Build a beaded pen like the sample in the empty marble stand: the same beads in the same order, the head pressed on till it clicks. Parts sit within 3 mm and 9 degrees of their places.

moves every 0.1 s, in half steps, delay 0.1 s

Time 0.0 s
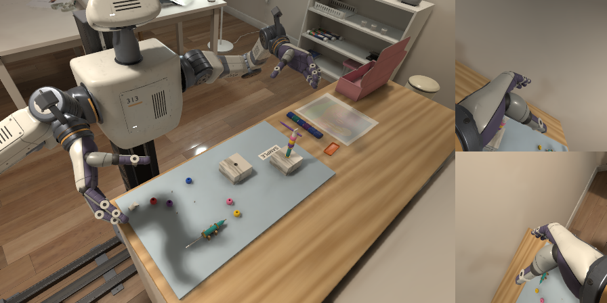C546 R463609329595528487475544414096t515488623i521606624m504606625r487607622l472604602e361622323 L556600424472525407406514532096t515512623i521394624m504394625r487393622l472396602e536652533

hold
R500494500 L500496500
R500482500e500482500 L500482500e500482500
R500464500e500464500 L500464500e500464500
R500448500e502450501 L500448500e502450499
R499444502e504450499 L500444500e504446499
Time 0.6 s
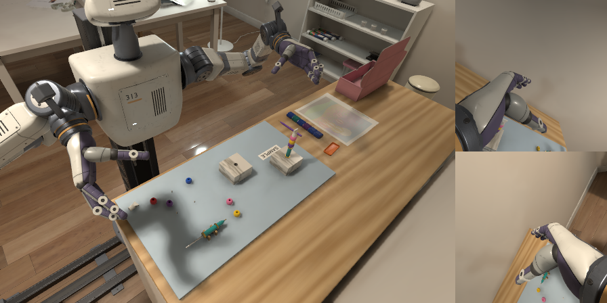C546 R464605329595528487475544414096t515488623i521606624m504606625r487607622l472604602e361619323 L556595424472525407406514532096t515512623i521394624m504394625r487393622l472396602e536649533

R500448500e502452499 L500448500e502448499
R500450500e502452501 L500450500e502450501
R500456500e500456500 L500456500e500456500
R500460500e498458501 L500460500e498460499
R500472500e493464502 L500472500e491468502
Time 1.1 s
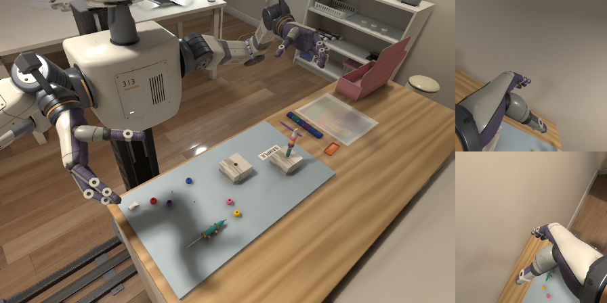C546 R463592329595528487475544414096t515488623i521606624m504606625r487607622l472604602e362607323 L556583424472525407406514532096t515512623i521394624m504394625r487393622l472396602e537636533

Re495478503
hold
hold
hold
hold
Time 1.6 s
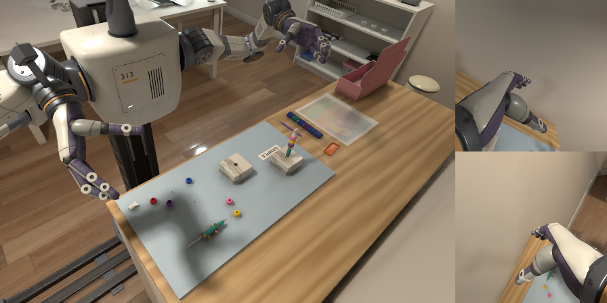C546 R463590329595528487475544414096t515488623i521606624m504606625r487607622l472604602e361603323 L556580424472525407406514532096t515512623i521394624m504394625r487393622l472396602e536633533

hold
Rm500497500
Ri498500500m500480498r500487501l500497502
Ri496500500m501453483r500460494l502476507
Ri495500500m502444459r502439468l506444494
R500500500m502459454r503448451l507438465
Ri498500500m502483466r502474452l504460454
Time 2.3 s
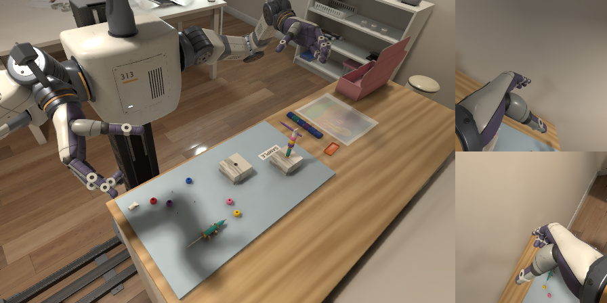C546 R463590329595528487475544414080t515488623i518606624m505560609r487566615l474578609e361603323 L556580424472525407406514532096t515512623i521394624m504394625r487393622l472396602e536633533

Rr501495473l502489463
Rr500500490l501500487
Rt500502501i499498501r500500497l501502494
R501488511502508499500t500511501i499489501
R503472528505518495500t500512501i500488501l500501498
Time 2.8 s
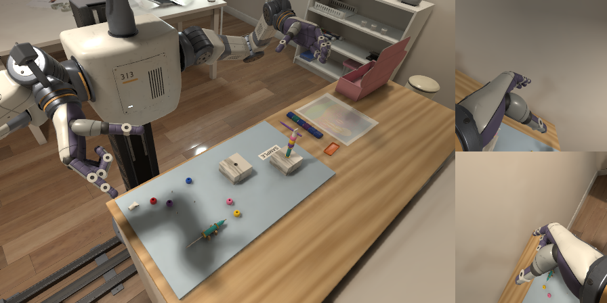C546 R463590329595528487475544414071t515488623i515605624m507543575r490540567l479538562e361603323 L556580424472525407406514532096t515512623i521394624m504394625r487393622l472396602e536633533

R511470542508528494500t500513501i500488500e602448468
R520484549510532494500i500489500e613432475
R529514547511536497500i500487500e607416488
R533540540516542496500t500502498i500487500e593394507
R537562531519550497500t500507499i500494500e591376525
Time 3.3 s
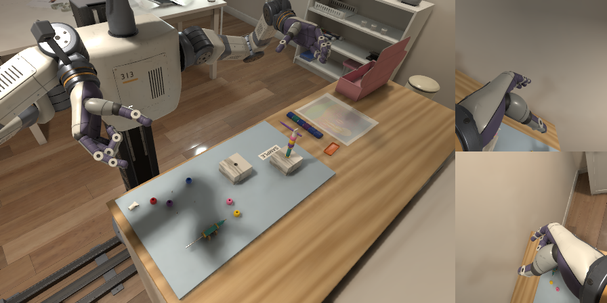C546 R466586337591526468459551424046t515504625i515585625m507543575r490540566l479539560e382590318 L556580424472525407406514531096t515512623i521394624m504394625r487393622l472396602e536633533

R541584524530568498500t500510500i500495500e613372541
R545598518537582502500t500511500i500497500e633392551
R547600511546592506500t499500500i500498500e631410560
R544594506551592512500t500511499i501486498m500500498r500500499l500500499e607426564
R539582500556590513500t500503500i500499500m499500500r501500500l501500500e582438564
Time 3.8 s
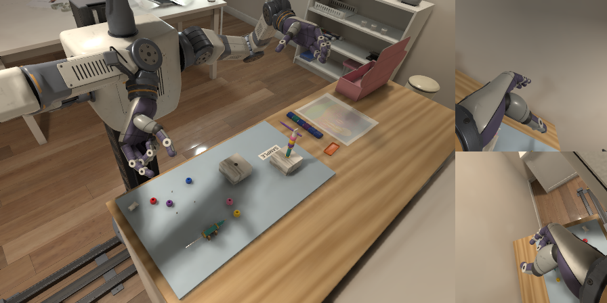C546 R475606341561539431428563472031t515514625i515576625m507543575r490540566l479539560e410563328 L556580424473525407406514531096t515512623i521394624m504394625r487393622l472396602e536632533

R534574497558586516500t500504500r501500500l501500500e572470547
R535566493560584516500t500501500m500500501r500500501e565520512
R534566491563582519500t500501500e561564481
R533562486565580522500
R529558483565580522500
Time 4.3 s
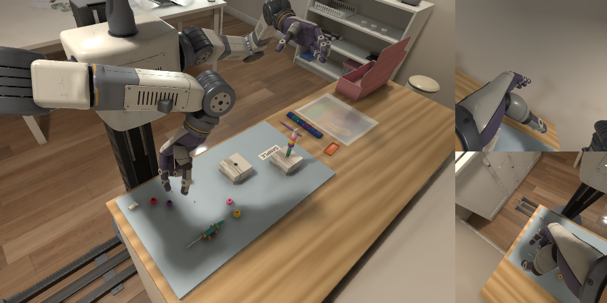C546 R482626341500577436430546555026t515519624i515574625m506543575r490540566l479539560e428561336 L556580424473525407406514531096t515512623i521394624m504394625r487393622l472396602e536633533

R525556484562580523500
R523554484560582525500
R521554483557584526500
R520552481553584527500
R515552481549586526500
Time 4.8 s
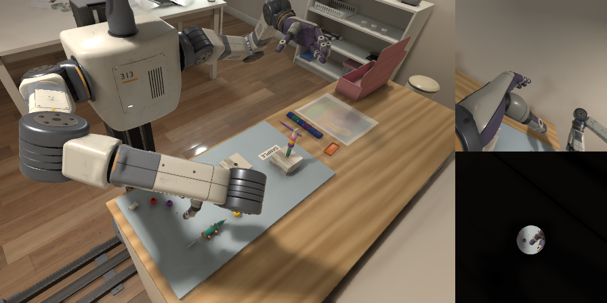C546 R487640340457590499483493598025t515519624i515575625m506543575r490540566l479539560e437586329 L556580424473525407406514531096t515512623i521394624m504394625r487393622l472396602e536633533

R511550482546588527500
R508548486540592528500
R506546487535594530500
R505542489529596531500
R503540490523596531500
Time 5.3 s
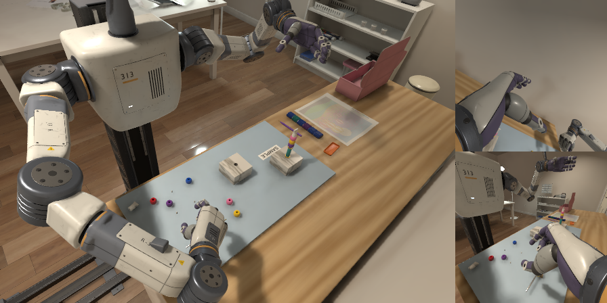C546 R490651339462568562557465574025t515519624i515575625m506543575r490540566l479539560e427606322 L556580424472525407406514532096t515512623i521394624m504394625r487393622l472396602e536633533

R502538494514598531500
R499534498508600533500
R498530501499600533500
R499526504493600533500
R500522506485594531500e410432511
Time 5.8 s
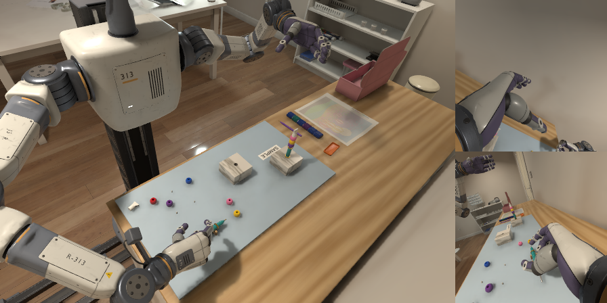C546 R492660338508555583598482502025t515519624i515575625m506543575r490540566l479539560e394606316 L556580424472525407406514532096t515512623i521394624m504394625r487393622l472396602e536633533

R504520509481590532500e455408513
R506516510478582529500
R504516507476576527500e535418509
R503512505477560523500e538446506
R499510504483540516500e529480502
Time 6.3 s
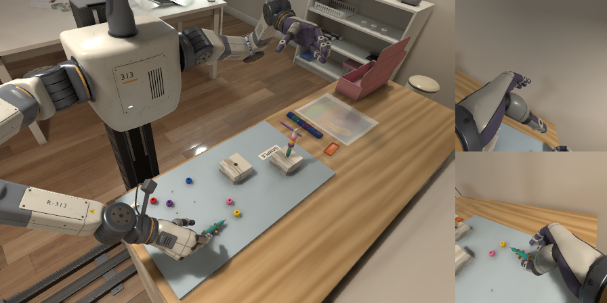C546 R494665338545571554577500436025t515519624i515575625m506543575r490540566l479539560e385588318 L556580424472524407406514531096t515512623i521394624m504394625r487393622l472396602e536633533

R499506502489518509500e515500500
R502500501495506503500
Re497510497
R502500501500500500500
hold
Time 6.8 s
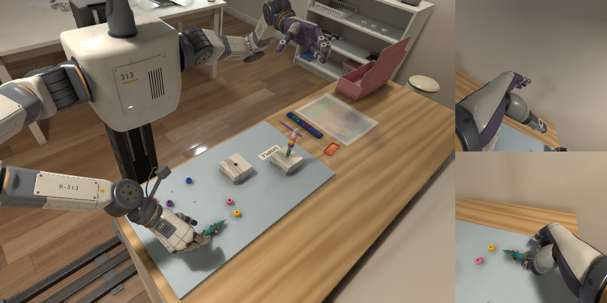C546 R494667338548579539564500423025t515519624i515575625m506543575r490540566l479539560e389586318 L556580424472525407406514532096t515512623i521394624m504394625r487393622l472396602e536633533

L500500500
hold
hold
R509516506t500505500i500495500e504530495
R519532513e513552489
R524542519t500505500i500495500e518566488
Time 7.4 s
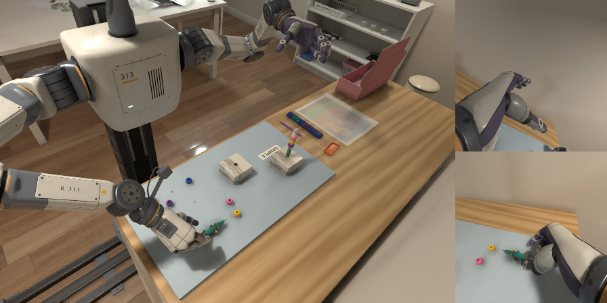C546 R495669339547579539564500423022t515521624i515573625m506543575r490540566l479539560e389588318 L556580424472525407406514532096t515512623i521394624m504394625r487393622l472396602e536632533

R524538517t500504500i500495500e521558491
R519534515t500504500i500495500e518548495
R513524512t500504500i500495500e513534497
R508512508t500504500i500495500
R503504503t500504500i500495500
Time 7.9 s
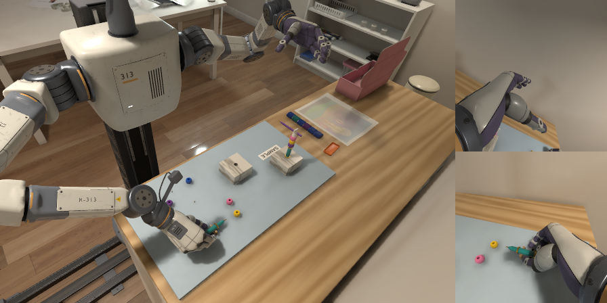C546 R500677343547579539564500423012t515527624i515565625m507543575r490540566l479539560e393601316 L556580424472525407406514532096t515512623i521394624m504394625r487393622l472396602e536632533

Rt499504500i500495500
Rt499504500i500495500
Rt500505500i501495500
Rt500505500i501495500
Rt500502500
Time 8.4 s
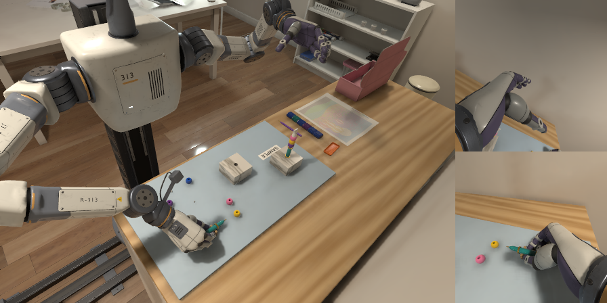C546 R500677343548579539564500423004t515532625i516559626m507543575r490540566l479539560e393602316 L556580424472525407406514532096t515512623i521394624m504394625r487393622l472396602e536633533

Rt500505498i501495498m500500499r500500499l500500499
Rt500510496i501491496m500500497r500500497l500500498
Rt501513496i502489496l500500497
Rm500500497r500500497
Rt500508498i501493498m500500497r500500497l501500497
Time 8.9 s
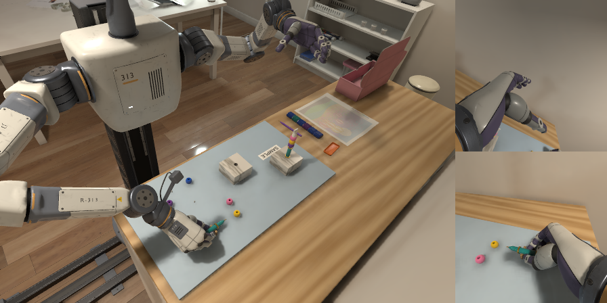C546 R500677343548579539564500423002t516533624i516557625m507543572r490540564l479539557e393602316 L556580424472525407406514532096t515512623i521394624m504394625r487393622l472396602e536633533

Rt499505498i500495498m500500497r500500497
Rm500500497r500500497l500500498
R500492500m500500497r500501498l500501498
R499476502498498499500t500506499m500500497
R499462510490492499500
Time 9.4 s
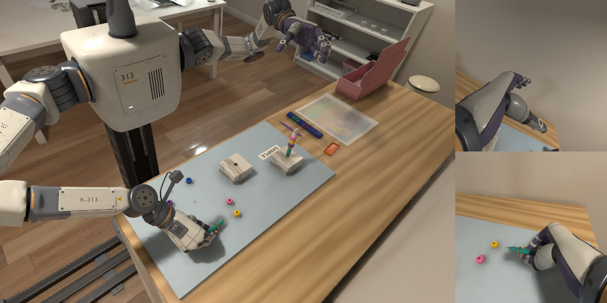C546 R500676343548579539564500423003t515533624i516558625m507544568r490540560l479540554e393601316 L556580424472525407406514532096t515512623i521394624m504394625r487393622l472396602e536633533

R500458523478480498500r499501499
R502460532466470497500e508462502
R503466536460464495500e512468503
R503472536458464495500e515474504
R502476538456462494500e515476504
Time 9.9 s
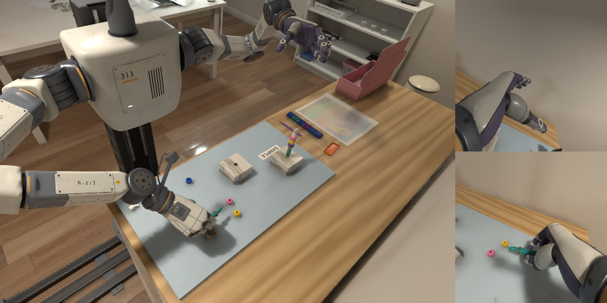C546 R500667349543586529578482440003t515533624i516558625m507544566r490541559l479540554e394594317 L556580424472525407406514532096t515512623i521394624m504394625r487393622l472396602e536632533

R502474538456462494500e517472505
R502476540456462494500e519472505
R502476544456462494500e525470507
R504478547456462494500e527474507
R506478547456462494500e522482504
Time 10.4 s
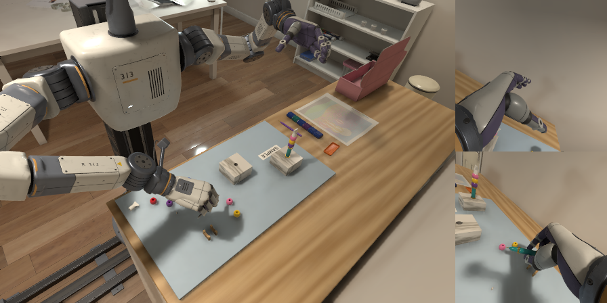C546 R501661358541591509590462478003t515533624i516558625m507544566r490541559l479540554e399587318 L556580424472525407406514532096t515512623i521394624m504394625r487393622l472396602e536632533

R508478548456462494500e527484507
R507478550456462494500
R508480554456462494500
R509480556456462494500
R511482559456462494500
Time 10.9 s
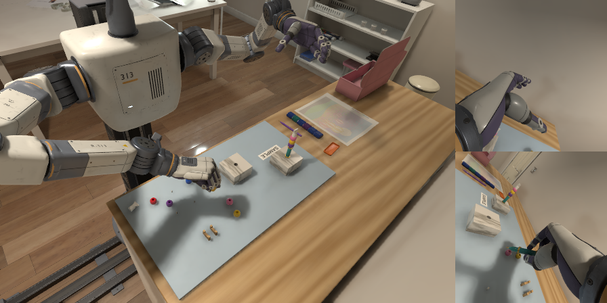C546 R503656369546588489588457522003t515533624i516558625m507544566r490541559l479540554e406581320 L556580424472525407406514532096t515512623i521394624m504394625r487393622l472396602e536632533

R513482559456462494500e565444534
R516482564455462496500e573440545
R519484565455462496500e575440552
R524486571455462496500t502506498r500501500e577446558
R530490572456462494500e577452560
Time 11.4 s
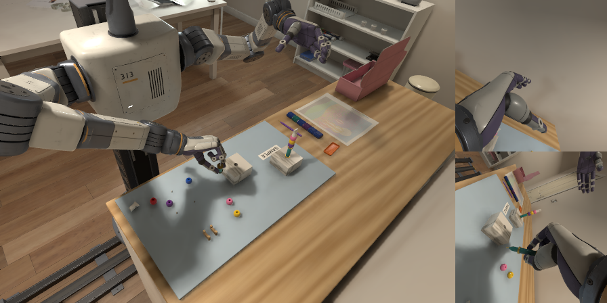C546 R507651384556579473572470562003t515533624i516558625m507544566r490541559l479540554e422568329 L556580424472525407406514531096t515512623i521394624m504394625r487393622l472396602e536632533

R536494574458462495500e575472558
R541500571460464495500e570492548
R545506564462466494500e566506541
R538514550470474496500t501507498i501493498m500501500e554516529
R528516533478482496500t501506499i501495499m500501499r500501499l500501499e539520517
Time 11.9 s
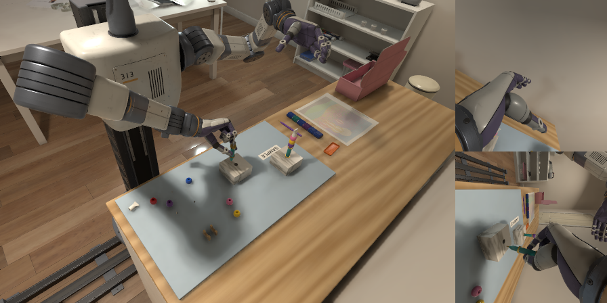C546 R516651400568565467548493587003t516533624i516558625m507544566r490542559l479540554e440562342 L556580424472525407406514531096t515512623i521394624m504394625r487393622l472396602e536632533

R515512514488490499500t500506499e518520501
R505506505t500505499i501494498e506518491
R500502500e499516487
Re497516489
hold
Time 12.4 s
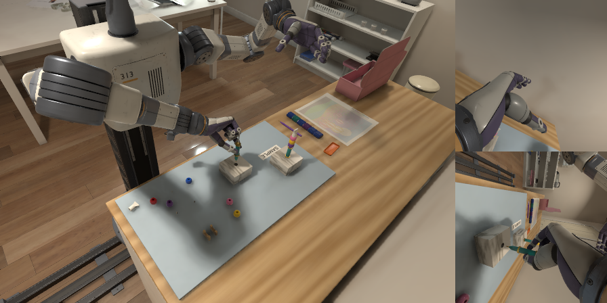C546 R519653403571562466543500590004t516533624i516558625m507545565r490542558l478541553e445566344 L556580424472525407406514532096t515512623i521394624m504394625r487393622l472396602e536632533

Re495516488
R500500500
hold
hold
hold
R502510501e504516493
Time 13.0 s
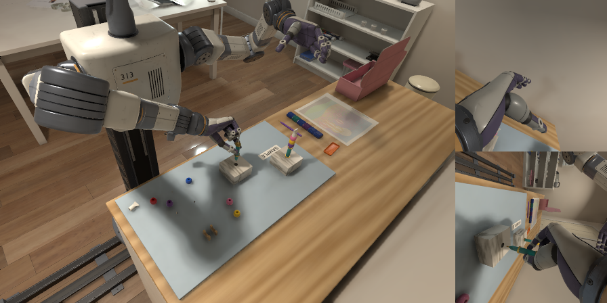C546 R519653403571562467543500590004t516533624i516558625m507545565r490542558l478541553e444569341 L556580424472525407406514532096t515512623i521394624m504394625r487393622l472396602e536632533

R504522499499500502500e509528490
R504530499e510540486
R502532499e508544486
R500532500e504554478
R500532500e501560475
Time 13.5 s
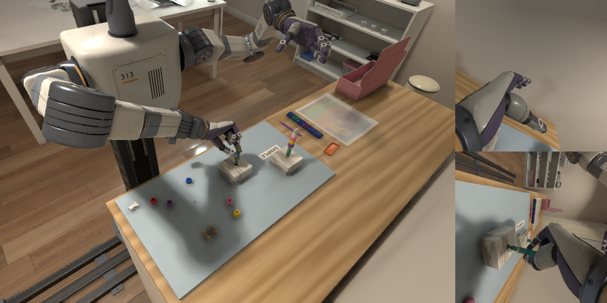C546 R520658403571562466543500590004t516533624i516558625m507545565r490542558l478541553e446576339 L556580424472525407406514532096t515512623i521394624m504394625r487393622l472396602e536633533

R500532500e501560480
R500528500e500550484
R500518500
hold
hold
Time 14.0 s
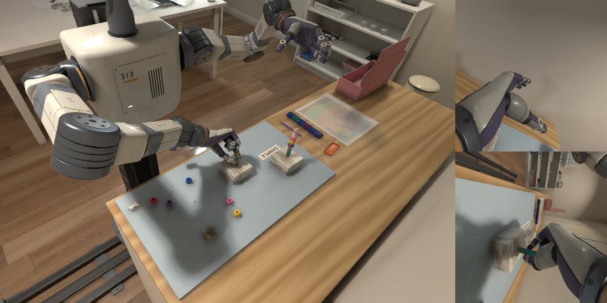C546 R520665403571562466543500590004t516533624i516558625m507545565r490542558l478541553e446588335 L556580424472525407406514531096t515512623i521394624m504394625r487393622l472396602e536632533

hold
hold
Rt500503499i500497499e499506498
R500502500t501500500i500499500e495512495
R500502500t500498500i500502500e495512495
R498500501t500496500i499504500e499504498
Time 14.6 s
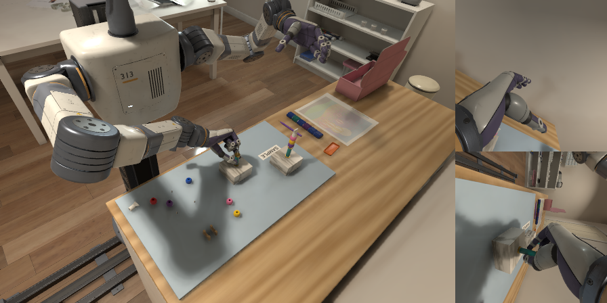C546 R520665403571562466543500590005t515532625i516558625m507545565r490542558l478541553e446589334 L556580424472525407406514532096t515512623i521394624m504394625r487393622l472396602e536632533

R488496507t500490500i499512500m500500502r500500502l500500501e499500498
R473494509t500485500i499519500m500501503r500500503l500500503
R454490502504496493500t500488500i500515500m500499506r500498506l500498505
R442482486510492486500
R429480462519484476500m499499505l500500502e370560423
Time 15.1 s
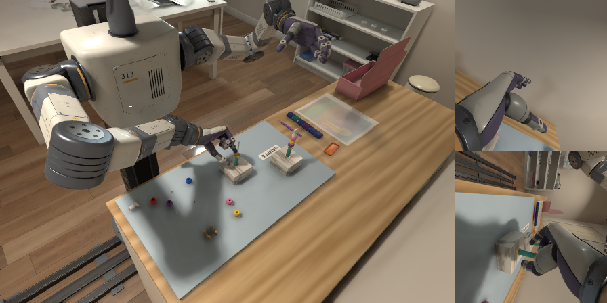C546 R514663404573561469541498591028t515517625i515576625m507544570r490541563l478540556e443590332 L556580424472524407406514532096t515512623i521394624m504394625r487393622l472396602e536632533

R423480442525478469500r500500502l501500502e319574420
R418486430524474471500m500500502r500500502e284584433
R418492430518474478500m500500501e273592465
R419498430511474489500m500500501l500499501
R421504431502476499500
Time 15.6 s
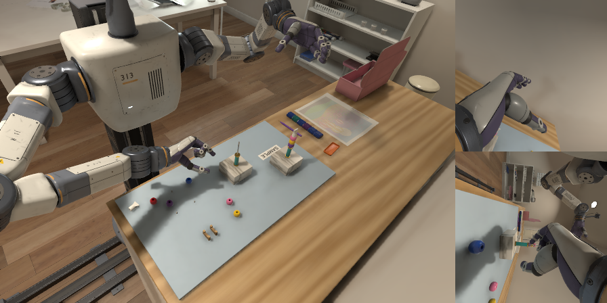C546 R496658391588548493521475594030t515516625i515577625m506544574r490540566l479540559e402608316 L556580424472525407406514532096t515512623i521394624m504394625r487393622l472396602e536633533

R418512428495478509500
R412514428490478522500
R410516434485478533500
R419520441480480544500
R428526451478482550500e481448501
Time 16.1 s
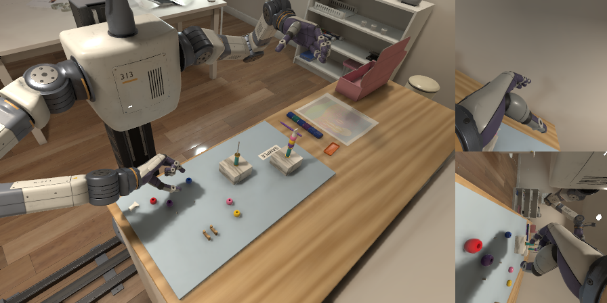C546 R474662375579561505506483598030t515516625i515577625m506544574r490540566l478539560e363619324 L556580424472525407406514532096t515512623i521394624m504394625r487393622l472396602e536632533

R446526462479486548500e508464494
R464526474483492541500
R483520485488496530500
R495514495493498519500
R500508500
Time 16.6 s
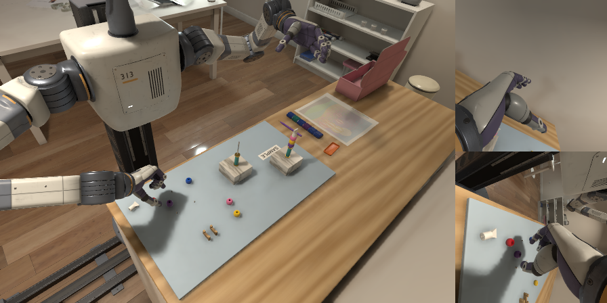C546 R463669368555583500501499600030t515516625i515577625m506544574r490540566l478539560e362610323 L556580424472525407406514532096t515512623i521394624m504394625r487393622l472396602e536632533

R502504501499498504500
hold
R500500500
hold
hold
R508514500t500505500i500495500
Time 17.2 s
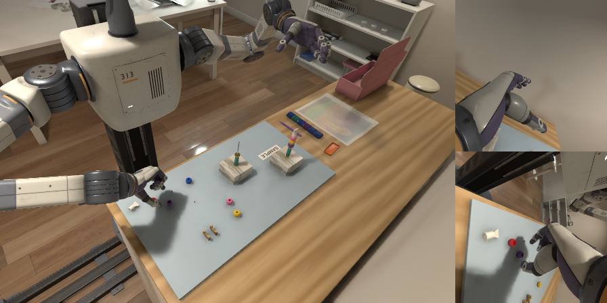C546 R463670368553585500500500600030t515516625i515577625m506544574r490540566l478539560e365610322 L556580424472525407406514532096t515512623i521394624m504394625r487393622l472396602e536632533

R518530501
R523538500t500505500i500495500
R523534500t500505500i500495500
R516528500t500504500i500495500
R512520501t500504500i500495500
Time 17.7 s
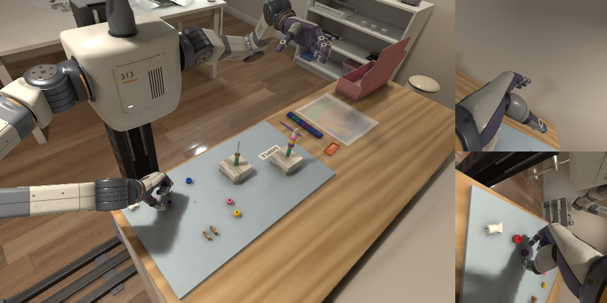C546 R467677368553585500500500600020t515522625i515571625m506544574r490540566l478539560e370613320 L556580424472525407406514531096t515512623i521394624m504394625r487393622l472396602e536632533

R506512500t500505500i500495500
Rt500505500i500495500
Rt500505500i500495500
Rt500505500i500495500
Rt499505500i500494500
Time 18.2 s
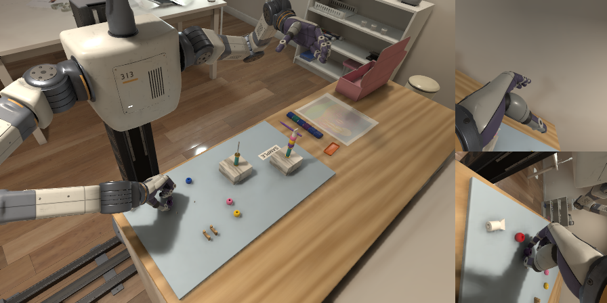C546 R469679368553585500500500600010t516529625i516564626m506544574r490540566l478539560e372614320 L556580424472525407406514532096t515512623i521394624m504394625r487393622l472396602e536632533

Rt500501499i500498499
Rt500506498i500493498m500500499r500500499l501500499
Rt502512496i502489496m500500497r500500497l501500497
Rt502516495i502487495
Rm500500497r500500497
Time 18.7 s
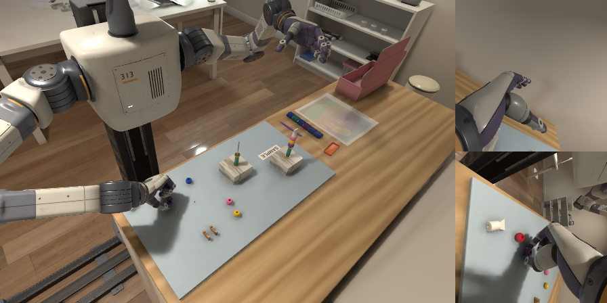C546 R469679368553585500500500600007t515530624i516561625m506544572r490540564l479539558e372614320 L556580424472525407406514532096t515512623i521394624m504394625r487393622l472396602e536632533

Ri502487496m500500497r500500497l501500497
R501492502m500500497
R503476503m500500497r500500497
R514456510498498499500m500500497r500500497l500500498
R530442521500494500500
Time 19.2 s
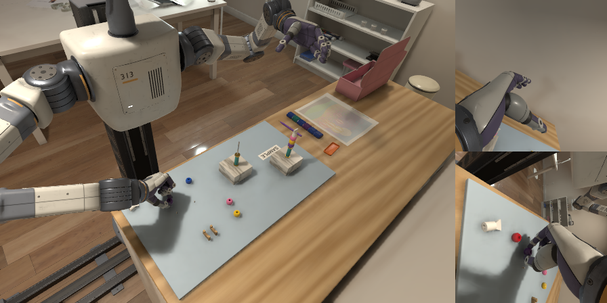C546 R469676368553585500500500600006t515531624i516561625m506544568r490540560l479539554e372613320 L556580424472525407406514532096t515512623i521394624m504394625r487393622l472396602e536632533

R549432534500488500500t502514496m500500497r500501497l500501498
R563428544500484500500
R572426549500480500500m500500497l500501499e602464482
R575428552500480500500
R577432552500480500500m500501498r499501499l500501499
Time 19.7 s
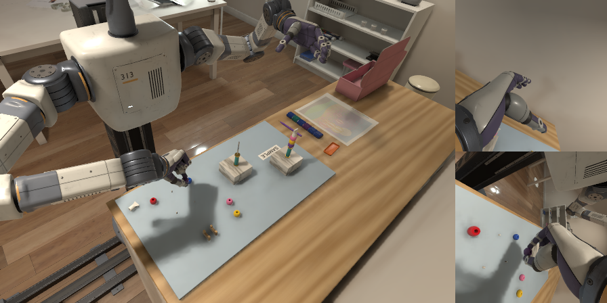C546 R482659377553585506488500599007t515531624i516561625m506544564r490541557l479540552e388607316 L556580424472525407406514532096t515512623i521394624m504394625r487393622l472396602e536632533

R578436555500480500500
R579438553500480500500
R582438556500480500500r500502499l500501499
R584442556501480498500
R585448554501480498500
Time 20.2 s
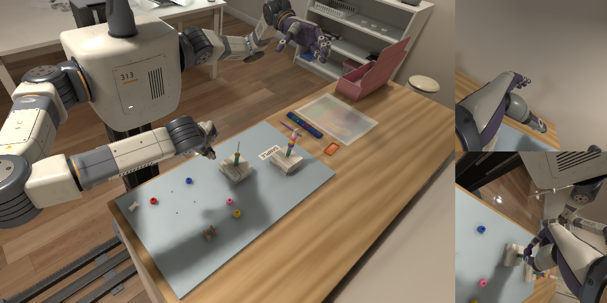C546 R501644391550585515471500596007t515531624i516561625m506545563r490542556l478541551e415600318 L556580424472525407406514531096t515512623i521394624m504394625r487393622l472396602e536632533

R582456549501482498500
R571470542500486500500
R554488531500490500500
R531502517500494500500
R515510506501496498500
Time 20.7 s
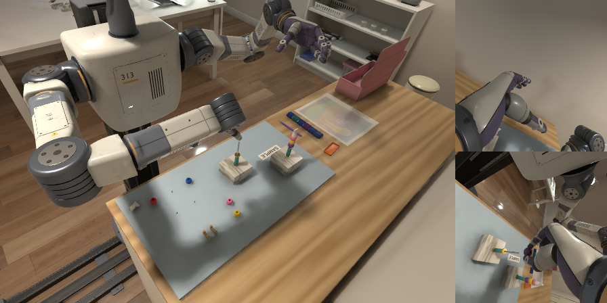C546 R518636402548585521459500591007t515531624i516561625m506545563r490543556l478542550e438597328 L556580424472525407406514531096t515512623i521394624m504394625r487393622l472396602e536632533

hold
hold
hold
hold
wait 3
R502508499
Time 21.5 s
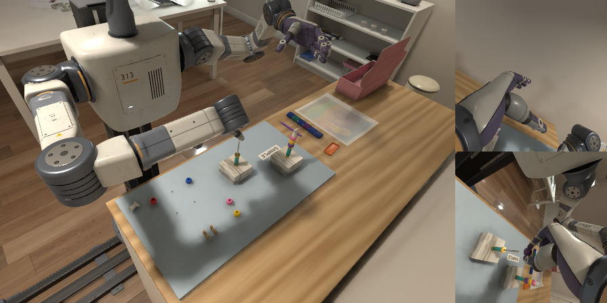C546 R519637402548585522458500591007t515531624i516561625m506545563r490543556l478542550e440598329 L556580424472525407406514532096t515512623i521394624m504394625r487393622l472396602e536633533

R504518499
R504524499t503514496
R502522501
R500518500
R498518499
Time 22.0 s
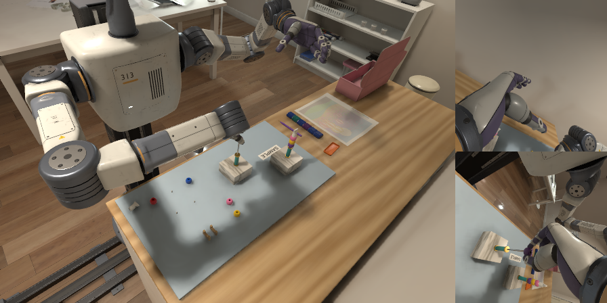C546 R520641402548585522458500591007t516531624i516561625m506545563r490543556l478542550e441600329 L556580424472525407406514532096t515512623i521394624m504394625r487393622l472396602e536633533

R500528500
R500542500
R500554500
R500556500
R500546500
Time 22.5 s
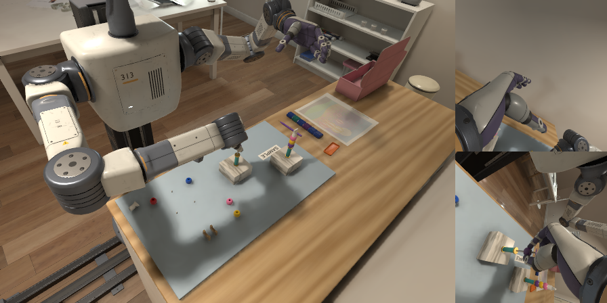C546 R520650402548585522458500591007t516531624i516561625m506545563r490543556l478542550e441605329 L556580424472525407406514532096t515512623i521394624m504394625r487393622l472396602e536633533

R500532500
R500516500
hold
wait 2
R500500500t501507498i501493498
R500502500t499500500i500499500
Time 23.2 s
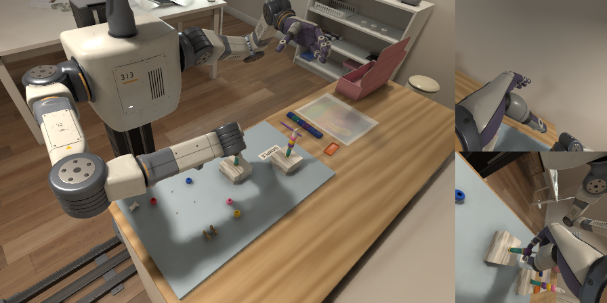C546 R520656402548585522458500591007t516531624i516561625m506545563r490543556l478542550e441608329 L556580424472525407406514532096t515512623i521394624m504394625r487393622l472396602e536633533

R498502499t500498500i500502500
R496500499t500496500i500504500
R486498492t501490500i500512500m500500502r500499502l500499501
R475494487500502500500t500486500i499516500m500498506r500496504l501498505
R465494478500516500500t499490500i499512500m500500506r500499505l500499504
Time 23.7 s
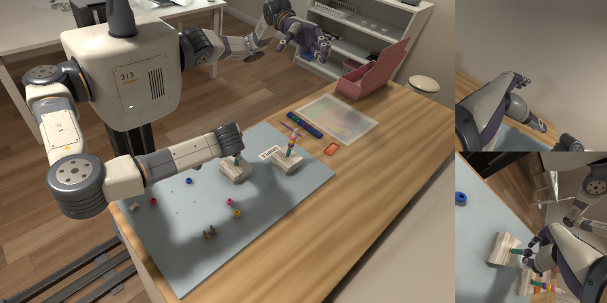C546 R518656401548585522458500591018t516524624i516569626m506545564r490543557l478541551e440608328 L556580424472525407406514532096t515512623i521394624m504394625r487393622l472396602e536633533

R462498471501532498500t499495500m500500506r500499503l501498504
R468504466501548498500i500501500m500500506r500501505l500499504
R478508465501556496500l501499504
R489510466501560496500m500499503l500500504
R493512463501560496500r500500502
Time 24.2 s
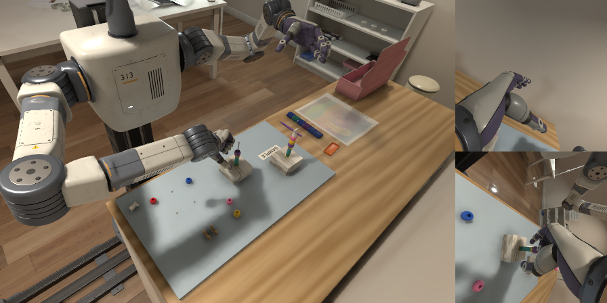C546 R511656393555584505490501600030t515516624i515578626m506544573r490541564l479539558e426602321 L556580424472525407406514532096t515512623i521394624m504394625r487393622l472396602e536633533

R496512462501554496500m500500501
R498514462501548498500r500499501e491428510
R501518459501546498500r500499501e484478498
R506524446499550498500e472558482
R513532429499556496500e459626474
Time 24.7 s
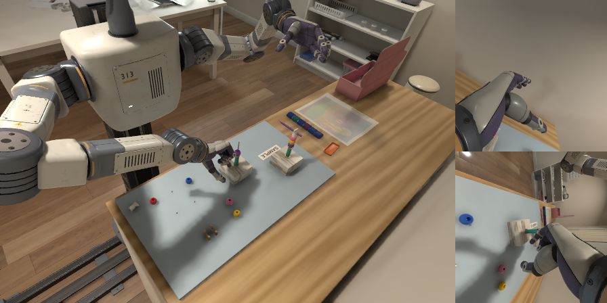C546 R511660383553582481533500595030t515516624i515578626m506544574r490540566l478539560e420587321 L556580424472524407406514531096t515512623i521394624m504394625r487393622l472396602e536632533

R521540416499554496500e460646481 Le500500500
R523544423499544498500e469632494
R521538446498528499500e481592501
R514526471498514499500e494560507
R508512488499506498500e496534505
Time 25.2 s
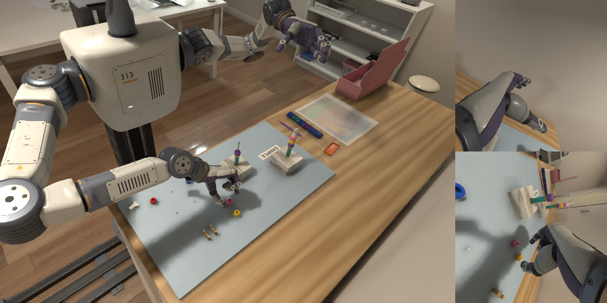C546 R515669366545581463563500578030t515516624i515578626m506544574r490540566l478539560e413615318 L556580424472525407406514532096t515512623i521394624m504394625r487393622l472396602e536632533

R504506495e495524503
Re497520503
hold
hold
hold
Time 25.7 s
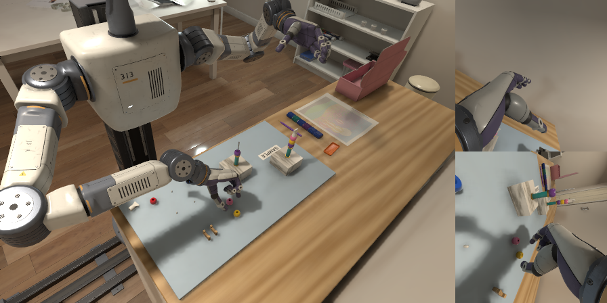C546 R516670365545581462564500577030t515516624i515578626m506544574r490540566l478539560e412621319 L556580424472525407406514532096t515512623i521394624m504394625r487393622l472396602e536632533

R508514494t500505500i500495500e500526506
R514528487e499544510
R519538482499500502500t500505500i500495500e502556515
R519534482t500504500i500494500e502550515
R516526488t500504500e503542513
R511520491t500504500i500494500e499532510
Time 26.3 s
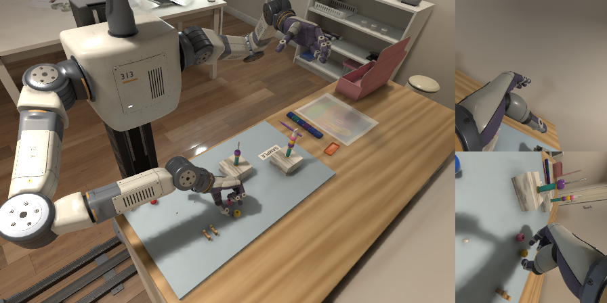C546 R519676362544581462564500577022t515521624i515572626m506544574r490540566l478539560e412630321 L556580424472525407406514532096t515512623i521394624m504394625r487393622l472396602e536632533

R505510495t500504500i500494500e500516506
Rt500504500i500494500e499506502
Rt500504500i500494500
R500500500t500505500i500494500
Rt500505500i501494500
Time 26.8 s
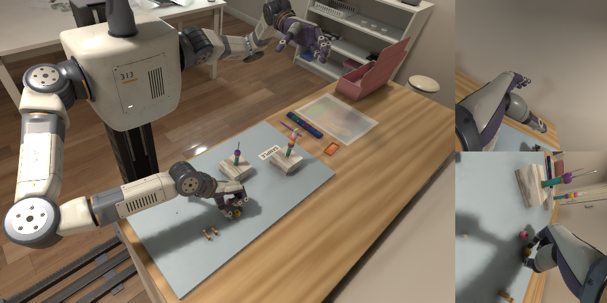C546 R520679361545581462564500577011t515527624i516563626m506544574r490540566l478539560e412634323 L556580424472525407406514532096t515512623i521394624m504394625r487393622l472396602e536633533

Rt499500500i500497500
Rt500505498i501493497m500500499r500500499l501500499
Rt501511497i502488496m500500497r500500497l501500497
Rt502516495i503486494
Rm500500497r500500497
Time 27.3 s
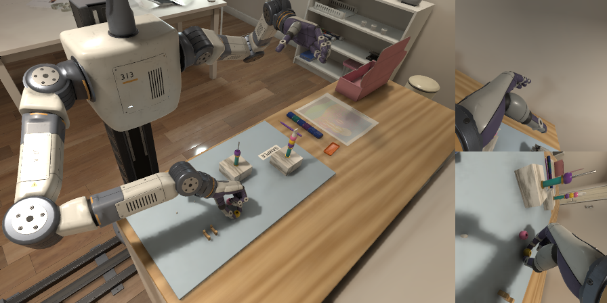C546 R520679361545581462564500577008t515529624i516559625m506544573r490540565l479539559e412634323 L556580424472525407406514532096t515512623i521394624m504394625r487393622l472396602e536632533

Ri502486495m500500497r500500497l501500497
R500492500m500500497
R500478500m500500497r500500497
R502454507500494500500m500500497r500500497l500500498
R506434516500484500500e512452487
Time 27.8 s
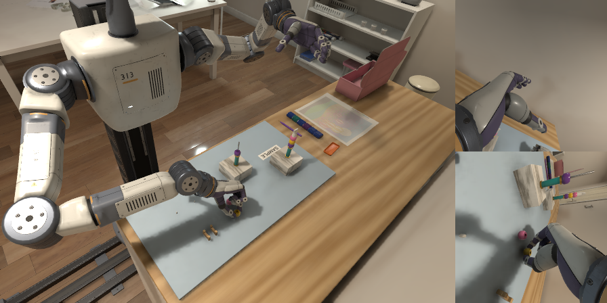C546 R520677361545581462564500577007t515530624i516559626m506544569r490540561l479539555e412634322 L556580424472525407406514532096t515512623i521394624m504394625r487393622l472396602e536633533

R509418529500470500500m500500497r500501497l500501498e519432484
R510410540500458500500
R511408551500452500500m500500497l500501499
R509408558500448500500
R506412568500448500500m500501498r499501499l500501499
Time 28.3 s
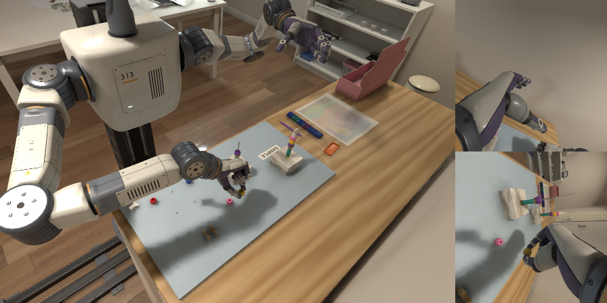C546 R522658369553581474543501590007t515530624i516559626m507544565r491541557l479540552e417620320 L556580424472525407406514531096t515512623i521394624m504394625r487393622l472396602e536633533

R503418573502448501500
R499430581502448501500
R493438587502448501500r500502499l500501499
R488456588499452502500
R484474583499458502500
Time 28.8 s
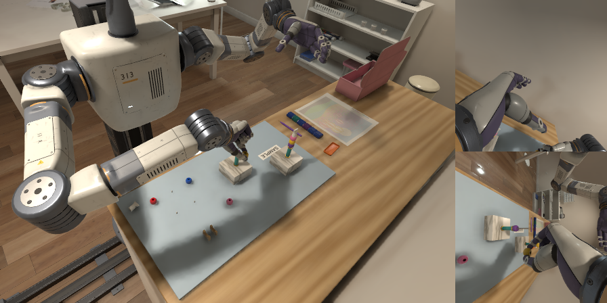C546 R523639388559581499501500600007t515530624i516559626m507545563r490542556l478541551e429613323 L556580424472525407406514531096t515512623i521394624m504394625r487393622l472396602e536632533

R485492564500466500500
R487506542500476500500
R493510519500488500500
R498508508
R499504502502498501500
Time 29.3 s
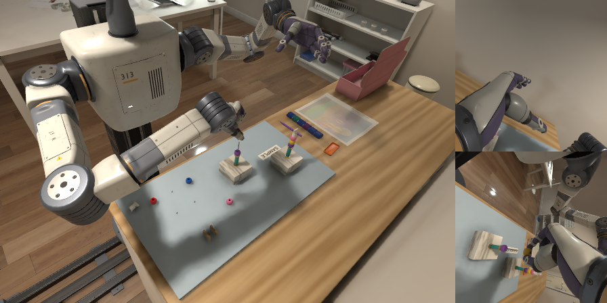C546 R519637403557581514475501597007t515530624i516559626m507545563r490543556l478542551e437614327 L556580424472525407406514532096t515512623i521394624m504394625r487393622l472396602e536632533

hold
hold
hold
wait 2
R501508498t503514497
R501516498
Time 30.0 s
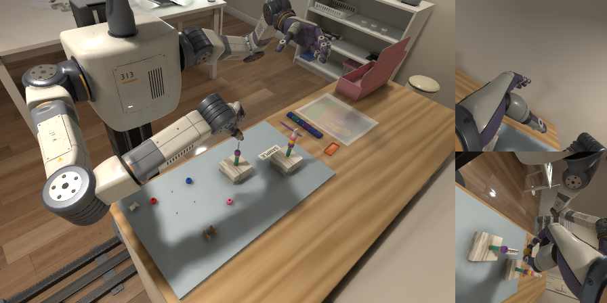C546 R519637403557581515474500597007t515530624i516559626m507545563r490543556l478542551e437615327 L556580424472525407406514532096t515512623i521394624m504394625r487393622l472396602e536632533

R501522496
R501522498
R501518498
R500518500
R502532501
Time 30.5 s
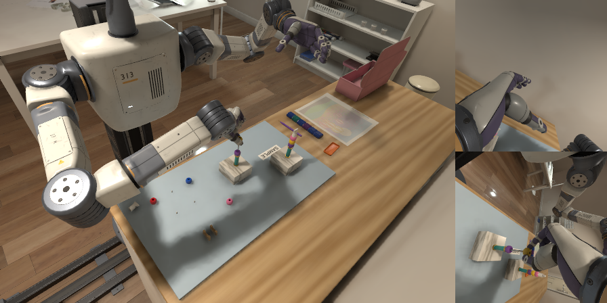C546 R519642402556581515474500597007t517530625i516559626m507545563r490543556l478542551e436617327 L556580424472525407406514532096t515512623i521394624m504394625r487393622l472396602e536633533

R499548502
R500550500t500514496
R500538500
R500520500
hold
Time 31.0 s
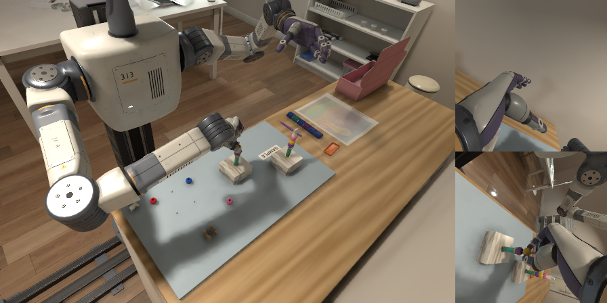C546 R520651402556581515474500597007t517530625i516559626m507545563r490543556l478542551e435622328 L556580424472525407406514532096t515512623i521394624m504394625r487393622l472396602e536632533

R500502500
hold
hold
hold
Rt500507498i501492498
R500502500t501500500i500499500
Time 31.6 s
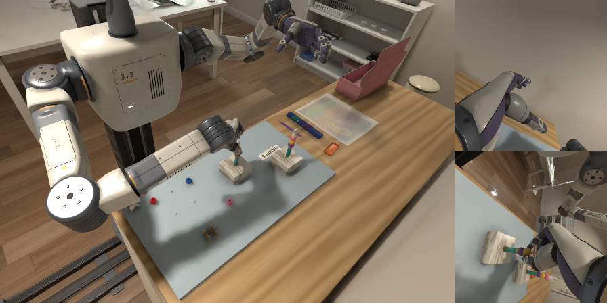C546 R520652402557581515474500597007t517530625i516560626m507545563r490543556l478542551e435623328 L556580424472525407406514532096t515512623i521394624m504394625r487393622l472396602e536632533

R498502499t500498500i500502500
R496500499t500496500i500504500
R486498496t500490499i500512499m500500502r500499502l500499501
R475496493500502500500t499485499i499517499m500501504r500497503l501497503
R463500484500506500500t499490500i499513500m500500506r500499505l500499504
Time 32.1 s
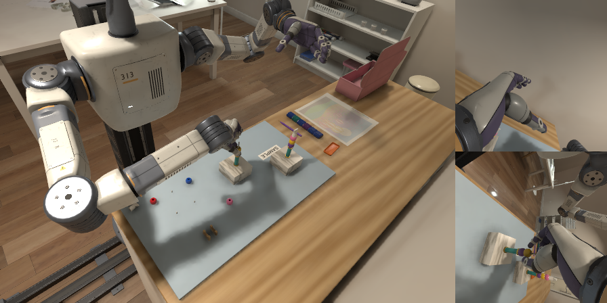C546 R518652402556581515474500597018t516523624i516568626m507545564r490542557l478541551e434623327 L556580424472525407406514532096t515512623i521394624m504394625r487393622l472396602e536633533

R460506472500510500500m500500506r500499504l500499503
R467524454500524500500m500499505r500501505l500499506
R480540437500538500500t500501500m500499505r500499505
R486554424500550500500i500499500m500499504
R486556415500556500500r500499503
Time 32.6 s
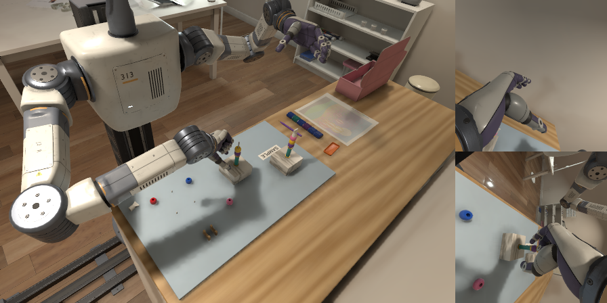C546 R511657391558581504493500600030t515516624i515578626m507544572r490541564l478539559e422624322 L556580424472525407406514532096t515512623i521394624m504394625r487393622l472396602e536633533

R485556419500554500500l501500501
R488550430500548500500
R496540453500534500500
R503528474500522500500
R505514489500512500500
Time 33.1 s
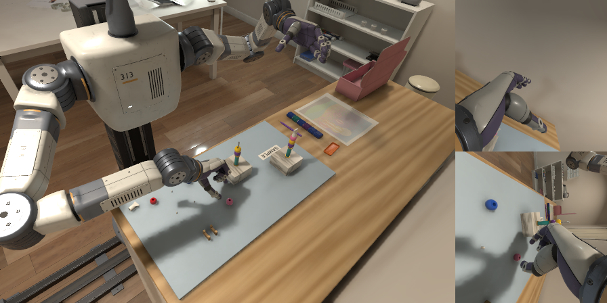C546 R508669374556581482531500595029t515516624i515577626m507544574r490540566l479539560e406627319 L556580424472525407406514532096t515512623i521394624m504394625r487393622l472396602e536633533

hold
R501500498
hold
hold
R509516496t500505500i500494500
R519530493
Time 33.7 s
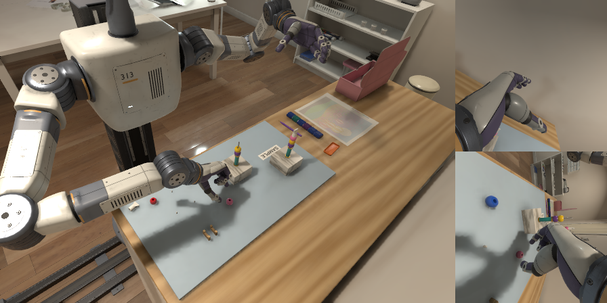C546 R509670373555581480535500594029t515516624i515577626m507544574r490540566l479539560e405628320 L556580424472525407406514532096t515512623i521394624m504394625r487393622l472396602e536632533

R524538490499500502500i500494500
R523534492t500504500i500494500e517508505
R519528493t500504500i500494500
R514520495i500493500
R507510498t499504500i500493500
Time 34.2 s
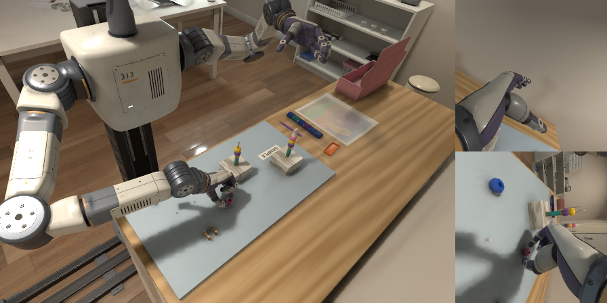C546 R514678371554582480535500594018t516523624i515567626m507544574r490540566l479539560e409631321 L556580424472525407406514531096t515512623i521394624m504394625r487393622l472396602e536632533

R502504499t499504500i500493500
Rt500504500i501493500
Rt500505500i501493500
Rt500501500i500496499
Rt500507498i501492497m500500499r500500499l500501499
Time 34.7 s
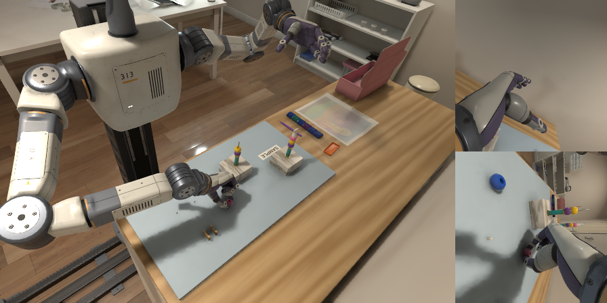C546 R515679371554582480534500594010t515527625i516559627m507544574r490540566l479539560e410632321 L556580424472525407406514532096t515512623i521394624m504394625r487393622l472396602e536632533

Rt501512497i502488495m500500497r500500497l500500497
Rt502516495i503486494l501500497
Rt501515496m500500497r500500497l501500497
Rt501516496i502486495m500500497r500500497l501501497
Rt501515496i502485495m500500497r500500497
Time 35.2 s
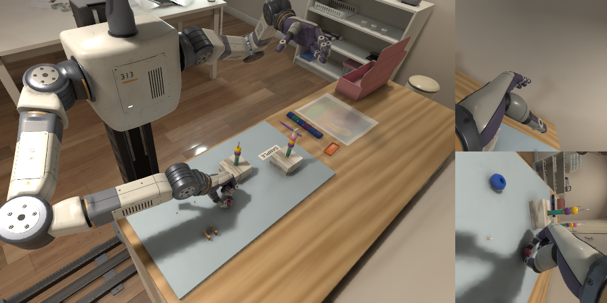C546 R515679371554582480535500594008t515528624i517558625m507544571r490540563l479539556e410632321 L556580424472525407406514532096t515512623i521394624m504394625r487393622l472396602e536632533

R500492500m500500497r500500497l500500498
R498476499t501514496m500500497r500500497l500500498
R493454494500494500500
R485434486500486500500t502514496m500500497r500501497l500501498
R475416485500476500500
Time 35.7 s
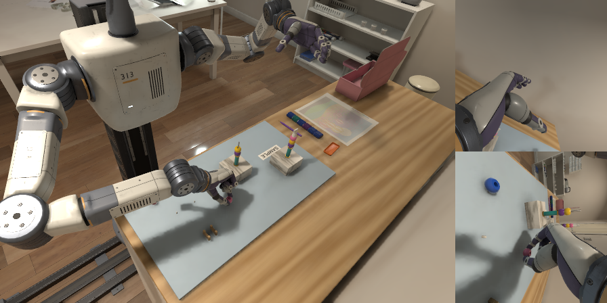C546 R514673370555582481532501595008t515529624i517558626m507544566r490540559l479540553e409630321 L556580424472525407406514532096t515512623i521394624m504394625r487393622l472396602e536632533

R470402490500466500500m500500497
R475398508500460500500
R488402530500458500500m500501498r499501499l500501499
R504412555499458502500
R517426573499458502500
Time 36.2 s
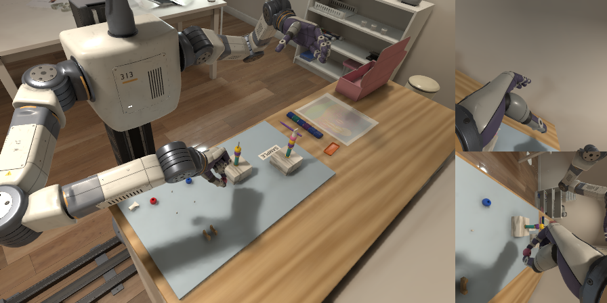C546 R509650373558581497504501600008t516529624i517558626m507545563r490541557l478541551e408620318 L556580424472525407406514532096t515512623i521394624m504394625r487393622l472396602e536632533

R528440586499458502500r500502499
R535454592500458500500
R537466591502462501500
R537478585502464501500
R530490566500472500500
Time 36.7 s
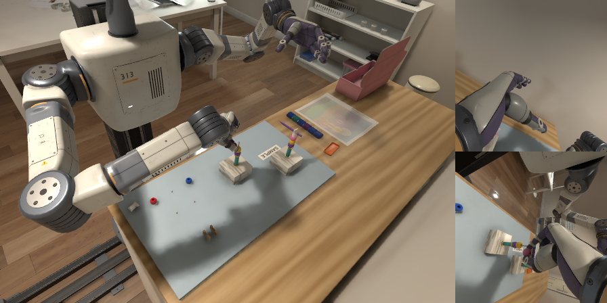C546 R516637394555582517470500595008t516529624i517558626m507545563r490543556l478542551e429615323 L556580424472525407406514531096t515512623i521394624m504394625r487393622l472396602e536632533

R521500543500482500500
R510504524500490500500
R504504509
hold
hold
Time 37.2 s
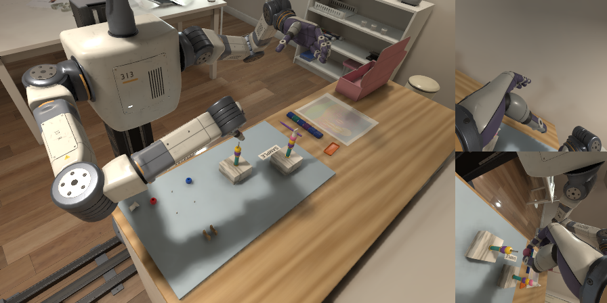C546 R519637403552582524458501591008t516529624i517558626m507545563r490543556l478542551e441615329 L556580424472525407406514532096t515512623i521394624m504394625r487393622l472396602e536632533

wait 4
R502508499
R502516499
R501520498
R501518498
R500516500
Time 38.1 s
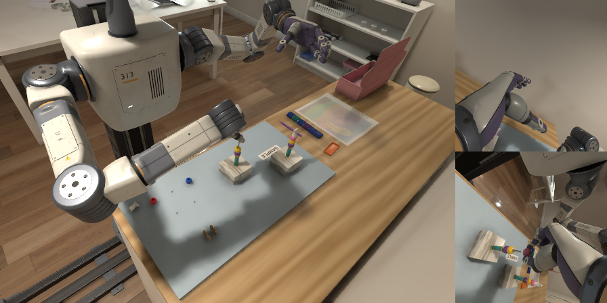C546 R519640403553582524458501591008t516529624i517558626m507545563r490543556l478542551e440616329 L556580424472525407406514532096t515512623i521394624m504394625r487393622l472396602e536632533

R500518500t503514496
R500524500
R500530500
R500528500
R500520500
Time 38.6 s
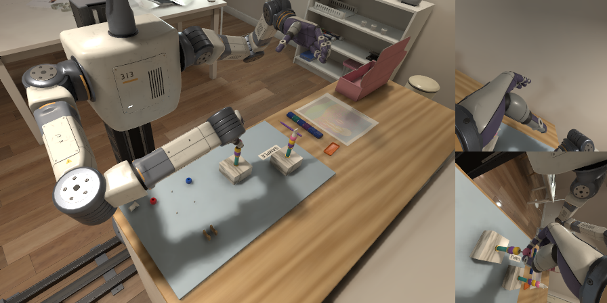C546 R520645403552582524458500591008t517529624i517558626m507545563r490543556l478542551e440619329 L556580424472525407406514532096t515512623i521394624m504394625r487393622l472396602e536632533

R500510500
R500504500
hold
hold
Rt500512497i501487496
Rt499501501i499502501m500499502r500500501
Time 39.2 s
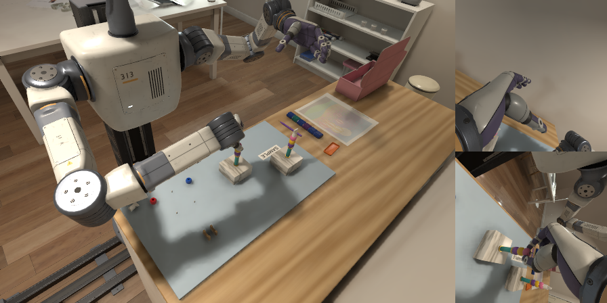C546 R520648403553582524458501591008t517529624i517558626m507545563r490543556l478542551e439620329 L556580424472525407406514532096t515512623i521394624m504394625r487393622l472396602e536632533

Rt499486503i498523502m500499505r500498502l500500501
Rt498469501i498535500m500499508r500499503l501499503
Rt499464498i499537498m500499508r500498507l501498506
Ri500527496m499500507r500499505l501498507
Rt500485497i501515496
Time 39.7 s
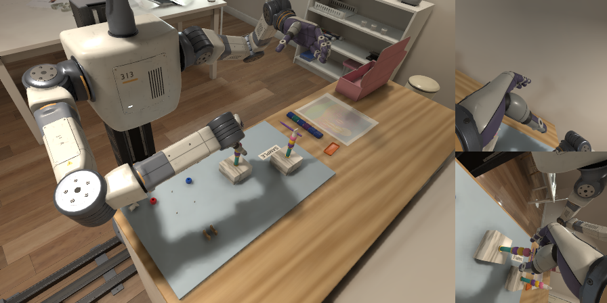C546 R520648403553582524458501591049t516503626i514591627m507544570r490542559l479540554e439620329 L556580424472525407406514532096t515512623i521394624m504394625r487393622l472396602e536632533

Rt500493498r500500502l500500503
Rm500500501r500500502
Rl500500501
Rr500500502
hold
Rr500499501
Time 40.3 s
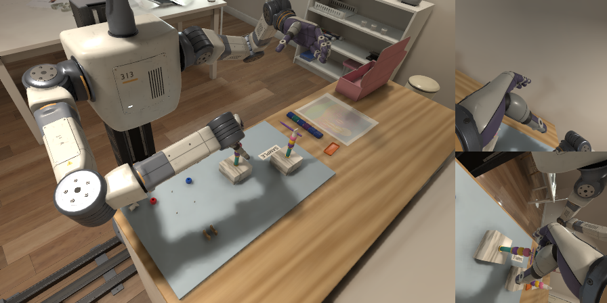C546 R520648403553582524458501591070t516488623i515602625m506544574r490541565l479539560e439620329 L556580424472525407406514532096t515512623i521394624m504394625r487393622l472396602e536632533

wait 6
R478502490497496503500t500515502i500491501
R456504478494492507500t500518498i500489500
R428510462491486512500t500517495
R411518453487484517500t500513488i500497498
R401524446485482519500t500511485i500494489
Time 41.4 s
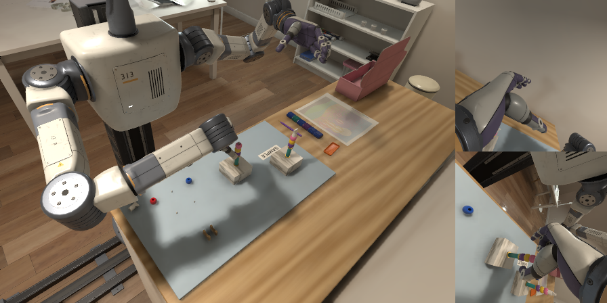C546 R510649398547585523453502588045t516507620i515590626m506544574r490540566l479539560e435619327 L556580424472525407406514532096t515512623i521394624m504394625r487393622l472396602e536632533

R399528445484480521500t501512488i501488482
R397530445484480521500t500506493
R396532447484480521500i501492491
R396532447484480521500t500501500i500497498
R396532447484480521500i500499500
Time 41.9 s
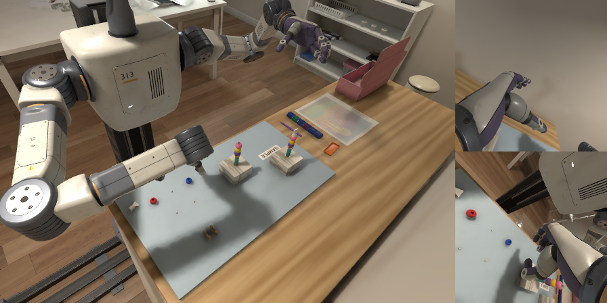C546 R485656384530594517439505579027t516519606i516576608m506544574r490540566l479539560e420617320 L556580424472525407406514532096t515512623i521394624m504394625r487393622l472396602e536633533

R398534449484480521500t500503499i500498499m500500499l500500499
R398534449484480521500t500501500i500499500m501500500l501500500
R397536451484480521500t500502499i500496499m500500499l500500499
R397538453484480521500t500504499i501494498m500500497r500500497l500500498
R403540459486482521500t500499500i500500501m499500500r500500501l500500501
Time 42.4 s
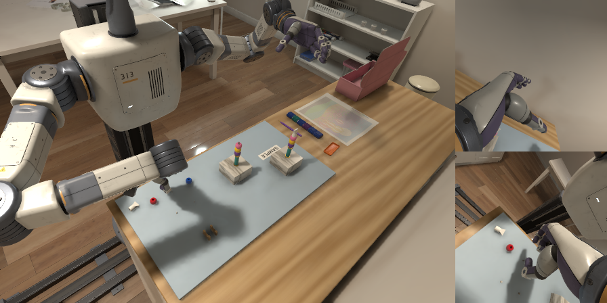C546 R459665372512599508426504567022t516521606i517573607m506544574r490540566l479539559e405616317 L556580424472525407406514532096t515512623i521394624m504394625r487393622l472396602e536632533

R418540465487484517500i499502501m500500501l500500501e457498499
R446536477491488512500i499503501r500500502
R470528488494492509500
R488516497496496505500
hold
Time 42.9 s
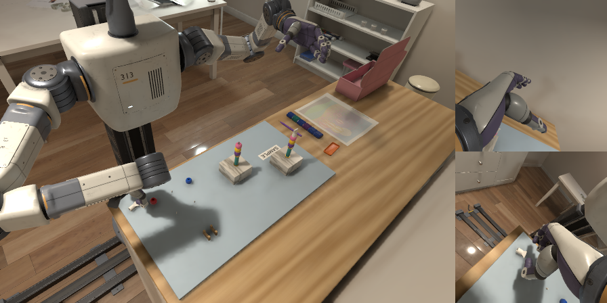C546 R444673365501600501419500559024t516520606i516573607m506544574r490540566l478539560e395617317 L556580424472525407406514532096t515512623i521394624m504394625r487393622l472396602e536633533

R500502500
hold
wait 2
R497516495t501505500i501495500
R494532492500502500500
R494542492
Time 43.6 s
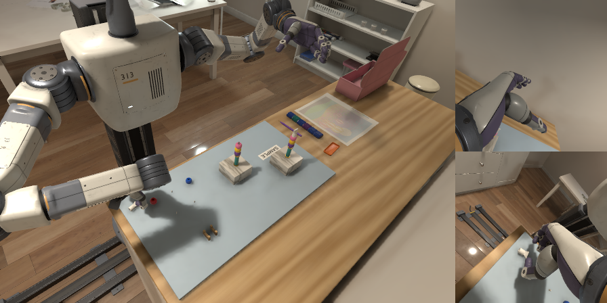C546 R443675364500600500419500559021t517522606i517571607m506544574r490540566l478539560e395618317 L556580424472525407406514532096t515512623i521394624m504394625r487393622l472396602e536633533

R495538495t500503500i500495500
R499532498i500495500
R499524498t499497500i500495500
Ri501495500
R500504500t500496500i501495500
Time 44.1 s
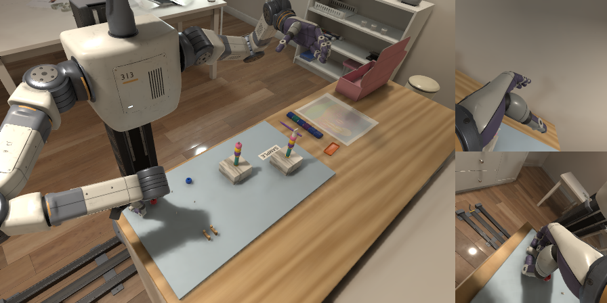C546 R443683363500600500419500559015t517524606i518564608m506544574r490540566l478539560e394622317 L556580424472525407406514532096t515512623i521394624m504394625r487393622l472396602e536633533

Ri500495500
Ri500495500
Ri500495500
Ri501495500
Ri501495500
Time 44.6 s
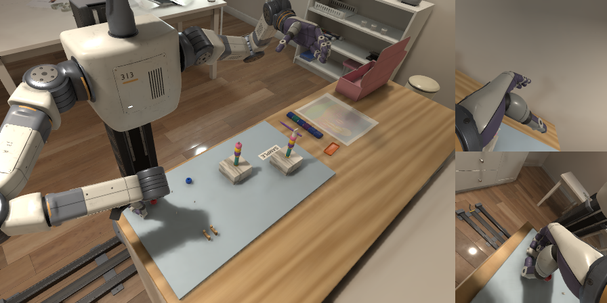C546 R443683363500600500419500559014t517522606i518557608m506544574r490540566l478539560e394622317 L556580424472525407406514532096t515512623i521394624m504394625r487393622l472396602e536633533

Ri501495500
Rt500503500i500499499
Rt500505500i500498500
hold
Rt501505500
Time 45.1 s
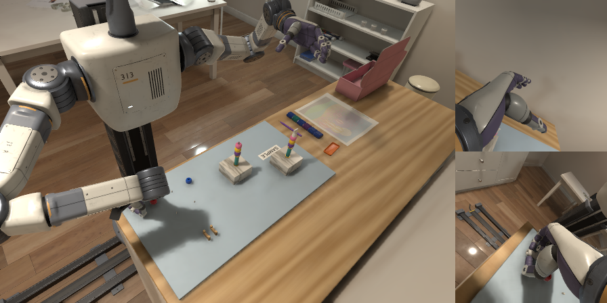C546 R443683363500600500419500559008t517525606i519552608m506544574r490540566l478539560e394622317 L556580424472525407406514532096t515512623i521394624m504394625r487393622l472396602e536633533

Rt500501500i500498499
Rt500503499i501496497m500500498r500501498l501500498
Rt500505497i501493495m500500497r500500497
Rm500500497l501500497
Rt501506497i502492495m500500497r500500497
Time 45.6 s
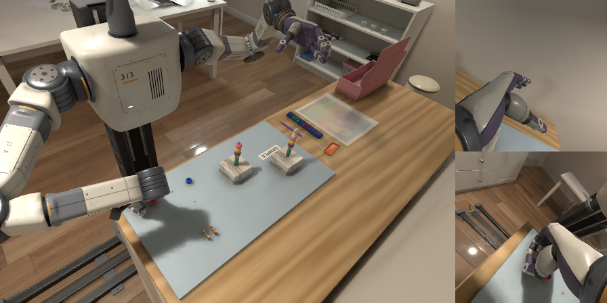C546 R443683363500600500419500559005t517529606i519552608m506544572r490540564l479539558e394622317 L556580424472525407406514532096t515512623i521394624m504394625r487393622l472396602e536633533

Rt500505498m500500497r500500497l501500497 Lt504498501i500498499
Ri502491495m500500497r500500497 Lt531479502i501490496m500493499r500498499
Rm500500497r500500497l500500498 Lt555449491i503474485m500482496r499488496l498496498
Rm500500497r500500497l500500498 Lt555421471i505467477m500468489r497480491l494491493
Lt522410454i505472477m500463480r496468480l490485487
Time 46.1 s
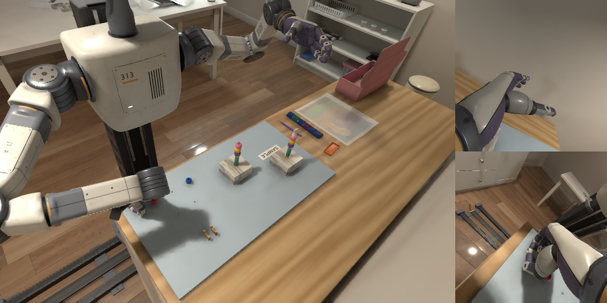C546 R443683363500600500419500559003t518530607i519553609m506544567r491540560l479539554e394622317 L556580424472525407406514532087t558482622i523379617m504382623r487386619l471394601e536633533

Rm500500497r499501498l500501498 Lt491431460m501475485r496475482l490484485
Lt479461477m501488491l493489488
Lt487488494i500498498m500496496r499499499l497497496
Rt499503497m500501498r500501499l500501499 Lt493502503i494517514m499517512r500510508l499500500
Lt492518511i491551527m499562519r502545520l502519513
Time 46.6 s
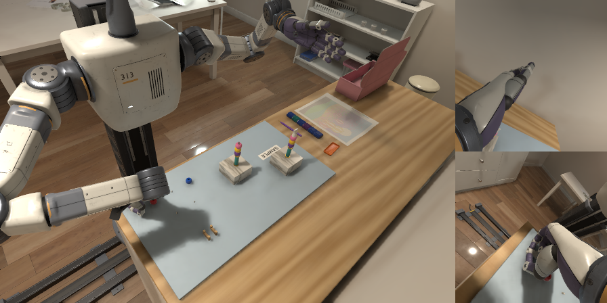C546 R443683363500600500419500559003t518530607i519553609m507544564r490540558l479540552e394622317 L556580424472525407406514532029t561400577i526361602m504350606r483359602l460380588e536633533

Lt484532511i491579523m501598491r505586501l509555514
Rr500501499l500501499 Lt472542503i496570510m502585457r507588464l516578487
Lt471538494m503545451r506556447l514561461
Lt479527495i501516497l511527462
Rr499502499 Lt488514497l504504481
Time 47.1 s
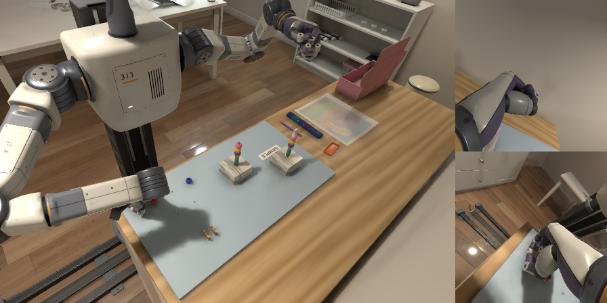C546 R443683363500600500419500559004t517530606i519553609m507545563r490542556l478542551e394622317 L556580424472525407406514532000t530446584i517445626m506456579r490460574l476461573e536633533

Lt495503497i500502500m500501498r500500496l501501494
R500494500 L506498493502502499500t497502497i500505499l500500495
R504480501 L516494479506506493500
R513466499504506493500 L532490459510512486500t499502499
R523460498513514483500 L547486440515516481500t500501500
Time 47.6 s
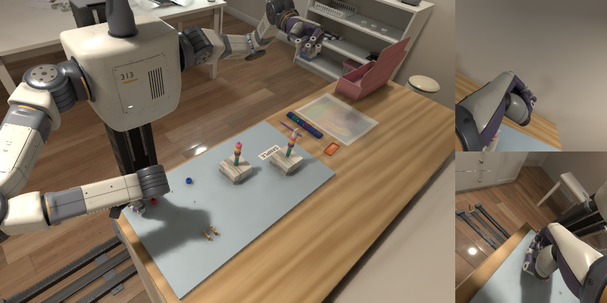C546 R443681364500600500420500559004t517530606i519553609m507545563r489543556l478542551e394621317 L558579421471528408407516534000t521455580i517452625m506457575r490460567l478461560e538630533

R532462498522522473500 L558484425519520476500
R535466499528528464500 L560482415519524474500
R535472499529532460500 L562484411518526472500
R535472499530532458500 L562486411518526472500
R537474502531532461500 L560490411516526471500
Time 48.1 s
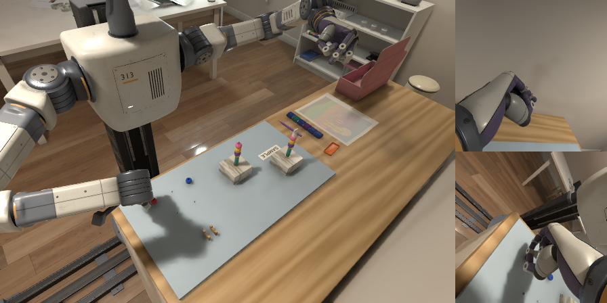C546 R452673364527595516435506575004t517530606i519553609m507545563r489543556l478542551e383620318 L572576403462548421420527554000t521456580i517452625m506457575r490460567l478461560e549605525

R541474503532534459500 L561494407516526473500e534392412
R543476503531534461500 L555498405514528473500e534416397
R544474506530534458500 L550504402514528473500e533436385
R548474507529534460500 L536512406509528474500
R549474509529536460500 L518520420508524477500
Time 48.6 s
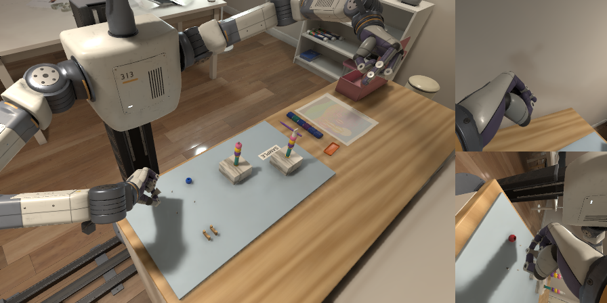C546 R463665366562574526460502591004t517530606i519553609m507545563r489543556l478542551e368622322 L585576381458566438443534575000t521456580i517452625m506457575r490460567l478461560e558581503

R553472512529538460500 L498530439506522479500
R556472515527540462500t499503498i502490493 L476538460505522481500
R559470518525540463500 L456550480506524479500
R565470522524542465500 L436556499506528477500
R570468525522544465500 L425560515504530476500
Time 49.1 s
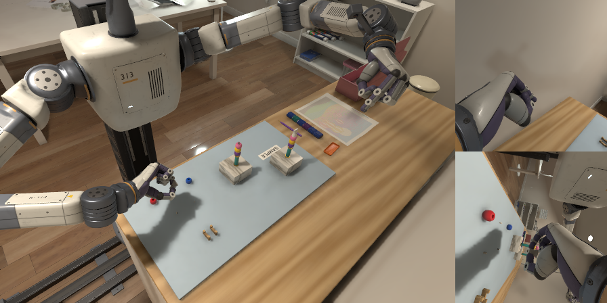C546 R478657368588546515489488599004t516531607i520553608m507545563r489543556l478542551e360627327 L581586370459577450466537586000t521456580i517452625m506457575r490460567l478461560e562579488

R573466528519548468500 L420556528504532476500
R578464532514552471500 L418554536504534476500
R585460538512554472500 L419552540504536476500
R588456543507554475500e625496459 L420552542502536478500
R590458549499554481500e660512467 L422550543500536477500e495512534
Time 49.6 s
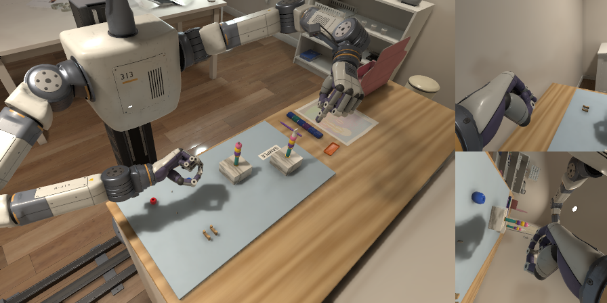C546 R497648374595522481525473593004t516531607i520553608m507545563r489543556l478542551e368636326 L561599378464586464498538593000t521456580i517452625m506457575r490460567l478461560e562583494

R591464556492556490500e689536491 L423550545499536479500
R588468563485556496500e718548522 L423548547499536479500
R586468573479556501500e734546553 L420550551499538481500e494514529
R577478581472552505500e728540585 L422550551497538481500e492512531
R563484588469546508500e701532607 L423548554495538482500
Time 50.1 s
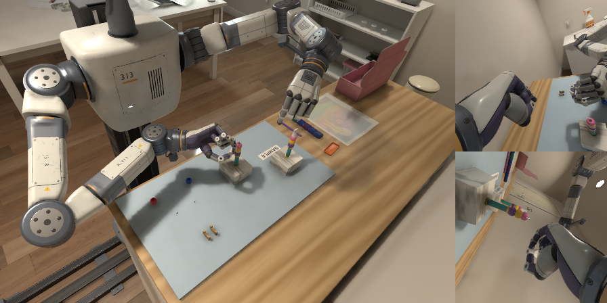C546 R517639385578512438563479575004t516531607i520553608m507545563r489543556l478542551e413643326 L542612389471592473533536587000t521456580i517452625m506457575r490460567l478461560e560587502

R539498585468538510500e659524610 L423550554495538482500
R518506571473528509500e609518596 L428548551494536484500e493514525
R505512549479520507500e562522569 L434548544495534488500
R499510525488512505500e525524544 L449540534494526490500
R497508510t502502498e501526525 L469532521498518493500
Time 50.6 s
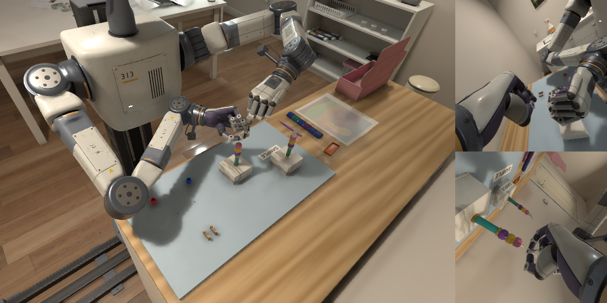C546 R524639400558501419581499558004t516531607i520553608m507545563r489543556l478542551e447649349 L525624401476594477562533571000t521456580i517452625m506457575r490460567l478461560e558590508

R499502504498500501500e492522514 L485520510499512496500
Re489522509 L493510504500506500500
Re489520509
R500500500e487522509
Re491518510
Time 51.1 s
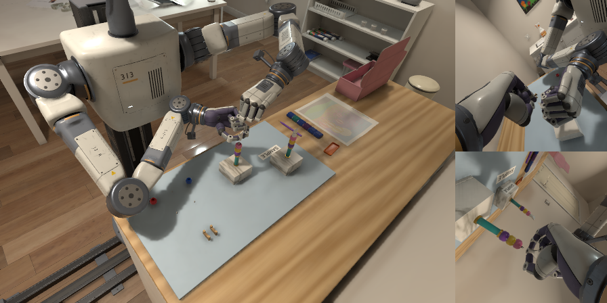C546 R523640401557500418582500557004t518530607i520553608m507545563r489543556l478542551e446654353 L522627403477594477567533567000t521456580i517452625m506457575r490460567l478461560e558592509

hold
hold
hold
R500504500504508493500e492524521 L502512499
R501506498508516486500e485546541 L502524499e500496500
R501510498510520480500e478560556 L502530501e500496500
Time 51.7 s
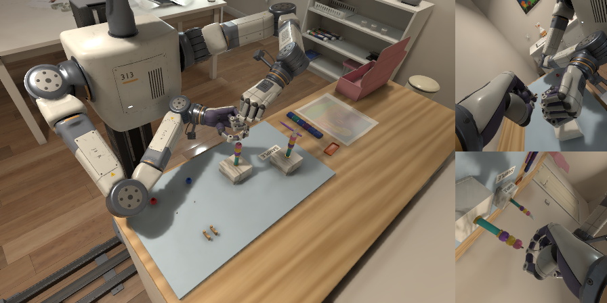C546 R523640401556500417583499556004t518530607i520553608m507545563r489543556l478542551e445658355 L522628403477594477567533567000t521456580i517452625m506457575r490460567l478461560e558592509

R501508498510520480500e479554554 L502530501e500496500
R498510499506514487500e484536537 L500526500
R500508500 L500520500
R501500498500500500500 L500492500
Li500501500
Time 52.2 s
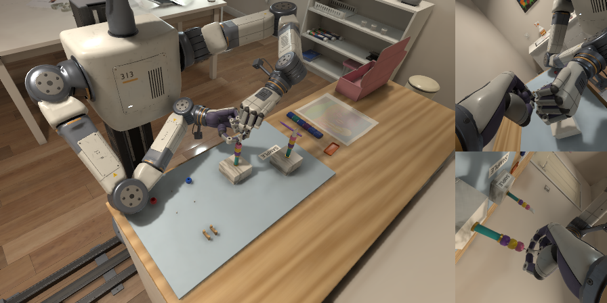C546 R523641401547499412587488547004t518530607i520553608m507545563r489543556l478542551e442666363 L522634403476594477567533567000t521456580i517452625m506457575r490460567l478461560e558592509

hold
Li500501500
Li500499500
Re505492495 Li500499500
Re511484491
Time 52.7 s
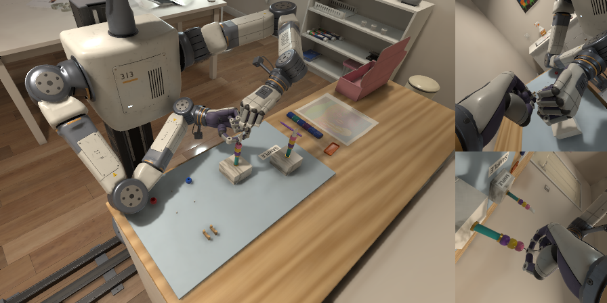C546 R523641400547498412587487547004t518530607i520553608m507545563r489543556l478542551e442666363 L522632403477594477567533567000t521456580i517453624m506457575r490460567l478461560e558592509

Re514478485 Li500501500
Li500502500
Li500501500
Li500499500
hold
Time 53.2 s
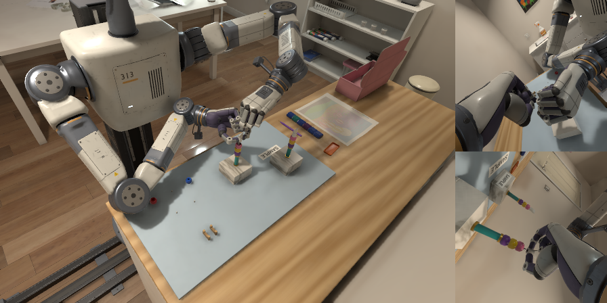C546 R523641400547499412587487547004t518530607i520553608m507545563r489543556l478542551e444663361 L523632403477594477567533567000t521456580i517454624m506457575r490460567l478461560e558592509

hold
Re508490494
Re522466479 Li500498501
Re537442471
Re541430470
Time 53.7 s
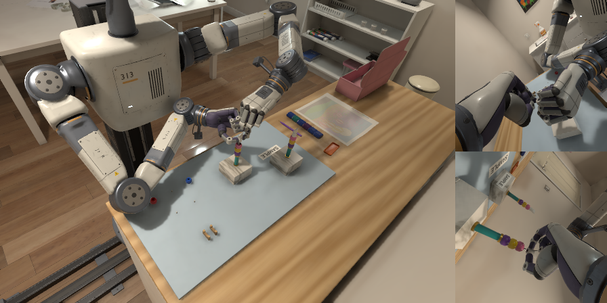C546 R523641400547499412587487547004t518530607i520553608m507545563r489543556l478542551e445661360 L522633403477594477567533567000t521456580i518454624m506457575r490460567l478461560e558592509

Re542428474
Re541426478
Re535434485
hold
hold
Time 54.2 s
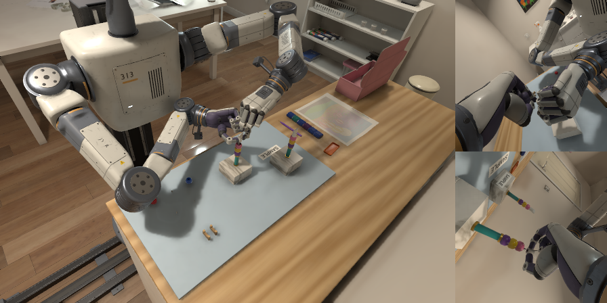C546 R523641400547498412587487547004t518530607i520553608m507545563r489543556l478542551e455644354 L523632403477594477567533567000t521456580i518452625m506457575r490460567l478461560e558592509

hold
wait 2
L500502500
Re500490500 Le501490498
Re498486499 L500500500e501486498
hold
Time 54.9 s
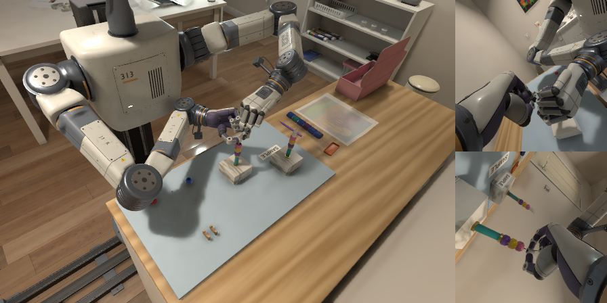C546 R523641400547499412587488547004t518530607i520553608m507545563r489543556l478542551e456642353 L523633403477594477567533567000t521456580i518452625m506457575r490460567l478461560e558591509

hold
hold
hold
hold
L500496500
Re498492501 L500488500e500488500
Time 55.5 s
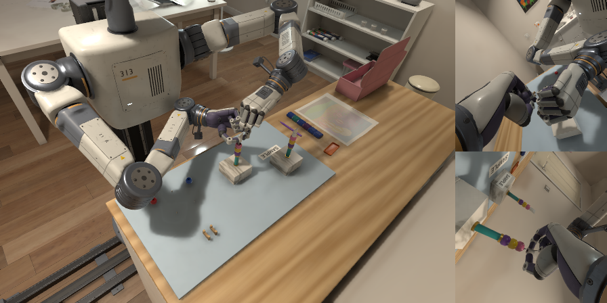C546 R523641400547499412587488547004t518530607i520553608m507545563r489543556l478542551e455641353 L523633403477594477567533567000t521456580i518452625m506457575r490460567l478461560e558590509

R500502500e495486503 L500476500e500476500
Re491480504 L500468500e500464500
Re491480504 L500466500e500462500
R500500500e491476504 L500462500e500460500
Re493478504 L500464500e500464500
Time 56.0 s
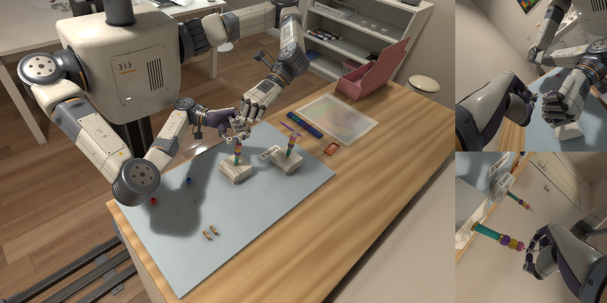C546 R523641400547499412587487547004t518530607i520553608m507545563r489543556l478542551e454638354 L523627403477594477567533567000t521456580i518452625m506457575r490460567l478461560e558584509

Re493480502 L500468500e500468500
R500500500e495486503 L500478500e500478500
L500488500e500488500
hold
L500500500
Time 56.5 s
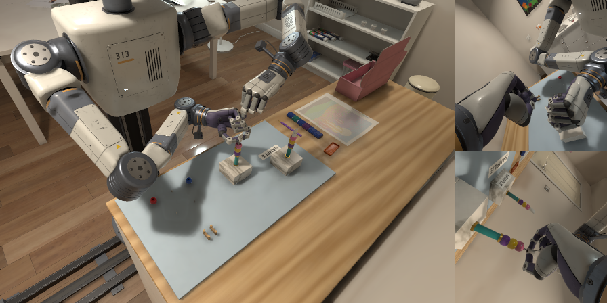C546 R523641400547499412587487547004t518530607i520553608m507545563r489543556l478542551e453633355 L523620403477594477567533567000t521456580i518452625m506457575r490460567l478461560e558577509

hold
Rt499503498i501490494
hold
R500500500500502500500 L500504500
R500500500501508498500e500514515 L500518500
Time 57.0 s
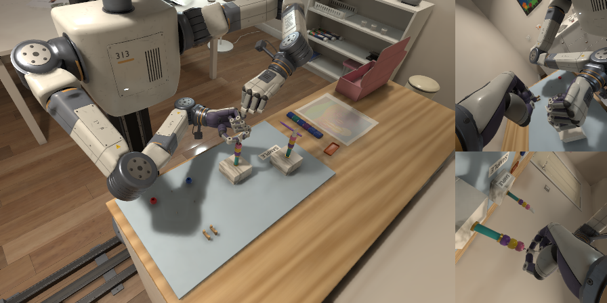C546 R523641400547499412587487547004t518530607i519553608m507545563r489543556l478542551e453633355 L523620403477594477567533567000t521456580i518452625m506457575r490460567l478461560e558577509

R499500502501514496500e499526525 L500534500
R499500502499516496500e498532531 L499548502e502498494
R499500502499518496500 L499552502
R499502502499518496500e497530532 L499546502
R500502500501516496500 L498536499
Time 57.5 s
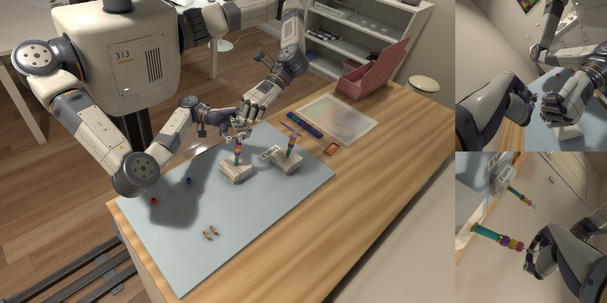C546 R523641400536497407592485536004t518530607i519553608m507545563r489543556l478542551e453638360 L522629403477594477567533567000t521456580i518452625m506457575r490460567l478461560e559577508

R500506500e488528520 L500528500
R500506500e487522511 L500520500
R498508499e481524507 L500516500e502492494
R500504500e486518506 L500512500e502488494
R500504500e486518506 L500512500
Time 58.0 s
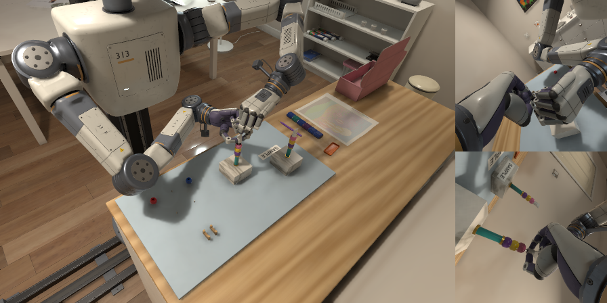C546 R522642400531498405594484531004t518530607i519553608m507545563r489543556l478542551e450644365 L522635403476594477567533567000t521456580i518452625m506457575r490460567l478461560e559578507

R500504500e486518506 L500512500
R500504500e486518506 L500514500i499500500
R500504500t498502498i502491495e485518508 L500518500
Re485518508 L500520500
R502504501t498503497i502490494 L502524499
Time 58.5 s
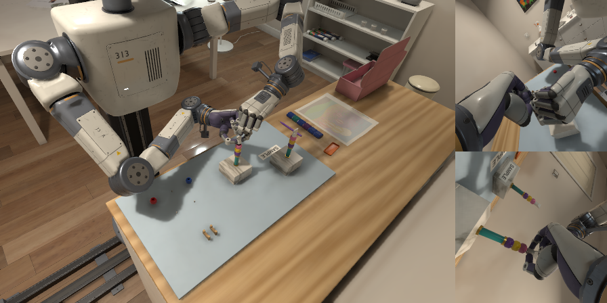C546 R522643400531497405594484531005t518529607i519553608m507545563r489543556l478542551e447649366 L522637404476594477567533566000t521456580i517452625m506457575r490460567l478461560e559577506

R502504501t499504497e487516509 L502526499
Re487518511 L502528499
L502524499
hold
hold
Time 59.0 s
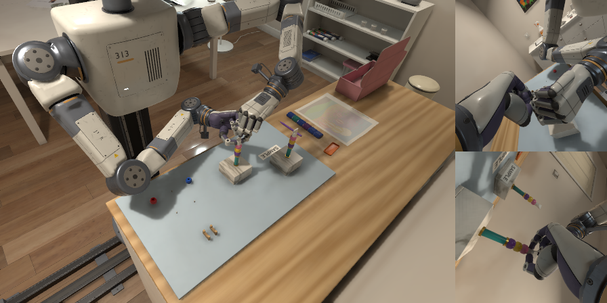C546 R522644400531497405594484531004t518530607i520552609m507545563r489543556l478542551e444653368 L522638404476594476567534566000t521456580i517452625m506457575r490460567l478461560e560578506

Ri501491494e496504505 L502494499
R502496501t499502499i500496498e492510508 L504468501
Rt500499500i499500500e487514509 L516434511
R498498501500496500500t500497500i499502500e482514505 L529416524
R497498503500488500500t500495501i500504500e471516494 L545416539
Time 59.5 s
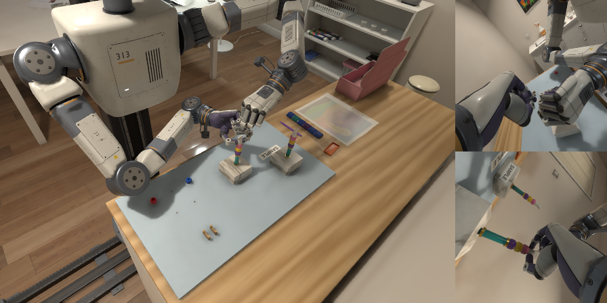C546 R522644400531498405594483531006t517529608i519554609m507545563r489543556l478542551e442654369 L524630405476594477567533567000t521456580i517452625m506457575r490460567l478461560e559577508

R498498501500478500500t499489500i499519499m500499504r500499502l500499501e460516481 L552430545
R495500503500470500500t498482507i498527498m500498507r500498506l501498505 L544452537
R492498508500466500500t498488503i497520499m500499508r500498504l500498504 L529470522
R484496514500464500500t499497498i498509499m500500506r501497504l501498506 L514484510
R475494516500464500500m500500505r501498504
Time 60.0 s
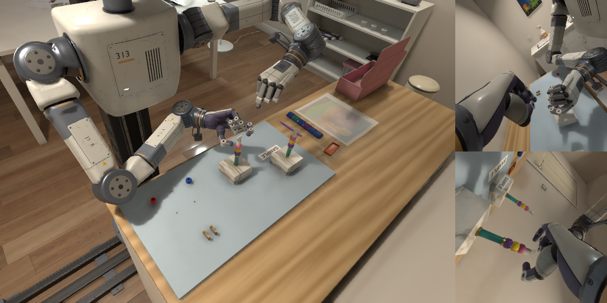C546 R522643402551497414585483550034t515512612i517579608m507543570r490541560l478540555e435656364 L534617413477594477567533567000t521456580i517452625m506457575r490460567l478461560e554582518

R464492509500466500500l501499504
R455488496500472500500i500499500r500500502
R443486472500478500500r500500502e441468428
R434480453500482500500e427460418
R429478439500486500500r500501501e413452416
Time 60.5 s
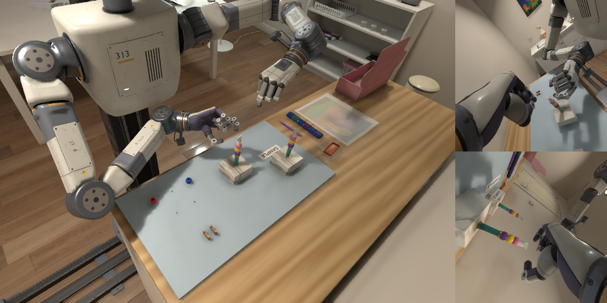C546 R512640402570498429570484569031t515515607i516578608m507543574r491539565l479539559e424651349 L534617413476594477567533567000t521456580i517452625m506457575r490460567l478461560e554582518

R433480440500490500500r499501501e413454431
R449486453e431462450 L500500500
R467492470
R485496486
R495498495
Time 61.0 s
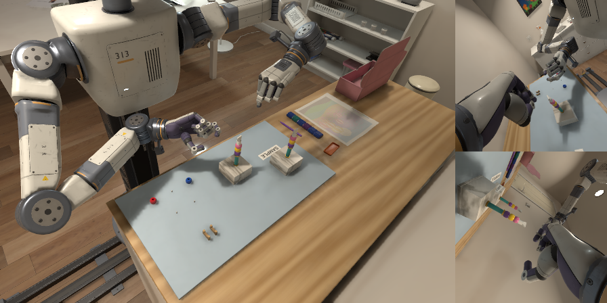C546 R500637390574498433566483574031t515515607i516578608m507543574r490540566l479539559e407642334 L534617413477594477567533567000t521456580i517452625m506457575r490460567l478461560e554582518

hold
hold
hold
hold
hold
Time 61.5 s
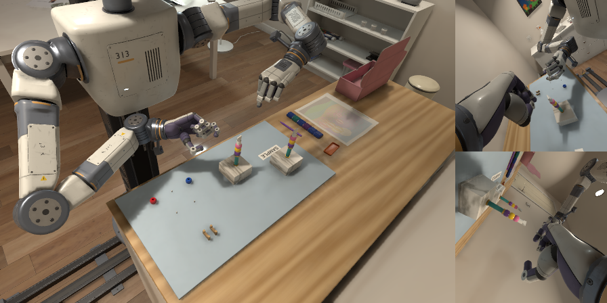C546 R499636390574498433566483573031t515515607i516578608m507543574r490540566l479539559e406641334 L534617413477594477567533567000t521456580i517452625m506457575r490460567l478461560e554582518

hold
hold
hold
hold
hold
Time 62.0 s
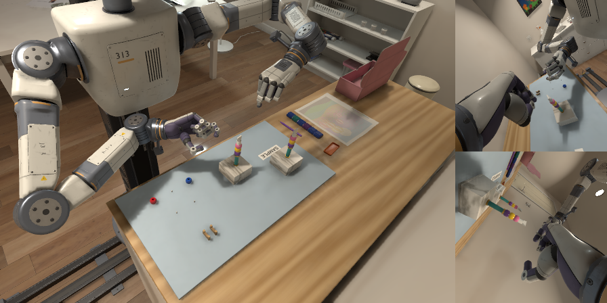C546 R499636390574498433566484573031t515515607i516578608m507543574r490540566l479539559e406641334 L534617413477594477567533567000t521456580i517452625m506457575r490460567l478461560e554582518

done
